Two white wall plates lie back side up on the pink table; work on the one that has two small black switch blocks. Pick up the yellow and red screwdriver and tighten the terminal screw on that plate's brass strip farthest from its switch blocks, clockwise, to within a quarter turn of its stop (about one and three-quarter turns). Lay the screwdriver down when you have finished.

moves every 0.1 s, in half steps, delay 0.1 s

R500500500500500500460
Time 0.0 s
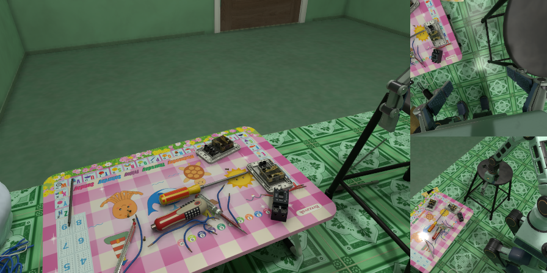C533 R592566365500600500594500534138e596419323

R483504503500496500460
R455508505500492500460
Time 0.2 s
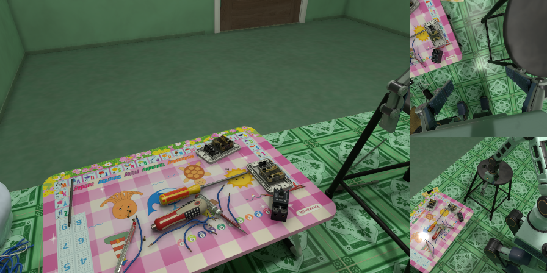C533 R592566365500600500594500534131e596419323

R425512509500486500460
R404516512500480500460
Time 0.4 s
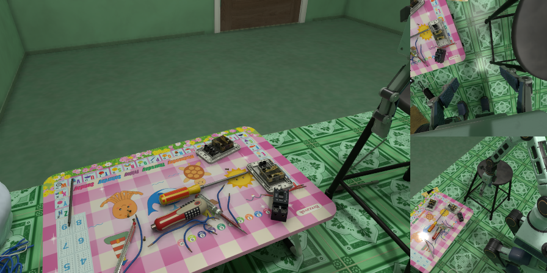C533 R583568366500600500592500539098e591420325

R392520513500476500467
R387522510500472500500
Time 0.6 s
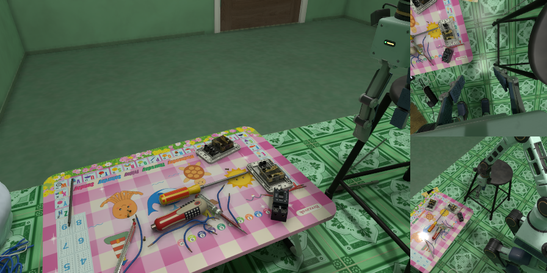C533 R571570368500600499588500548068e583423328

R389520514500470500500
R389522514502466501500
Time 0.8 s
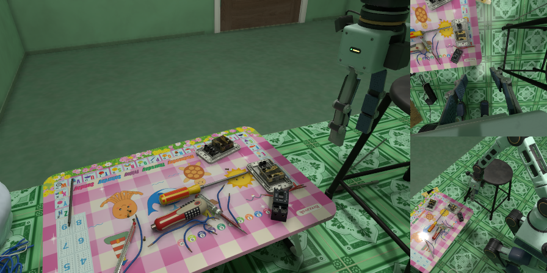C533 R559572369500600499582500557065e576426329

R390524512502462501500
R388524513502456501500
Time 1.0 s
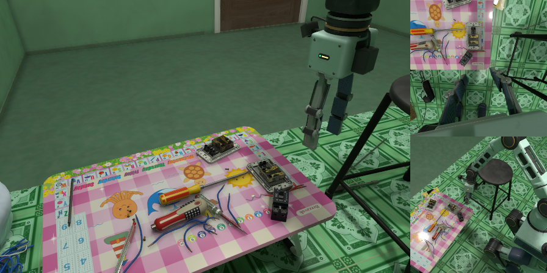C533 R547575370500600500573500568065e569430331

R389526514500454500500
R392528513500450500500
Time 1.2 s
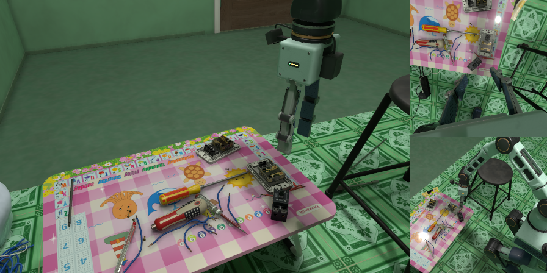C533 R535578372501600499560500580065e563435332

R390530512501444503500
R392530513501440503500
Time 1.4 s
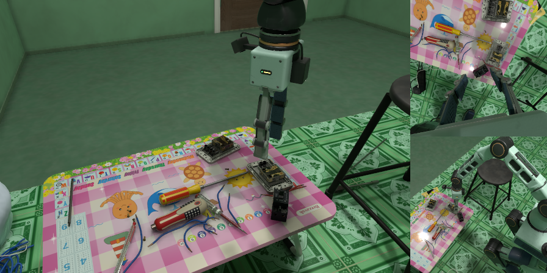C533 R523581373500600499542501591065e558441334

R390536512502434501500
R394540514502430501500
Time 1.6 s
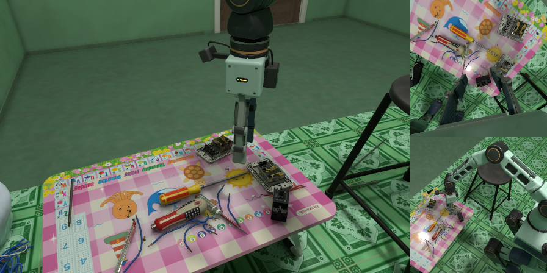C533 R511585375501600499518501598065e553449334

R396546513502422501500
R402554511502416501500
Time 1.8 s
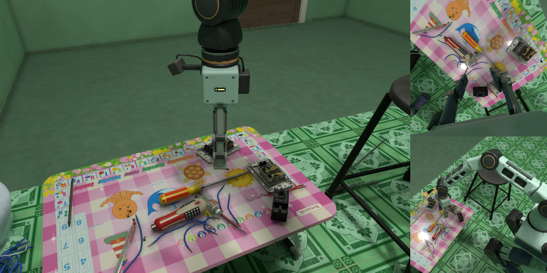C533 R500589376501600499489501599065e548459335

R421558509502430501500
R455554507503458504500
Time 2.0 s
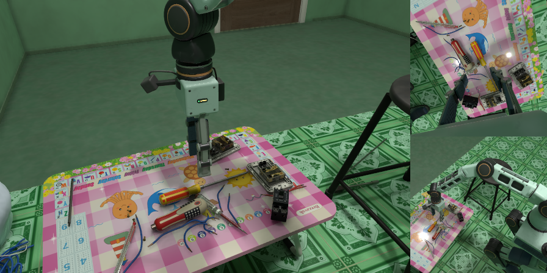C533 R491596377501600499462502592065e542471334

R478538505503480504500
R495518502
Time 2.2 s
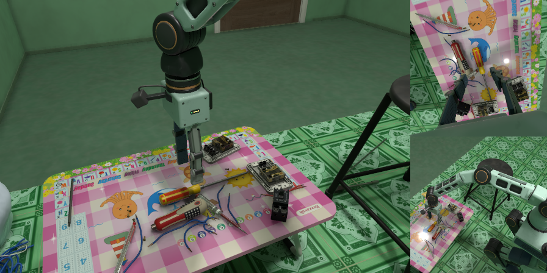C533 R488601377500600499454501589065e541476333

hold
hold
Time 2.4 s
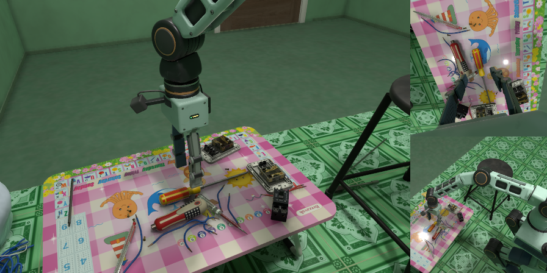C533 R488601377500600500454500589065e541477333

R499498502
hold
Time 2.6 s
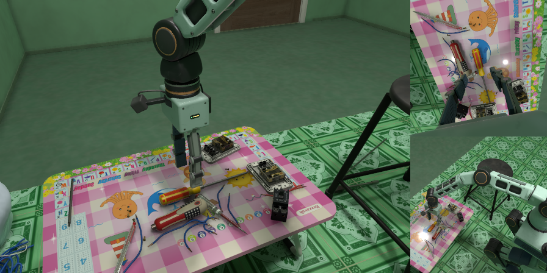C533 R488601378500600500454500589065e541476333

hold
R498502499500500500472
R495514502
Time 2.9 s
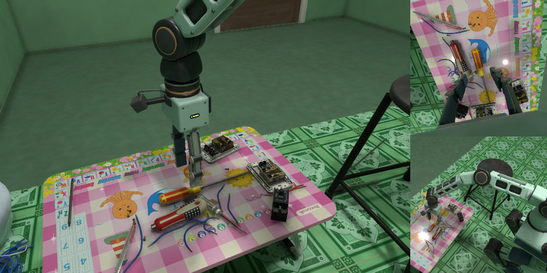C533 R488601378500600500454500589065e541476333

R490528502
R490540502500502500500
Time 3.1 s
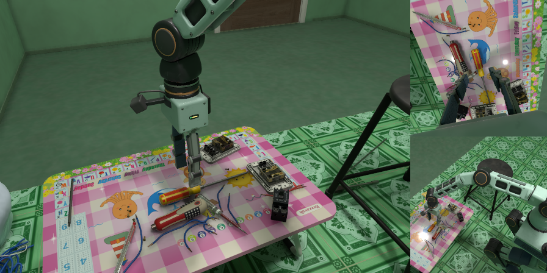C533 R488602378500600500454500589055e540478332

R490546502
R493548501
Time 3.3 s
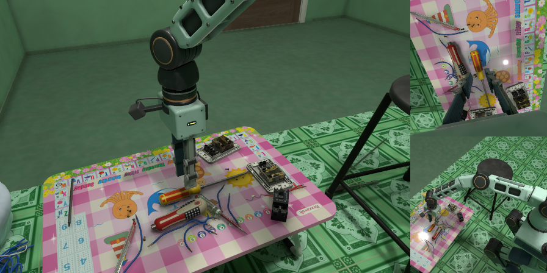C533 R486607378500600500455500589037e538487330

R496546500
R499538502
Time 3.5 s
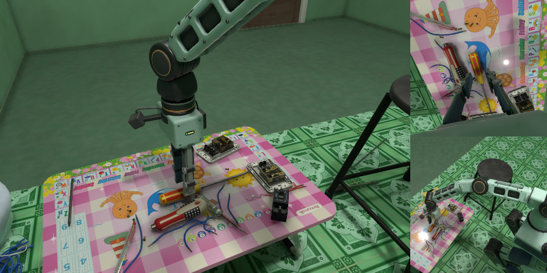C533 R486613378500600500455500589037e537493328

R499524502
R501510503
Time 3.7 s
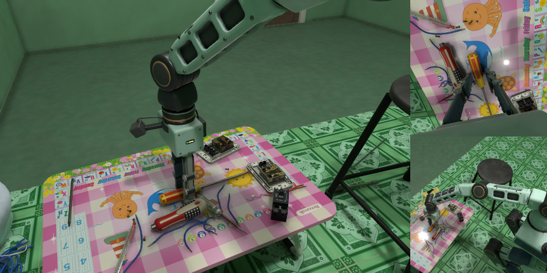C533 R486616378500600500455500589037e536496327

hold
hold
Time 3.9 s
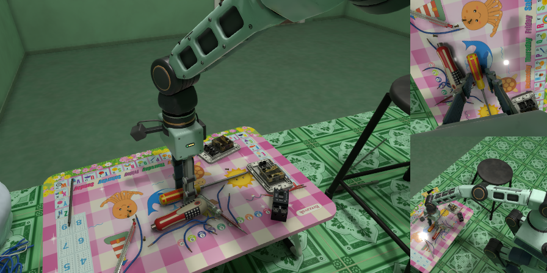C533 R486617378500600500455500589037e536498326

R500500500
R500500500500500500484
hold
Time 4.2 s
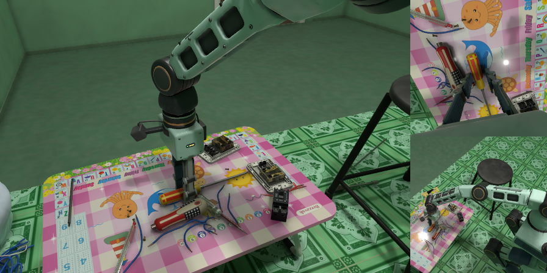C533 R486617378500600500455500589037e536497326

hold
hold
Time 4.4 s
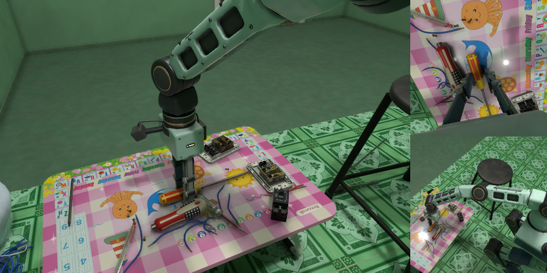C533 R486617378500600500455500589025e536498326

hold
hold
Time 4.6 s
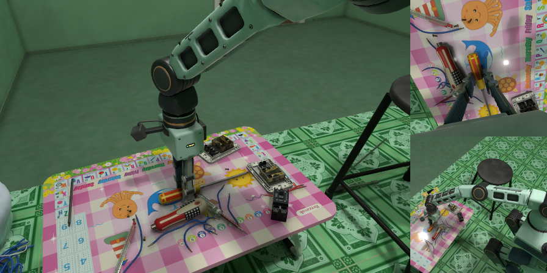C533 R486617378500600500455500589024e536498326

R500500500500500500496
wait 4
R500468500
R500434500499504502500
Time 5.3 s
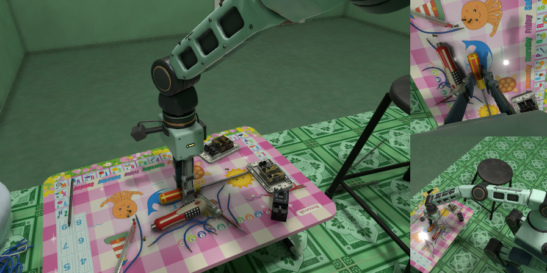C533 R486617378500600500455500589024e537494327

R501404507497520507500
R502402505493540514500
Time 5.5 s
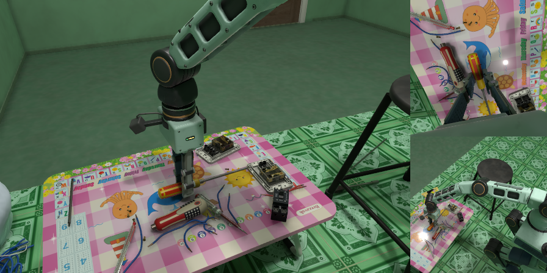C533 R485608378498600500458499591024e539482331

R503410508492554527500
R504428506492560536500e593418538
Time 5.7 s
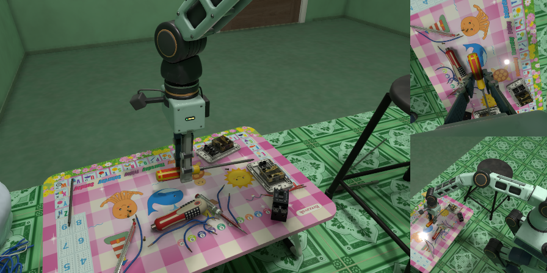C533 R486597379491600499474498597024e546471335

R506438507495560542500e600428532
R504444506499558544500e585428516
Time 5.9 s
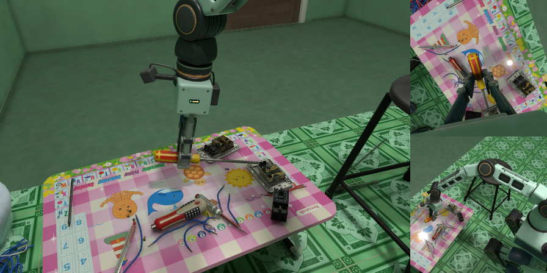C533 R486590380477597501497499600024e557462338

R505450504504556544500
R505454504509554542500
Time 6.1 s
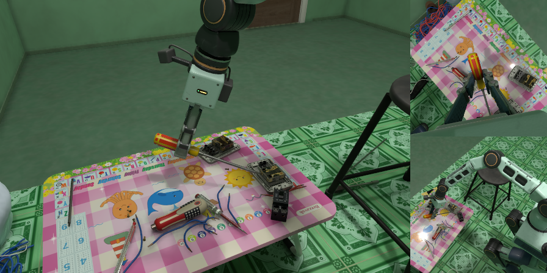C533 R486584381462592508519499598024e564455339

R505460503514550540500
R503466504519546540500
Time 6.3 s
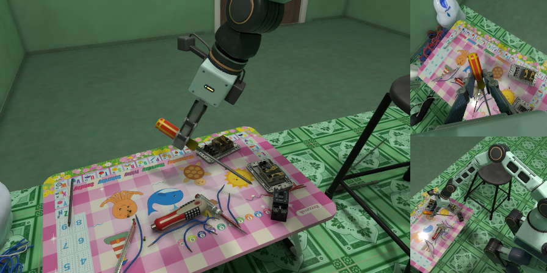C533 R487580381451585521538500592024e566449338

R501470503521544539500
R501472503525542536500
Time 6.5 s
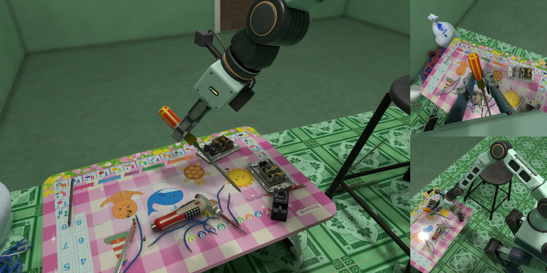C533 R487577381445577532551500586024e566447338

R503470504528538533500e482532505
R503472504534532532500e490552511
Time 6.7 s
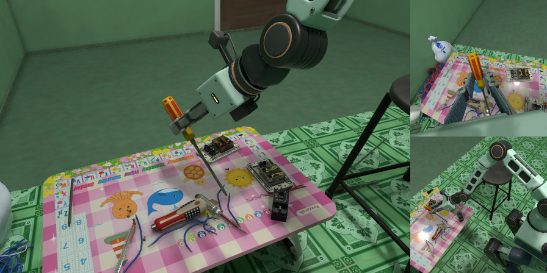C533 R488573381442563552566501575024e564450338

R503474504537520533500
R501480503540508537500
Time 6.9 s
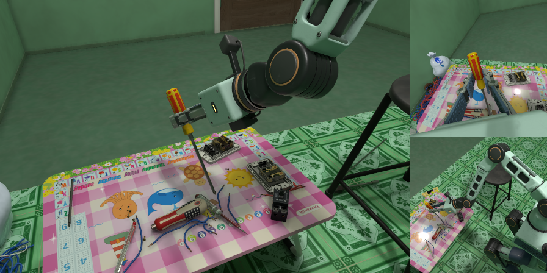C533 R488570382441548565574500567024e564457339

R499488502542500538500
R500500500542500538500
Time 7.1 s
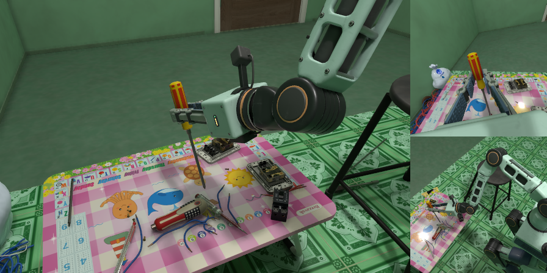C533 R488568382437530572575500566024e565469341

R501520498541500535500
R499536497535500530500
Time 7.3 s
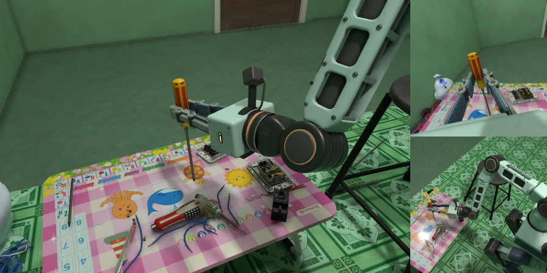C533 R489569382435510575576501565024e565484340

R500544496521500517500
R499542497
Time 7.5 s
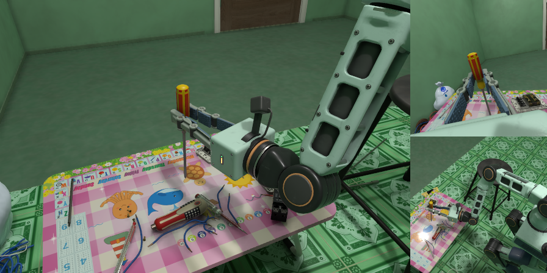C533 R489572382435497576576500565024e564491339

R498534499
R500528500
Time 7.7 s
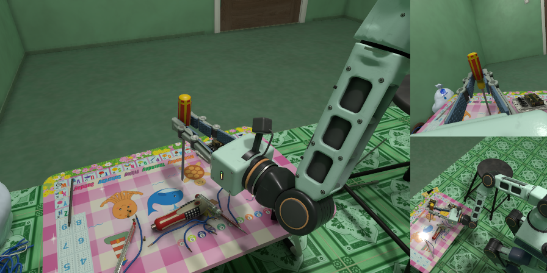C533 R489578381435493575576500565024e563500336

R500514500
hold
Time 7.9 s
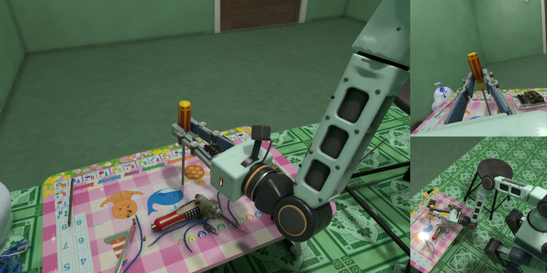C533 R489579381435492575576500565024e562501336

hold
R500508500492500494500
R502506501486500487500
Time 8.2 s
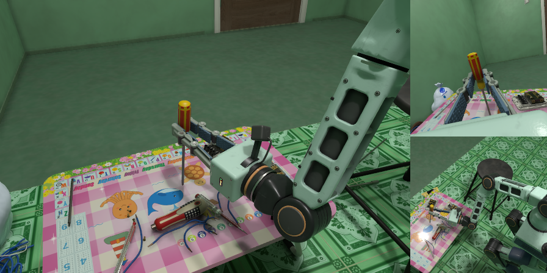C533 R488579382435493575576500565024e562500336

R502506501478498481500
R500506500474500476500
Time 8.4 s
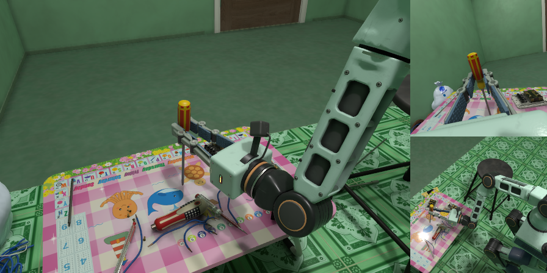C533 R488579382435500576576500565025e563494338

R501506498471500473500
R502506496470500475500
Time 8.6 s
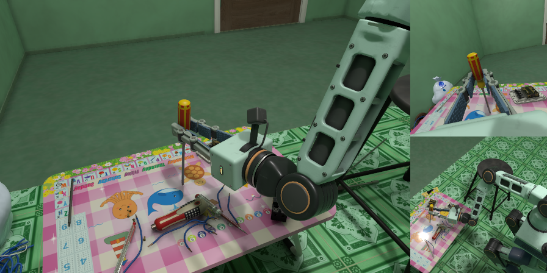C533 R488579382435513575576500565025e563485340

R501506498470500475500
R501506498472500475500
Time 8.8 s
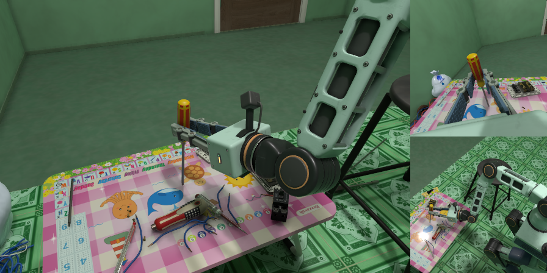C533 R488578382437527573576500565025e563475341

R502508496473498474500
R502508496471498473500
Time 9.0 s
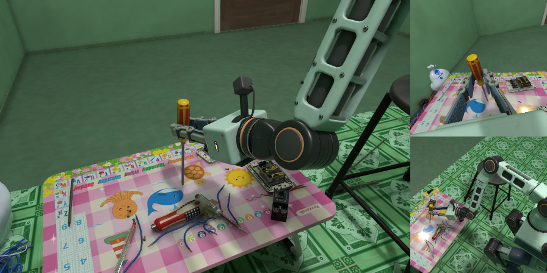C533 R488578382440540570576500565025e562467340

R502508496470500475500
R501508498470500475500
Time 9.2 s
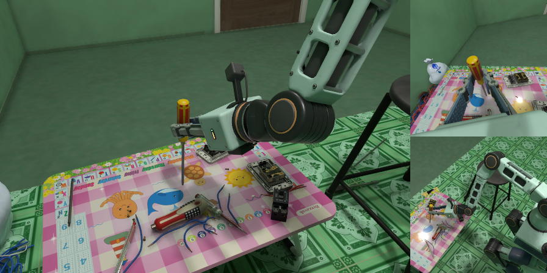C533 R488578382443549566575500566025e561462340

R502508496470500475500
R502510496471500473500
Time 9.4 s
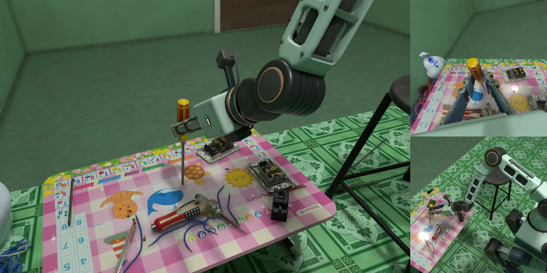C533 R488578383449563558575500566025e557451337

R502510496473500474500
R502510496473500474500
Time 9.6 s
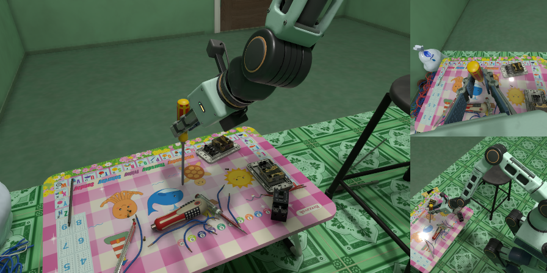C533 R488578383455573551575500566025e552445333

R502510496470500475500
R499510497470502475500
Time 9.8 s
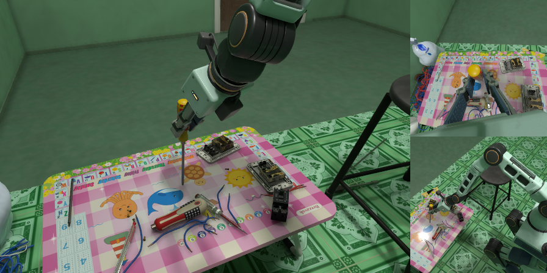C533 R488578383462582543575500566025e546441329

R496510500472502475500
R492508503473500474500
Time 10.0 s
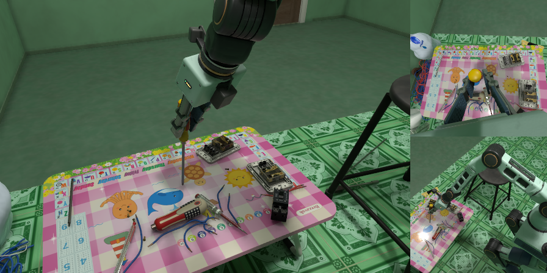C533 R488578384468587536575501566025e541441326

R491508505473500474500
R488508506473500474500
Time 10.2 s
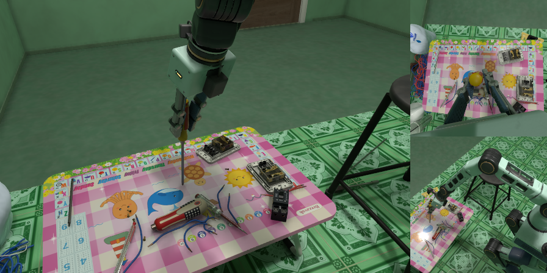C533 R486577385478594524575501566024e528444319

R491510505474500476500
R493510506474500476500
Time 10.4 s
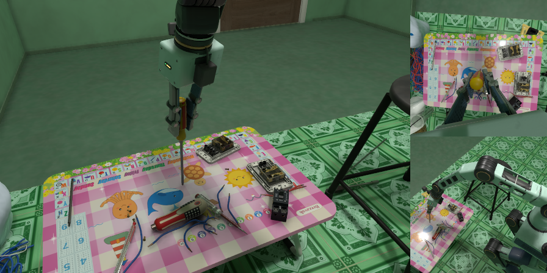C533 R485577386487598515575500566024e524451318

R496510503476500480500
R498510499484500483500
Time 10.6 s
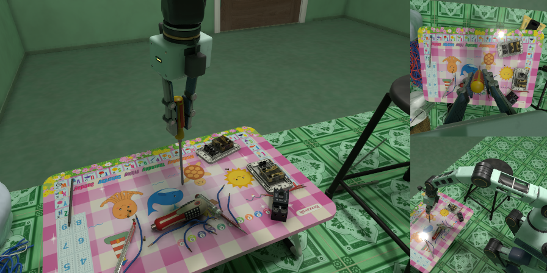C533 R484577387495600506575500566024e523460320

R502508496491500491500
R502504496
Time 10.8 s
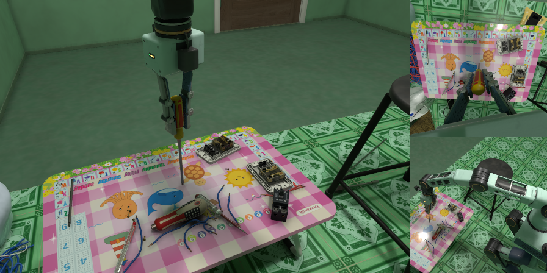C533 R484577387499600501575500566024e523464320

R504490497
R502472496
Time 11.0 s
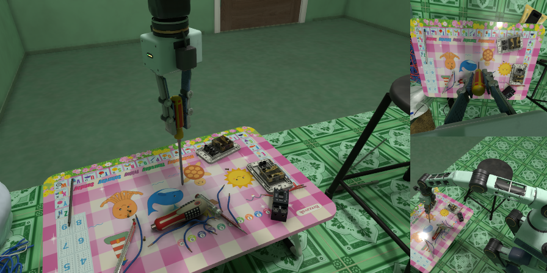C533 R484577387500600500575500566024e523464320

R496450503
R494442504
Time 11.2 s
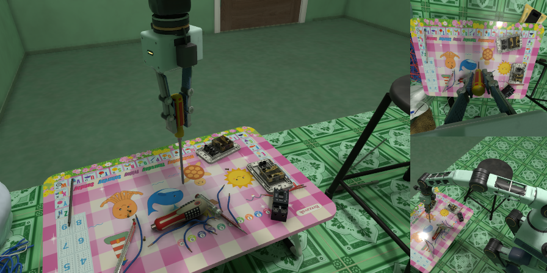C533 R484573387500600500575500566024e523460320

R492450507
R492466507
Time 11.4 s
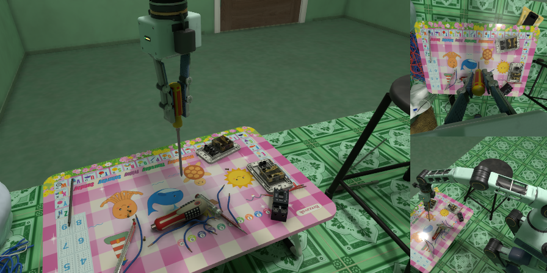C533 R483567387500600500575500566024e523457319

R495484506
hold
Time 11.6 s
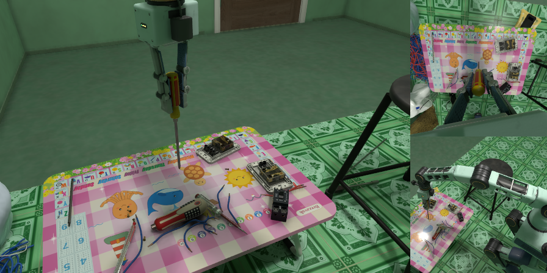C533 R482564388500600500575500566024e523457320

hold
hold
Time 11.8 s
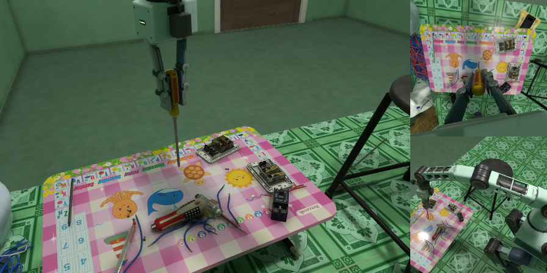C533 R482564388500600500575500566024e523458320

R518498518502480501500
R538498536502458501500
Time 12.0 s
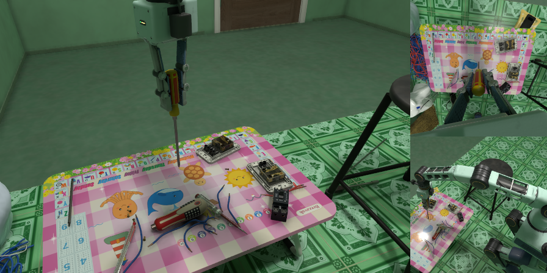C533 R484564390500600501572499570024e524457320

R555498553502434501500e535508528
R561500558504416500500
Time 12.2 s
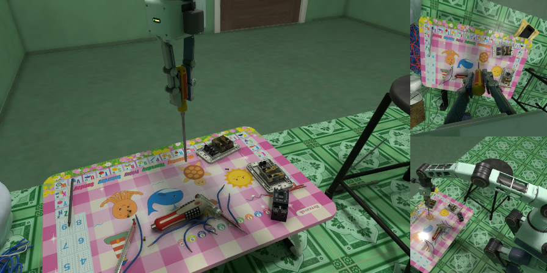C533 R489564395499600501553500585024e528458323

R561498558505406498500
R555500553505406498500
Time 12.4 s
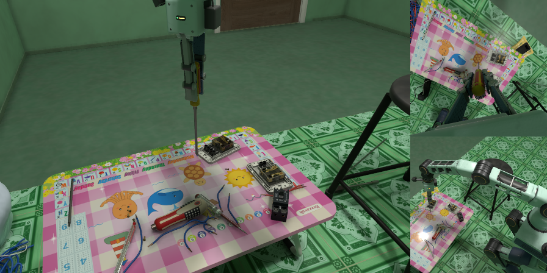C533 R496563401499600502520498598024e533459327

R549502546505408498500
R546502542505406498500
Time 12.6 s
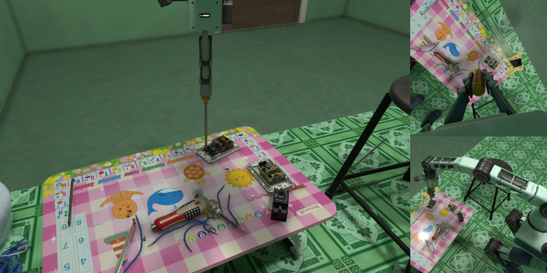C533 R502564406499600503486496599024e538461330

R540502541506406496500
R539504539507406494500
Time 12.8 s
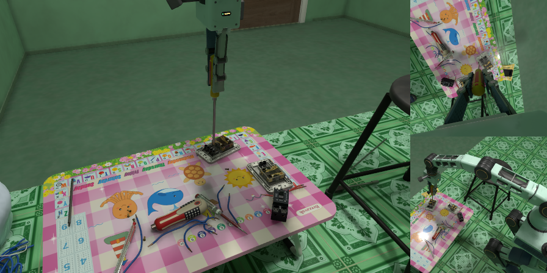C533 R505564410498600505460495591024e540462331

R537506533507408494500
R535506534506406496500
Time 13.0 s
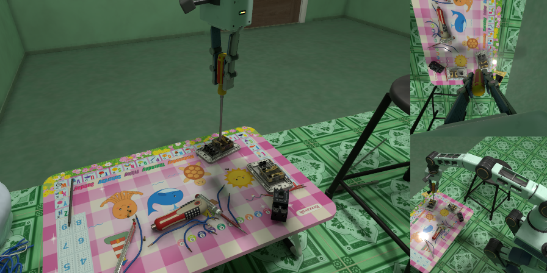C533 R510565415498600507424494565024e545465334

R530508530507408494500
R527510526507410494500
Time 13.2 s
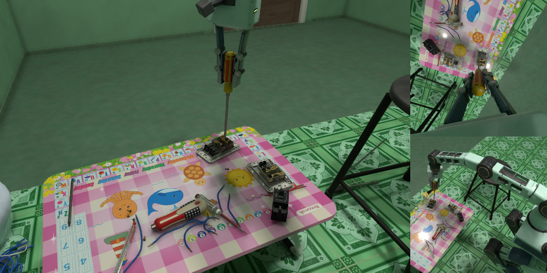C533 R514566418497600508406495535024e548467336

R519512520507426494500
R515516514504446495500
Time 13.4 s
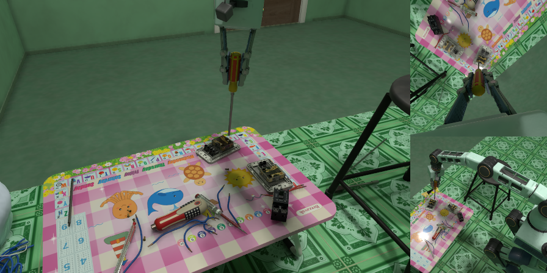C533 R516567420496600509400496506024e550469337

R507510508502472496500
R503502504500490500500
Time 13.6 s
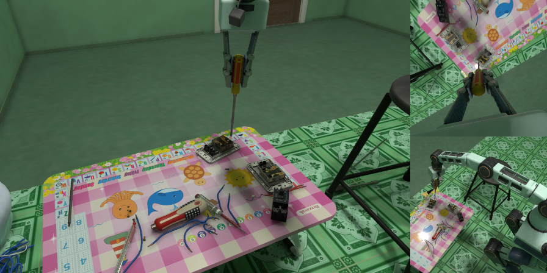C533 R517568421497599509400497494024e551471337

hold
R500498500500500500500
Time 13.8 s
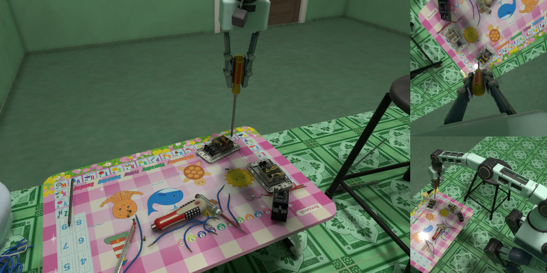C533 R517568421496599509400497493024e551471337

hold
hold
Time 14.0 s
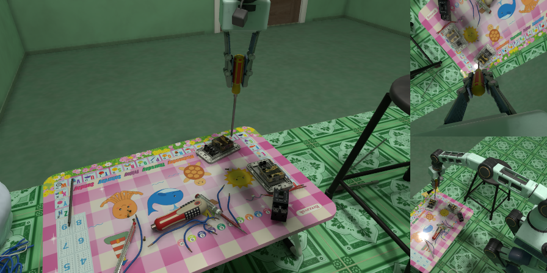C533 R517568422496599509400497493024e551471337

hold
R494502493498500499500
R490504489496500498500
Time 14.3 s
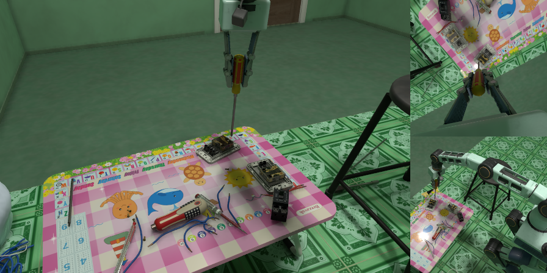C533 R517568421496600509400497493024e551472337

R491512491496500498500
R497518496
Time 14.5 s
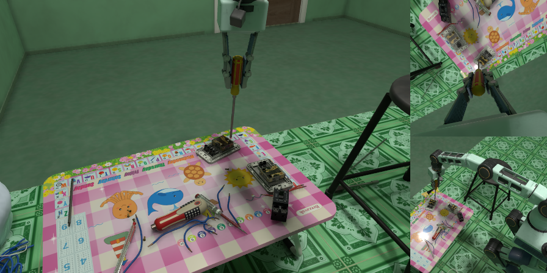C533 R516569420497600508400498493024e550474337

R501520498
R501514503
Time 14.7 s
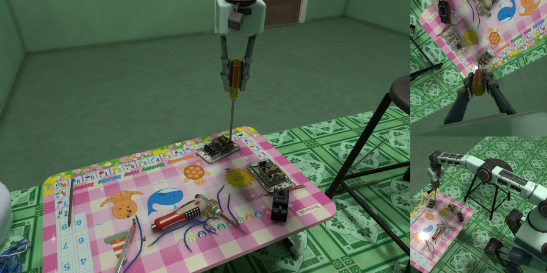C533 R516571420497600507400498493024e550476337

hold
hold
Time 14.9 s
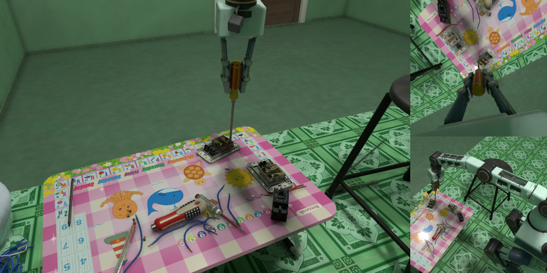C533 R516571420497600508400498493024e550478337

hold
R502512496498548504500
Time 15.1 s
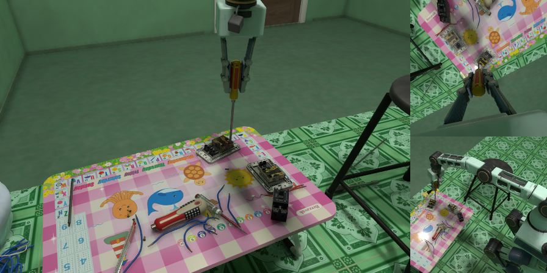C533 R516571420497600508400498493024e550478337

R503512495497598507500
R503512495496618509500
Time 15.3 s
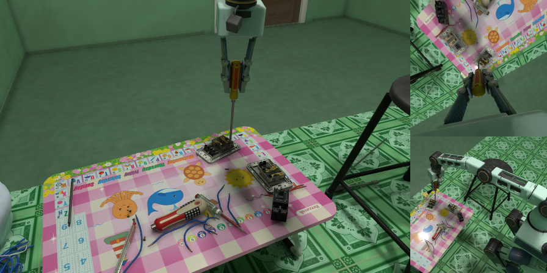C533 R516571420497600508400497506024e550477337

R503512493496618509500
R502512492496616509500
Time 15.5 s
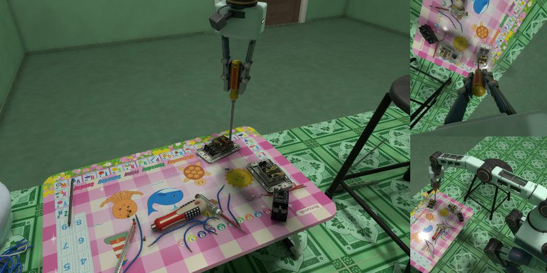C533 R516571420497600508418493557024e549474336

R500512491495620511500
R499512493493620510500
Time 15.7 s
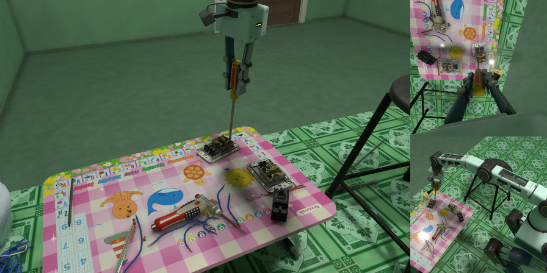C533 R516571419497600508451491587024e548472336

R501512494494618508500
R499510493494620508500
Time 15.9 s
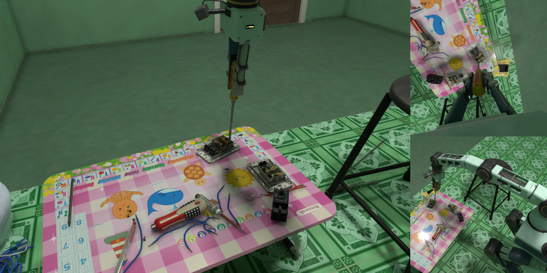C533 R516571419497600508493492599024e548473336

R499510493496618509500
R496510494495618511500
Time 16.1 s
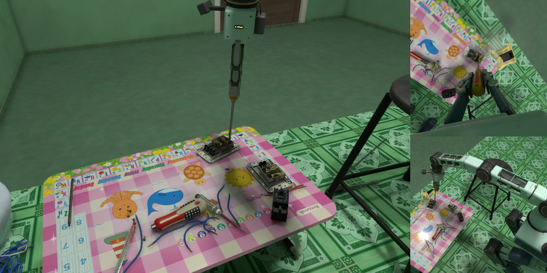C533 R516571419497600508526493596024e547472336

R498510495495618511500
R497510496493618510500e487518496
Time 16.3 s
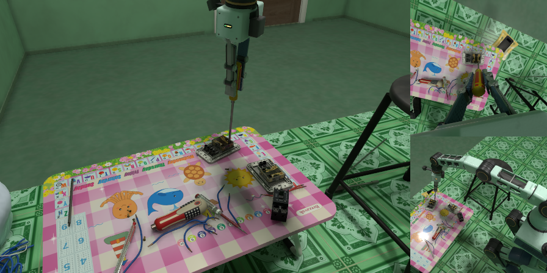C533 R516571419497600508573496568024e546471335

R495510496493616510500
R495510497496620509500
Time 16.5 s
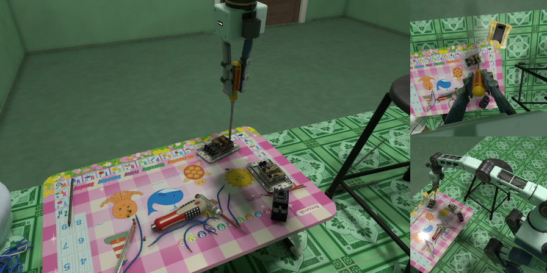C533 R515571419497600508595500531024e544473334

R496510498496620509500
R498510499495618511500
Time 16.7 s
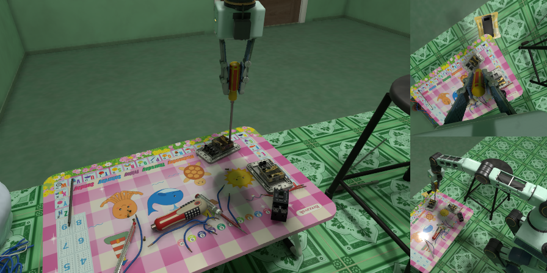C533 R515571419498600508599503486024e543474334

R500510500495618511500
R499510502495620511500
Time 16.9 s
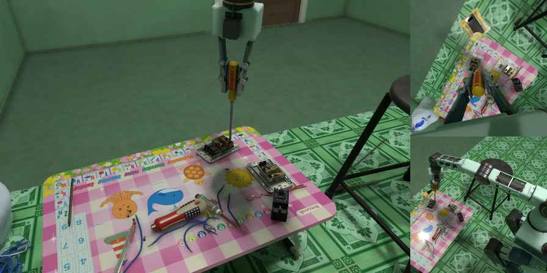C533 R515571419497600508583507445024e543476334

R501510503495618511500
R504510502496620509500
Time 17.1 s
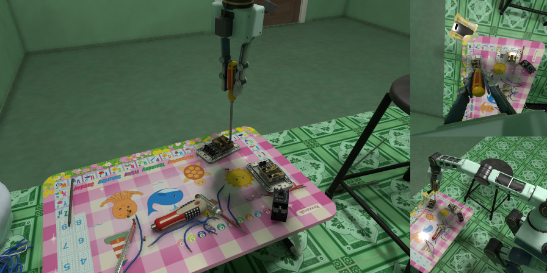C533 R514571419497600508562508422024e544477334

R504510502496618509500
R504510500496620509500
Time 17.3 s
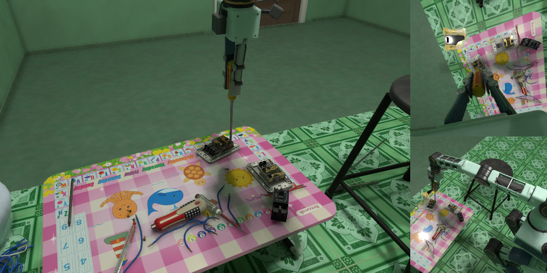C533 R514571420497600508510508401024e544479334

R504510500496618509500
R505510498496620509500
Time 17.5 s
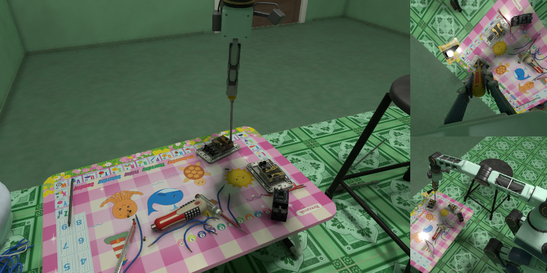C533 R515571420497600508467507406024e544479334

R505510498496612509500
R505510498495570506500
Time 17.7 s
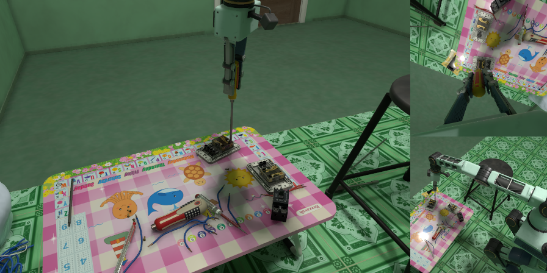C533 R515571420497600508430504429024e544478334

R504510497497524501500
hold
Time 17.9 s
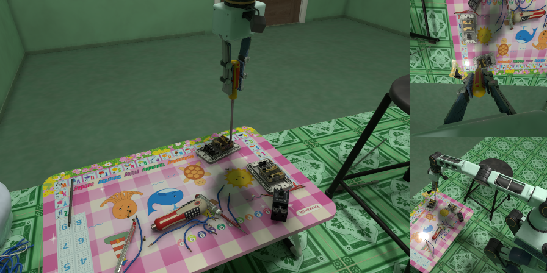C533 R515571420497600508417502444024e544479334

hold
hold
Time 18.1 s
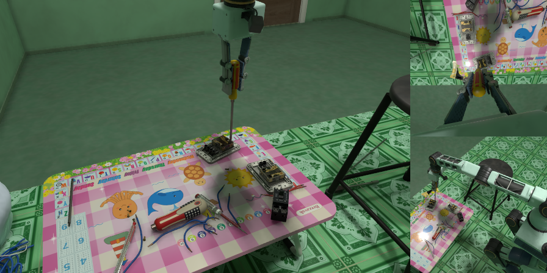C533 R515571420497600508417502444024e544479334

R504494497
R502478496498494499500
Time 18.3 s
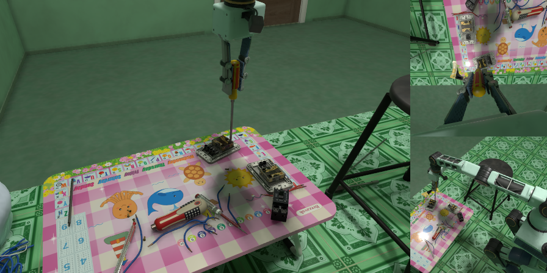C533 R515571420497600508417502444024e544478334

R496476498502454496500
R495490497503412493500
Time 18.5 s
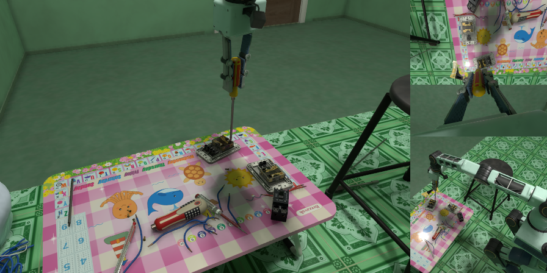C533 R515568420497600508426503433024e543475334

R494500493502396492500
R497500492502392492500
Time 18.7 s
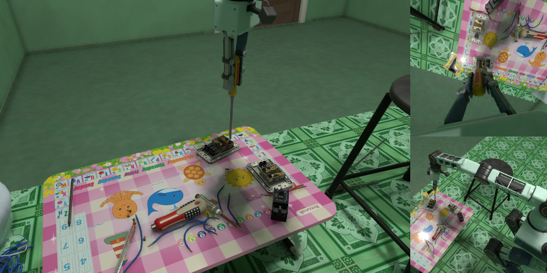C533 R514568419497600507458505410024e543474334

R497500492503390493500
R497500492503390493500
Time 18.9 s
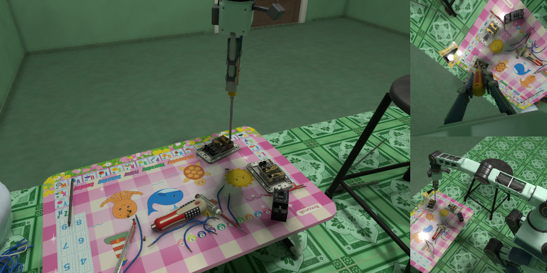C533 R514568418497600507498507400024e542472333

R500500491504390491500
R503500493504392491500e493480497
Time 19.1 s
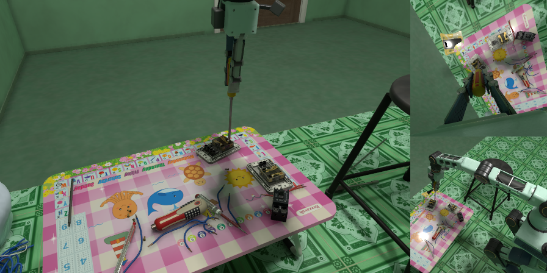C533 R514568417497600508538508408024e542469333

R503500493502390492500
R505498494502392492500
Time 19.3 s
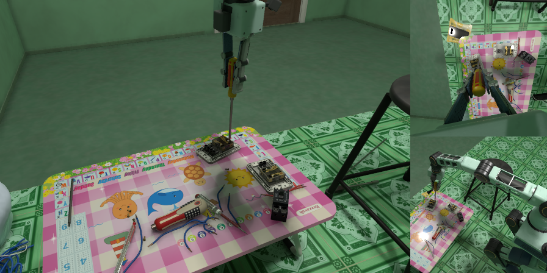C533 R514569417497600508565508424024e541468333

R509500495504390491500
R508500497504390491500
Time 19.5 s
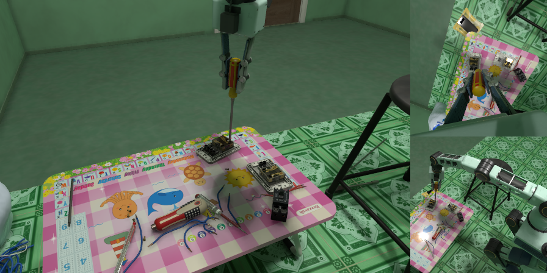C533 R515569416497600508594505467024e542465333

R508500497502392490500
R509500500502388492500
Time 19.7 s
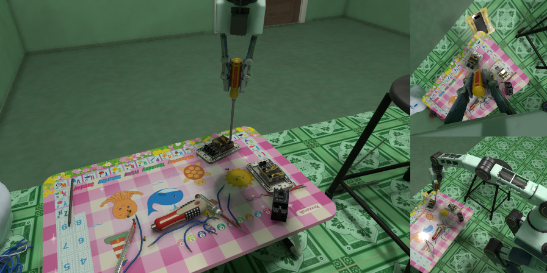C533 R516569416498600507600502507024e544464334

R508500502503390493500
R508500502503390493500
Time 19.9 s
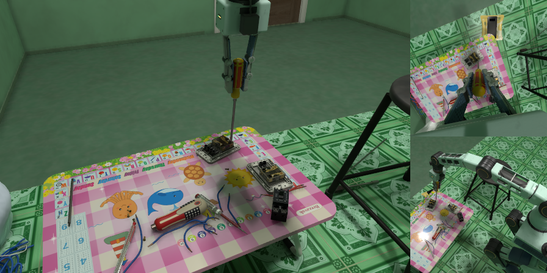C533 R517569416497600507588499547024e546464335

R505498503504390491500
R506498507504392491500
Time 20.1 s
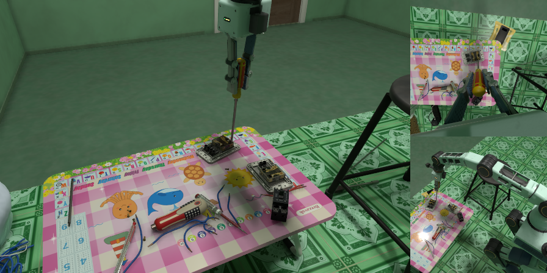C533 R518569416497600507562496579024e547463335

R505498509504392491500
R503500508502388490500
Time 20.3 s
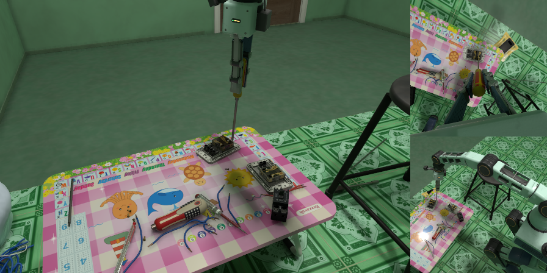C533 R518569417497600508526493596024e549464336

R503498508504388491500
R501500507503390493500
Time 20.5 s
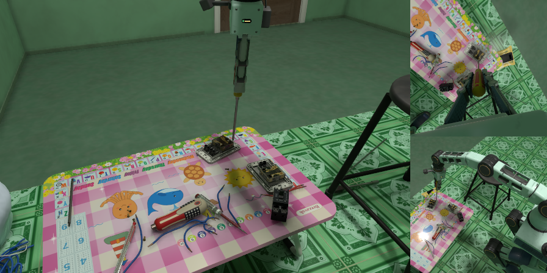C533 R518568418498600507493493600024e550465336

R497500507503392493500
R497500507502390490500
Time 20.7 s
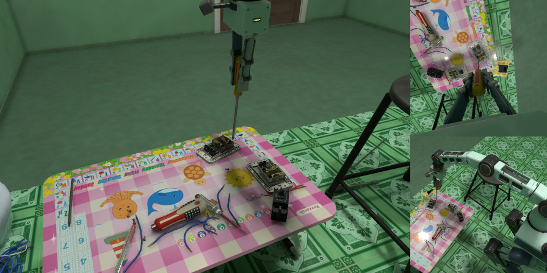C533 R518568419497600507445492583024e552468337

R495498506504392491500
R495500506503390493500
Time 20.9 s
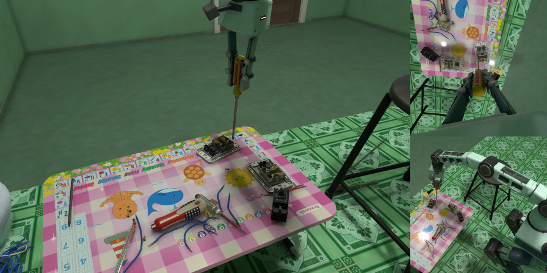C533 R518568419497600507416494554024e552470337

R493500506503392493500
R492500503503396493500
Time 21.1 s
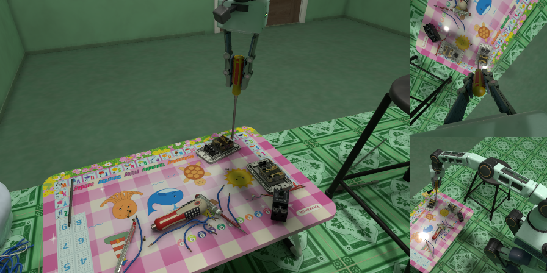C533 R517568420497600507401496516024e552473338

R495498502503434495500
R500500500501478498500
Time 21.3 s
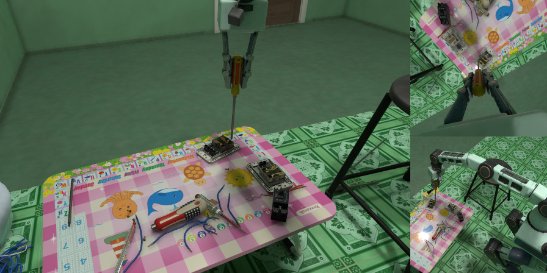C533 R516568420497600507400497491024e552473338

hold
hold
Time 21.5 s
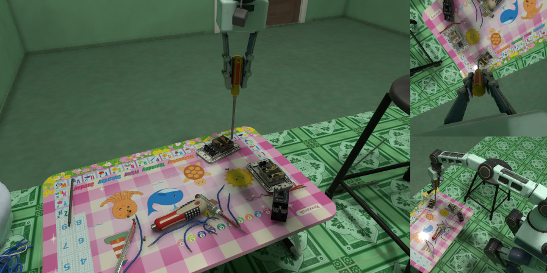C533 R517568420497600507401498487024e552474338

R498500499500500500500
hold
hold
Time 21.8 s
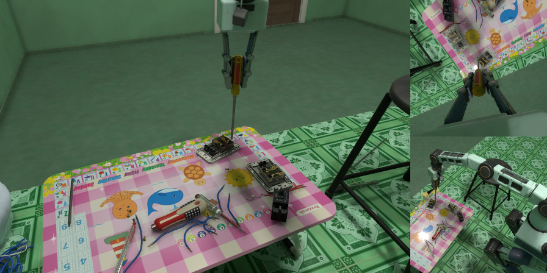C533 R516568420497600507401498487024e552474338

hold
R497500501
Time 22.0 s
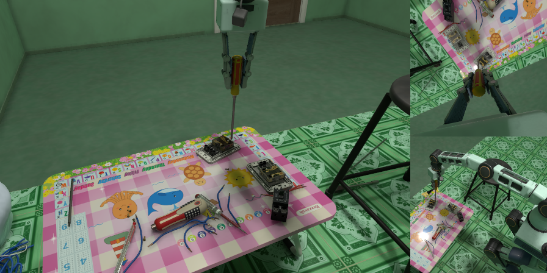C533 R516568420497600507401498487024e552474338

R493502501502500501500
R496510500
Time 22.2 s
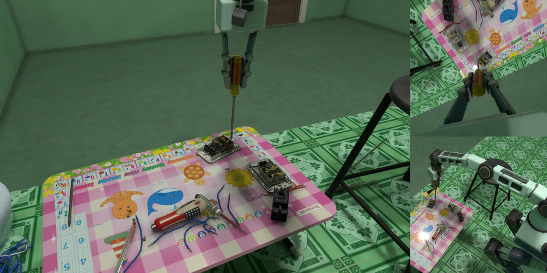C533 R516569420497600508401498487024e552474337

R499514502
R500518500
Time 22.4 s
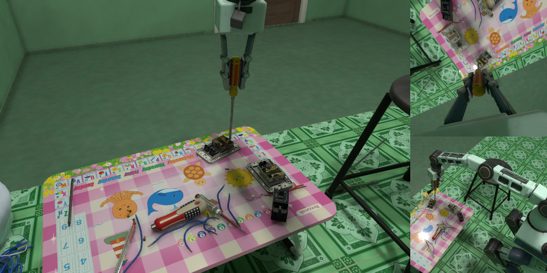C533 R516570420497600508401498487024e552474337

R500514500500508500500
R503508499498548504500
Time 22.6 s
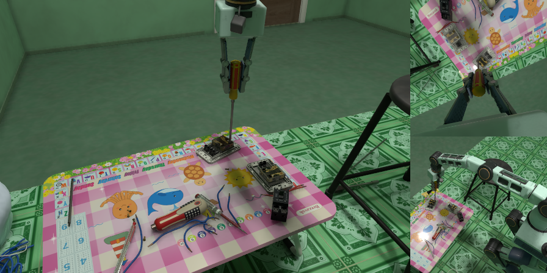C533 R515571420497600508401498487024e551476337

R505508498497592507500
R506508496496614509500
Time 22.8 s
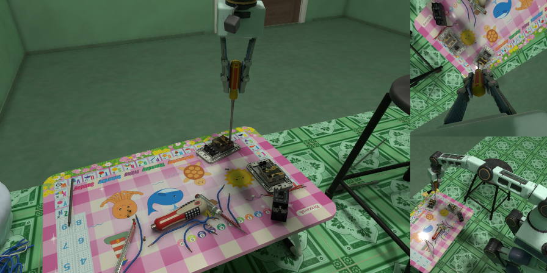C533 R516571420496600508403495522024e551476337

R507508494496618509500
R505508494496620509500
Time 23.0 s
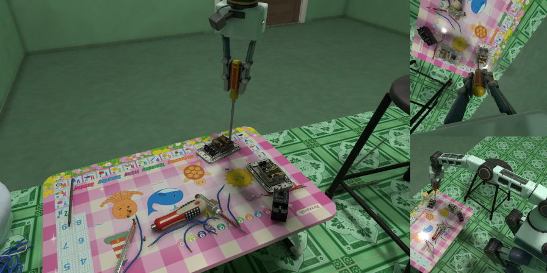C533 R517571420496600509422492562024e551474337

R504508491496616509500
R502508490495616511500
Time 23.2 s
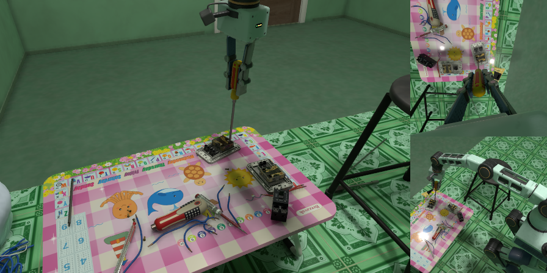C533 R517571420497600509455490589024e551471337

R502508490493618510500
R501508489493618510500
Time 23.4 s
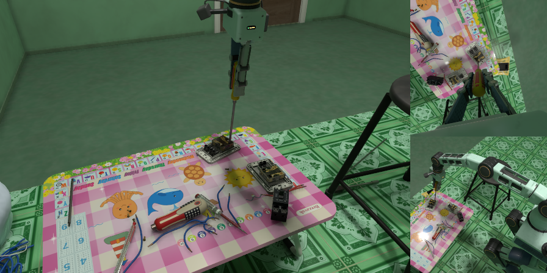C533 R517571419496600509498491600024e550470337

R499508488493618510500
R498508490493620510500
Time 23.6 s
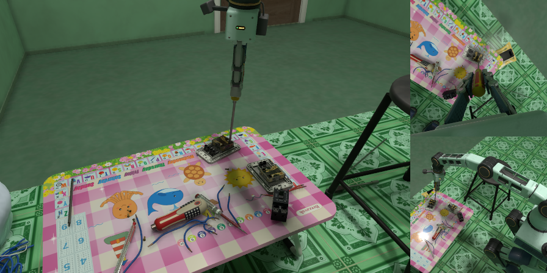C533 R517572418496600509541493591024e549468336

R495508491493620510500
R494508493495620511500
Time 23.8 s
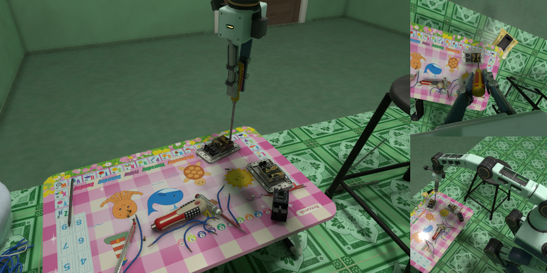C533 R517572418497600509576497565024e547468336

R494506493495618511500
R494506495495618511500
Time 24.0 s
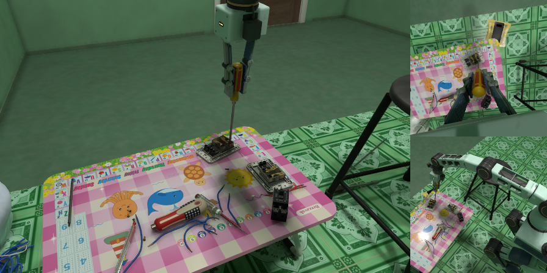C533 R516572417497600509596501527024e546467335

R493506497495620511500
R493506501495618511500
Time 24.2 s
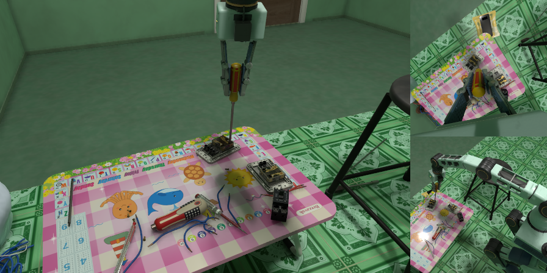C533 R515572417497600509598505482024e544468334

R495506502495616511500
R496506503495616511500
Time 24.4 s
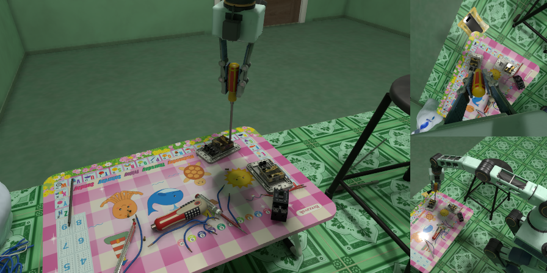C533 R514572418497600509581508441024e544470334

R496506503495618511500
R498506504495618511500
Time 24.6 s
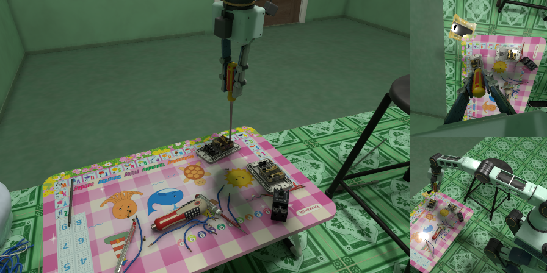C533 R514572418496600509547509412024e543472334

R500506504496610509500
R501506503496570505500
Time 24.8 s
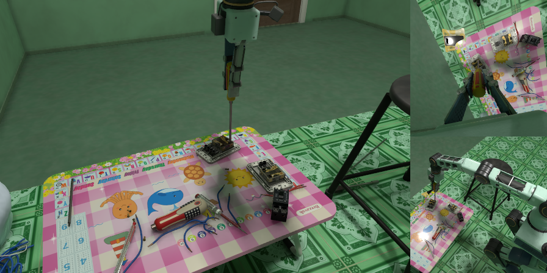C533 R514571419496600509508509401024e543474334

R503506499497526501500
hold
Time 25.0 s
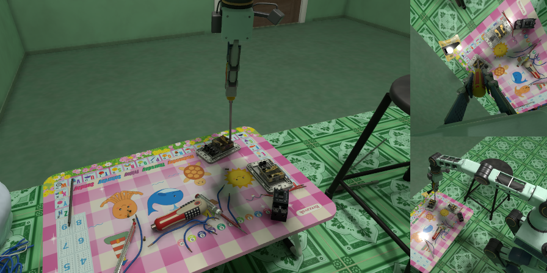C533 R514571419497600509497509400024e543475334

hold
hold
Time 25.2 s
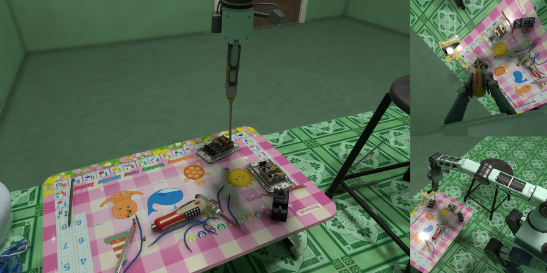C533 R514571419497600509497509400024e543475334

R502506501498536504500
R505506504497568505500
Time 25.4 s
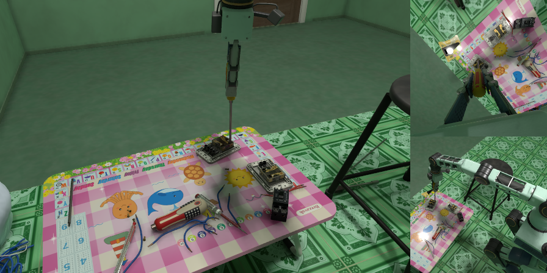C533 R514571419496600509487508401024e543475334

R503506504496552503500
hold
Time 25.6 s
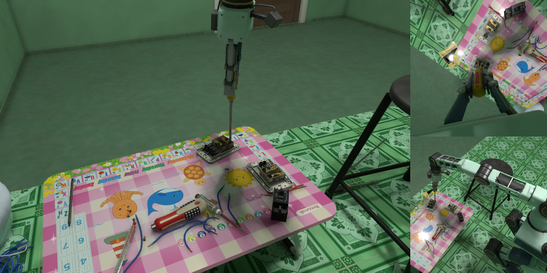C533 R514571420497600508466507406024e544478334

hold
hold
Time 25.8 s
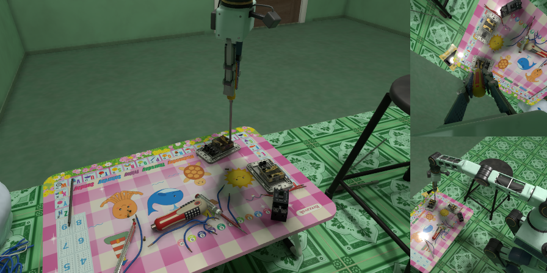C533 R514571420497600508465507407024e544478334

hold
R505508503498538504500
R506508505497568505500
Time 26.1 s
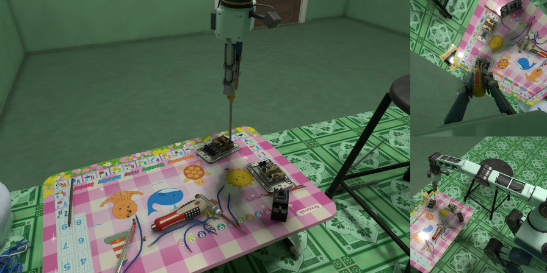C533 R514571420497600508455506411024e545479334

R506508505498550504500
hold
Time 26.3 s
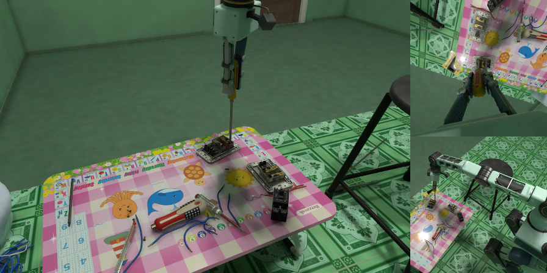C533 R514571421497600508437504422024e546482335

R503510499500504500500
hold
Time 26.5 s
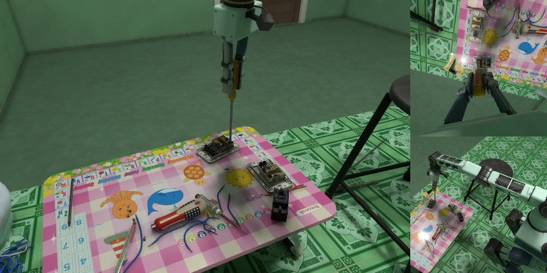C533 R515571421497600508436504423024e546481335

hold
R506510501498538504500
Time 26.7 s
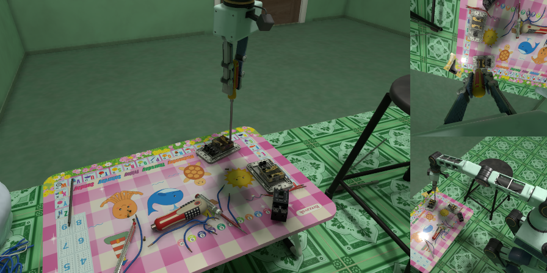C533 R514571421497600508436504423024e546481335

R509508504497568505500
R507510503498550504500
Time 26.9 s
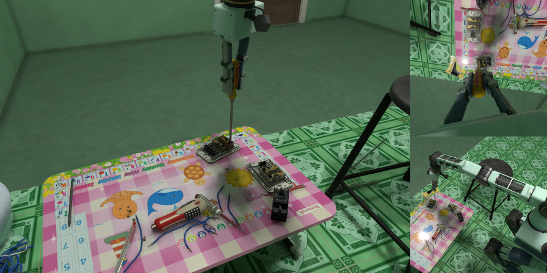C533 R515571421496600508419502442024e547482335

R504510500500518500500
hold
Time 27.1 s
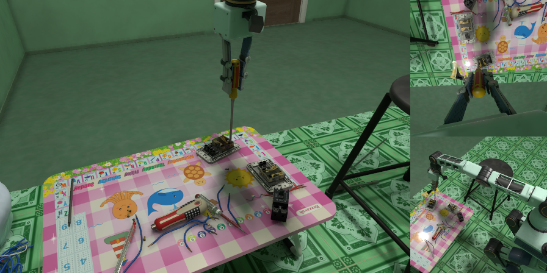C533 R515571421496600508415501448024e547482335

hold
hold
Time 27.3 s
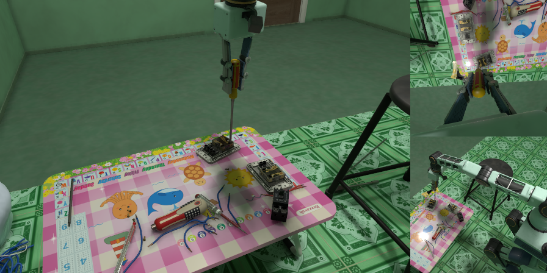C533 R515571421496600509415501448024e546481335

R503492499
R503476499499494497500
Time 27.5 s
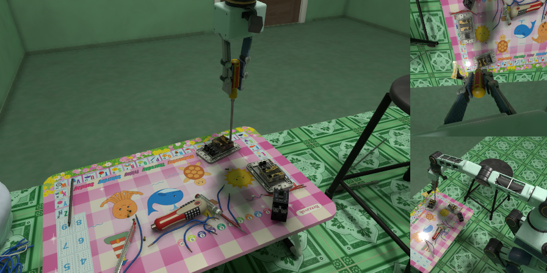C533 R516571421497600508415501448024e546480335

R495474496502456496500
R493490492503414493500
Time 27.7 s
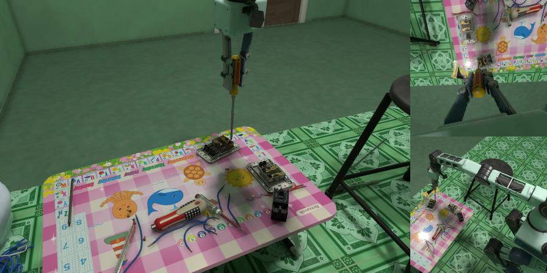C533 R515568421497600508423502436024e545476335

R493498492504396491500
R494500490502394490500
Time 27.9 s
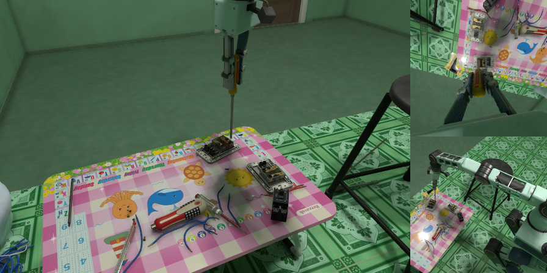C533 R514568420497600508453506412024e543473334

R496500489502392490500
R499502488504398491500e487474496
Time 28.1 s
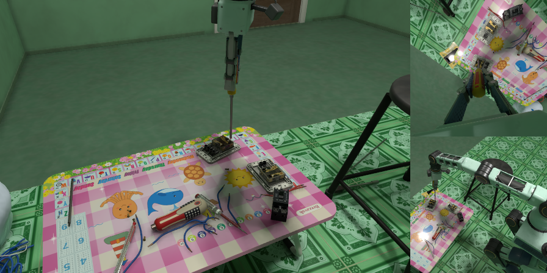C533 R514568419497600508492508401024e543472334

R500498491503436495500e488480497
Re494496499
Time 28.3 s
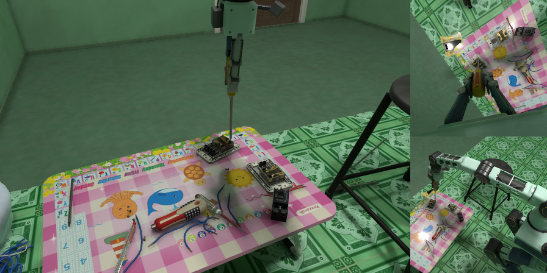C533 R514568418497600508519509402024e542469333

hold
R500500500500500500500
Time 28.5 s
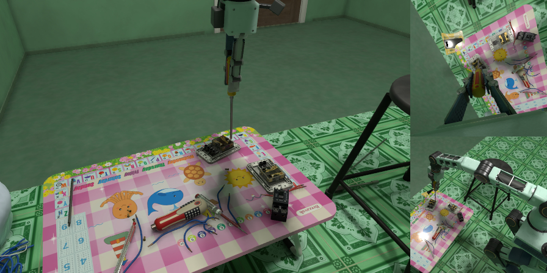C533 R514568418497600508520509402024e541469333

hold
hold
R498500504502500501500
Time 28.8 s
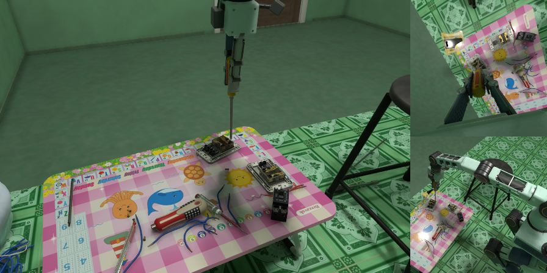C533 R514568418497600508520509402024e541469333

R497504505
R498512504
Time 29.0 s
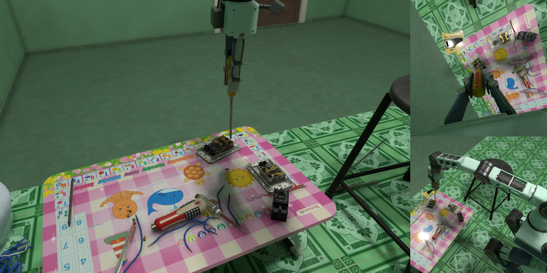C533 R513568418497600509520509402024e542470333

R501518503
R502518501502498501500
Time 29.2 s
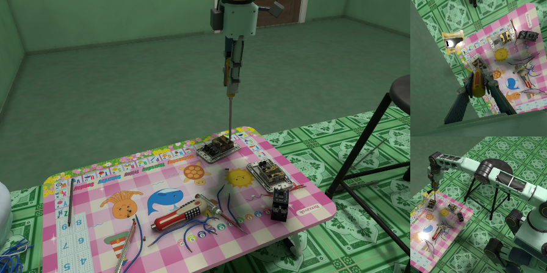C533 R514570419497600509520509402024e542472333

R500514500502504501500
R498506504500536504500
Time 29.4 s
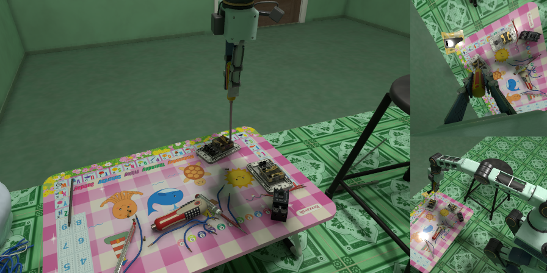C533 R514572419496599510520510403024e542472333

R501506507497564507500
R502506505497548505500
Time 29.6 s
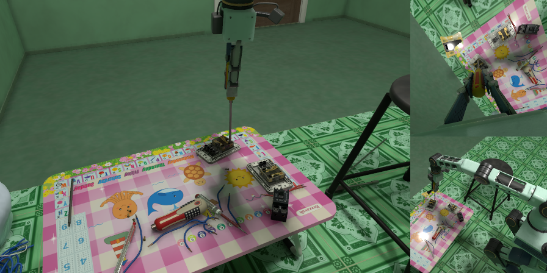C533 R514571419496599509496509401024e543474334

hold
R500506500500504500500
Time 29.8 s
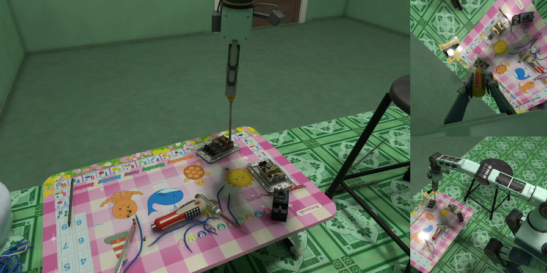C533 R514571420496599509488509401024e543475334

hold
hold
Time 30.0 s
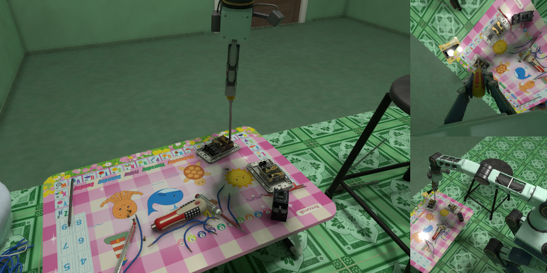C533 R514571420496599509488509401024e543475334

R503508504498538504500
R504508506497568505500
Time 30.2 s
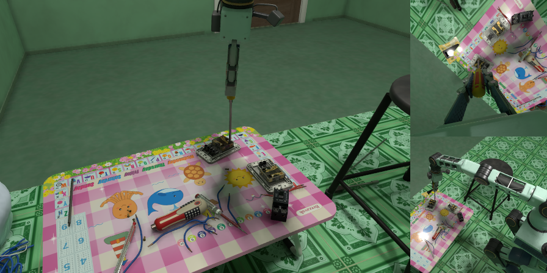C533 R514571420496600509477508403024e543476334

R505510504498550504500
hold
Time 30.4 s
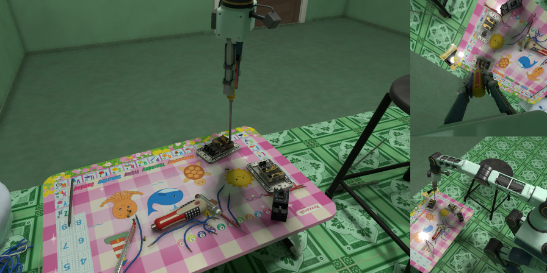C533 R514571421497600509457507410024e544478334

R502510501500504500500
hold
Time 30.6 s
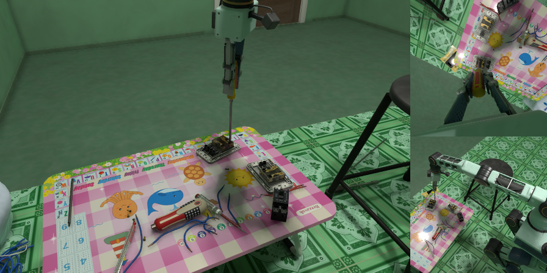C533 R514571421496600509456507410024e544479334

R503510499
hold
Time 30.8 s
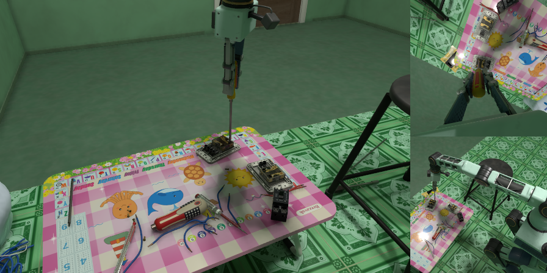C533 R514571421496600509456507410024e544479334

hold
R505510503498536504500
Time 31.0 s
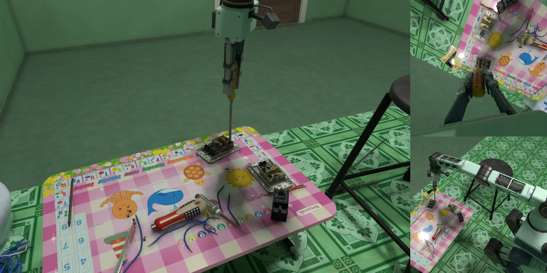C533 R514571421496600509456507410024e544478334

R509510504497568505500
R507510503498550504500
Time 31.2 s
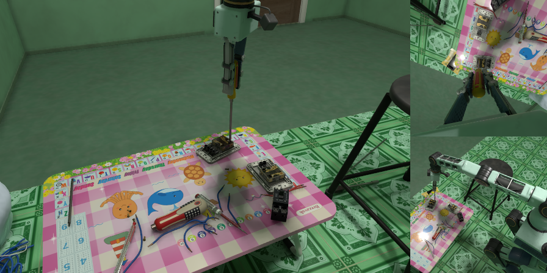C533 R515571421496600509435504424024e545480335

R503510499500518500500
hold
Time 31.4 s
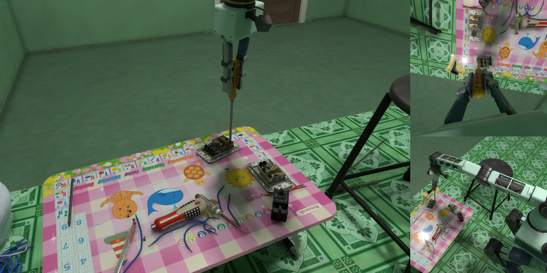C533 R515571421496599509430504429024e545480334

hold
hold
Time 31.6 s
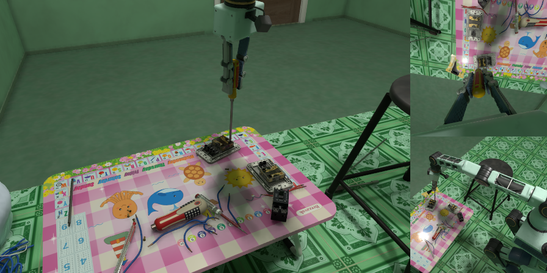C533 R515571421496599509429504429024e545479334

R506510501498534504500
R510510502497562505500
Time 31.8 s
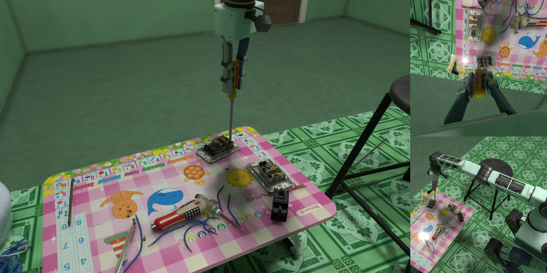C533 R515571422496599509423503436024e545479334

R508510502498548504500
hold
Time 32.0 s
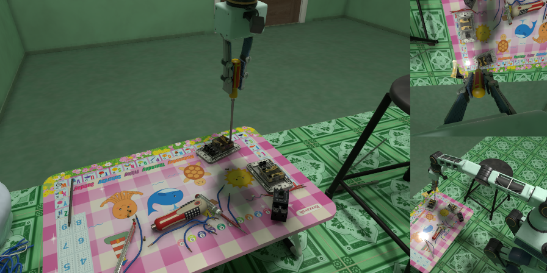C533 R516571422496599509412501453024e545479335

hold
hold
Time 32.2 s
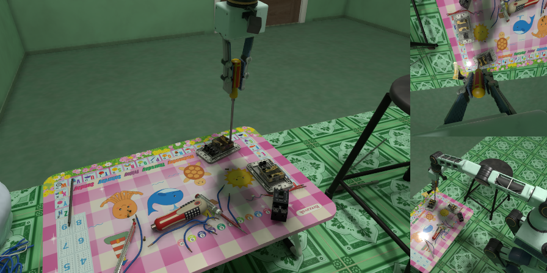C533 R516571422496599510411501454024e545479335

hold
R501492498
R502476496501498498500
R496460489501478494500
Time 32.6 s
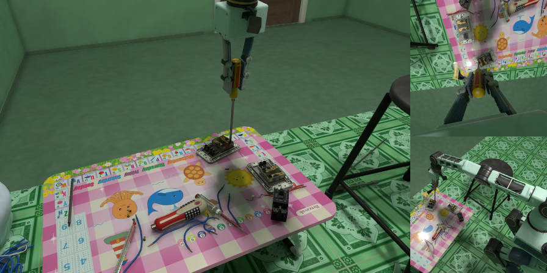C533 R516570422496599509411501454024e543475334

R491458476502454487500
R484468459501434479500
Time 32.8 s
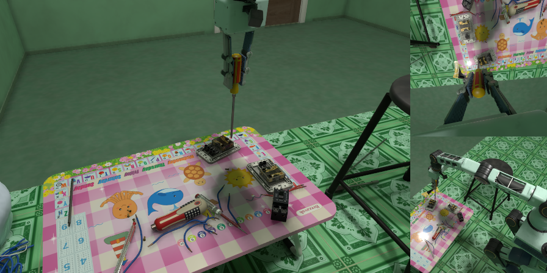C533 R516566420498599510418504444024e540468332

R479478446502420472500
R479490437499414469500
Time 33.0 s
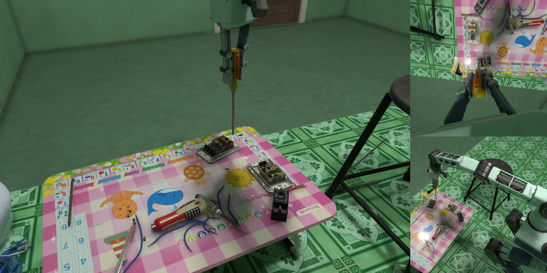C533 R514563415503599511436511424024e533460327

R482498436496416467500
R483512434490414466500
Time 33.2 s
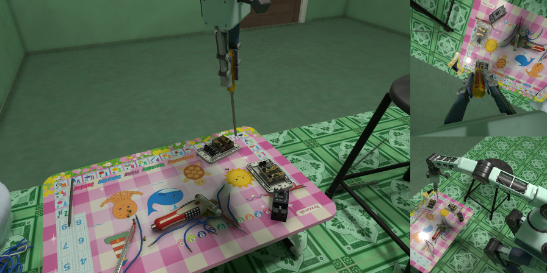C533 R511562408511598513466516408024e527455322

R483524434488416465500
R485542438486420464500
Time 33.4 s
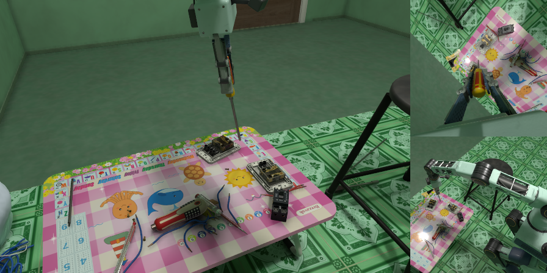C533 R509564401519597514499515401024e522454317

R484558441483426465500
R488562461487452476500
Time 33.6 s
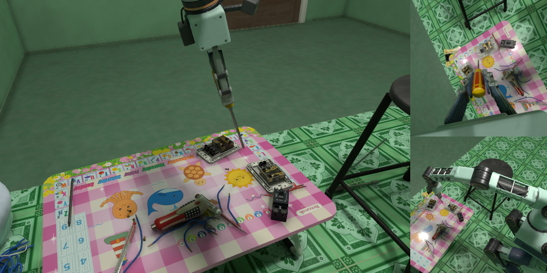C533 R508569394528595516531507405024e517458314

R492554480494480488500
R499542493
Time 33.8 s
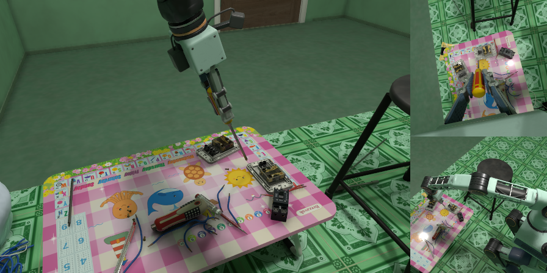C533 R507576391533593517545500410024e516463313

R497534496
R484524492497500507500
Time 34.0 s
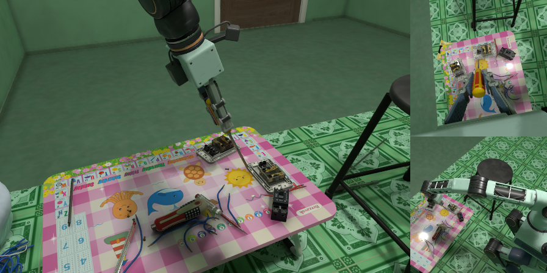C533 R506579390534593517545500411024e516465313

R469520485492500516500
R457526479491500523500
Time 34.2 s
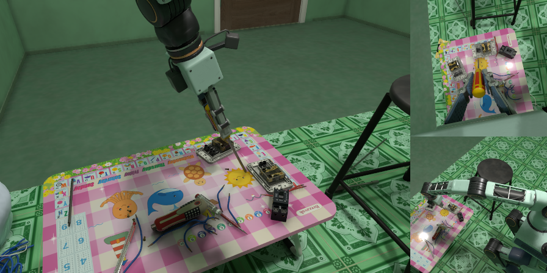C533 R504582389530594515545500411024e517467314

R449538476488502525500
R448546473489500523500
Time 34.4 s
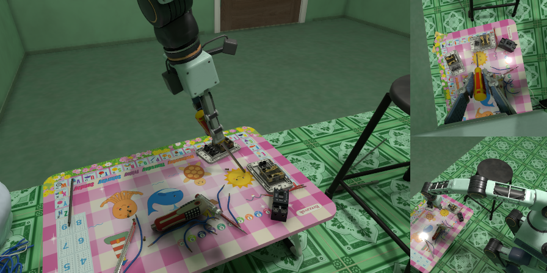C533 R499586387522597512545500411024e518467316

R452550475490500522500
R458556478491500520500
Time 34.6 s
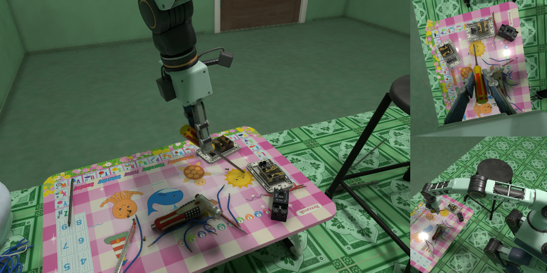C533 R494591384514599508545500411024e519471318

R462558482492500516500
R467564485493500514500
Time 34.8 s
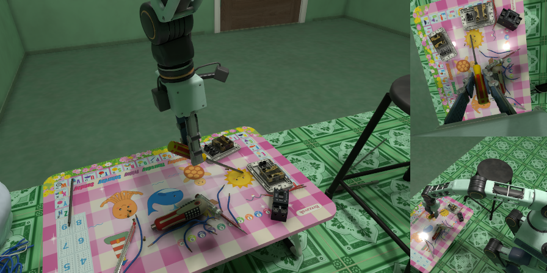C533 R489597382508600504545500411025e521476319

R473566487497500512500
R480568491498500510500
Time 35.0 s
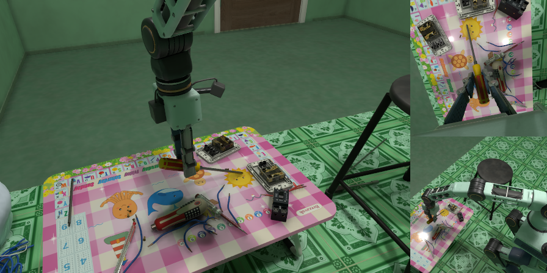C533 R486604380504600502545500411025e522484319

R484566492498500508500
R491550496
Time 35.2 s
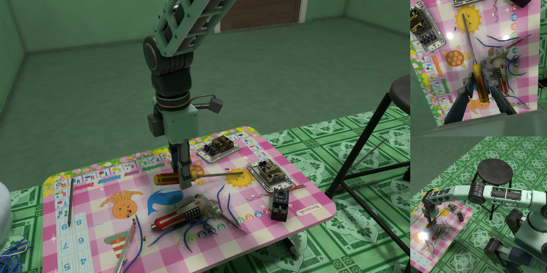C533 R484611379501600501545501411025e524492319

R496530498
R499512502
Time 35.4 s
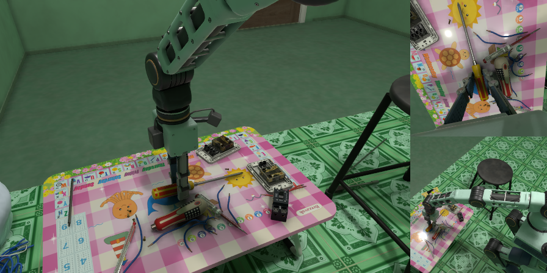C533 R483616378500600501545501411024e525497319

hold
hold
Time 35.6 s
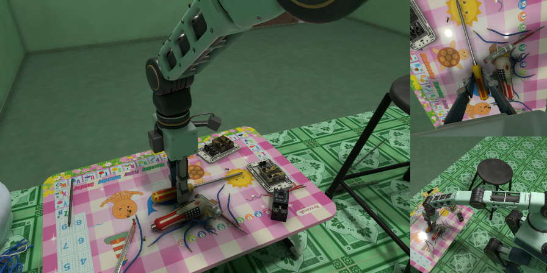C533 R483617378500600501545501411024e526498318

hold
R500500500500500500512
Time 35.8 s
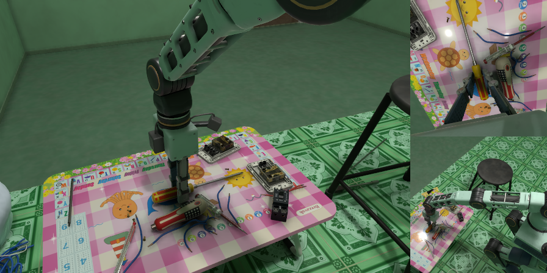C533 R483617379499600501545501411024e526498319

hold
hold
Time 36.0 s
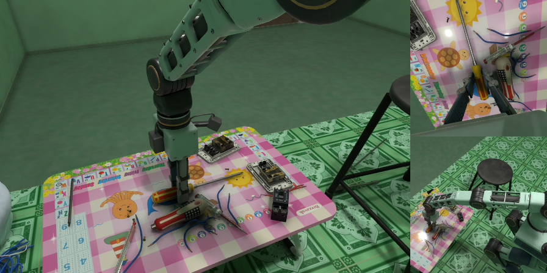C533 R483617379499600501545501411027e526498319

hold
hold
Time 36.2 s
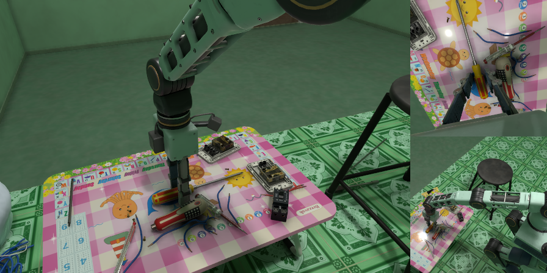C533 R483617379499600501545501411036e526498319

hold
R500488500
R501468498
R502438496
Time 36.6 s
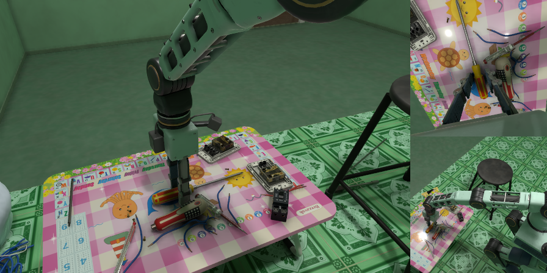C533 R483616378500600501545501411036e525496319

R510410487
R517390479
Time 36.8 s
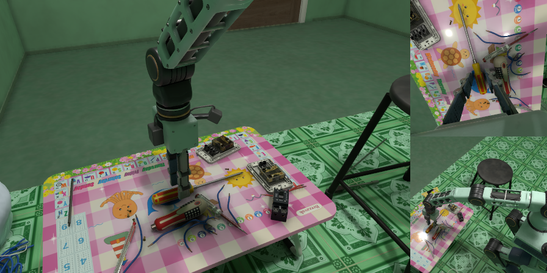C533 R483608378499600501545502411036e522479320

R524386469
R529396463
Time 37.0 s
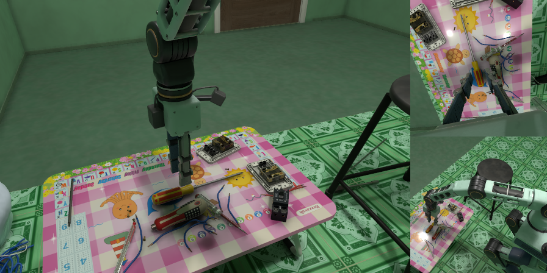C533 R485599376499600502545502411036e521470319

R528416465
R521448475
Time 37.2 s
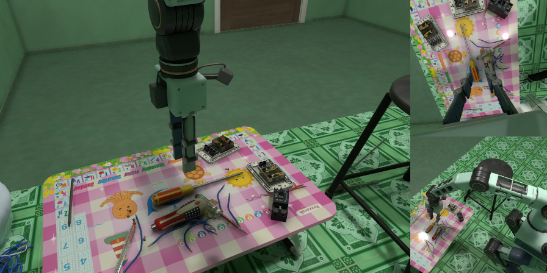C533 R489584371498600502545503411036e522450316

R510474487
hold
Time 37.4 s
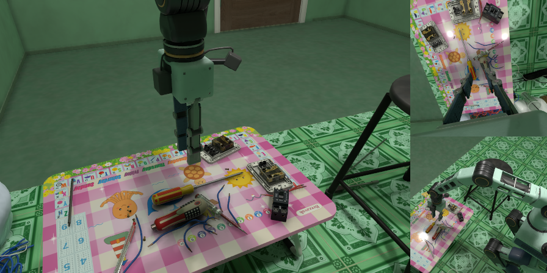C533 R490580369499600502545503411036e522447315

hold
R500502500498500499500
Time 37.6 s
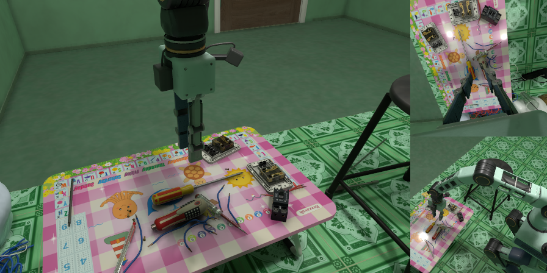C533 R491579369499600501545502411036e522446315

hold
hold
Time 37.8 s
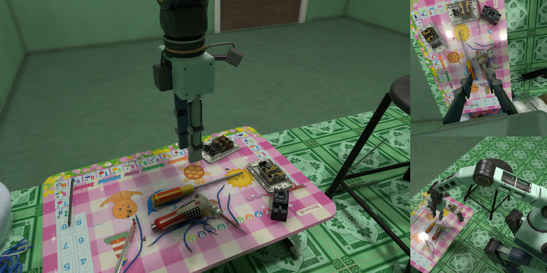C533 R491580369499600501545501411036e522447315

hold
hold
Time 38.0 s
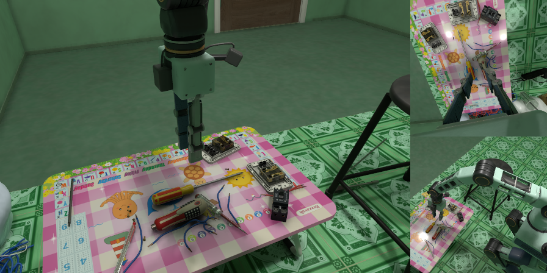C533 R491580369499600501545501411036e522447315

hold
hold
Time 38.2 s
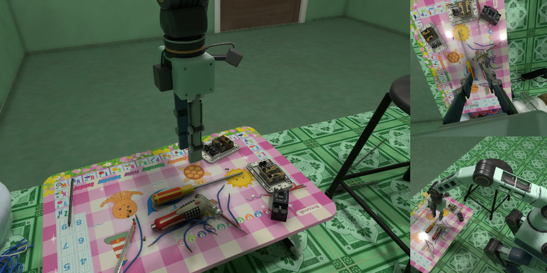C533 R491580369499600501545501411036e522447315

hold
hold
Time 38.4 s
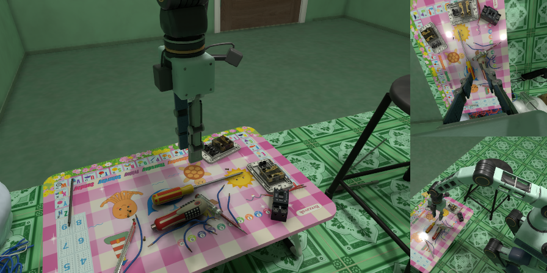C533 R491580369499600501545501411036e522447315

hold
hold
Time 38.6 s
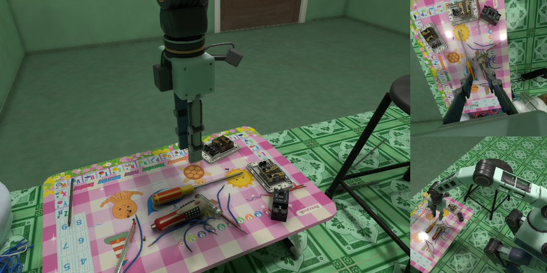C533 R491580369499600501545501411036e522447315

done
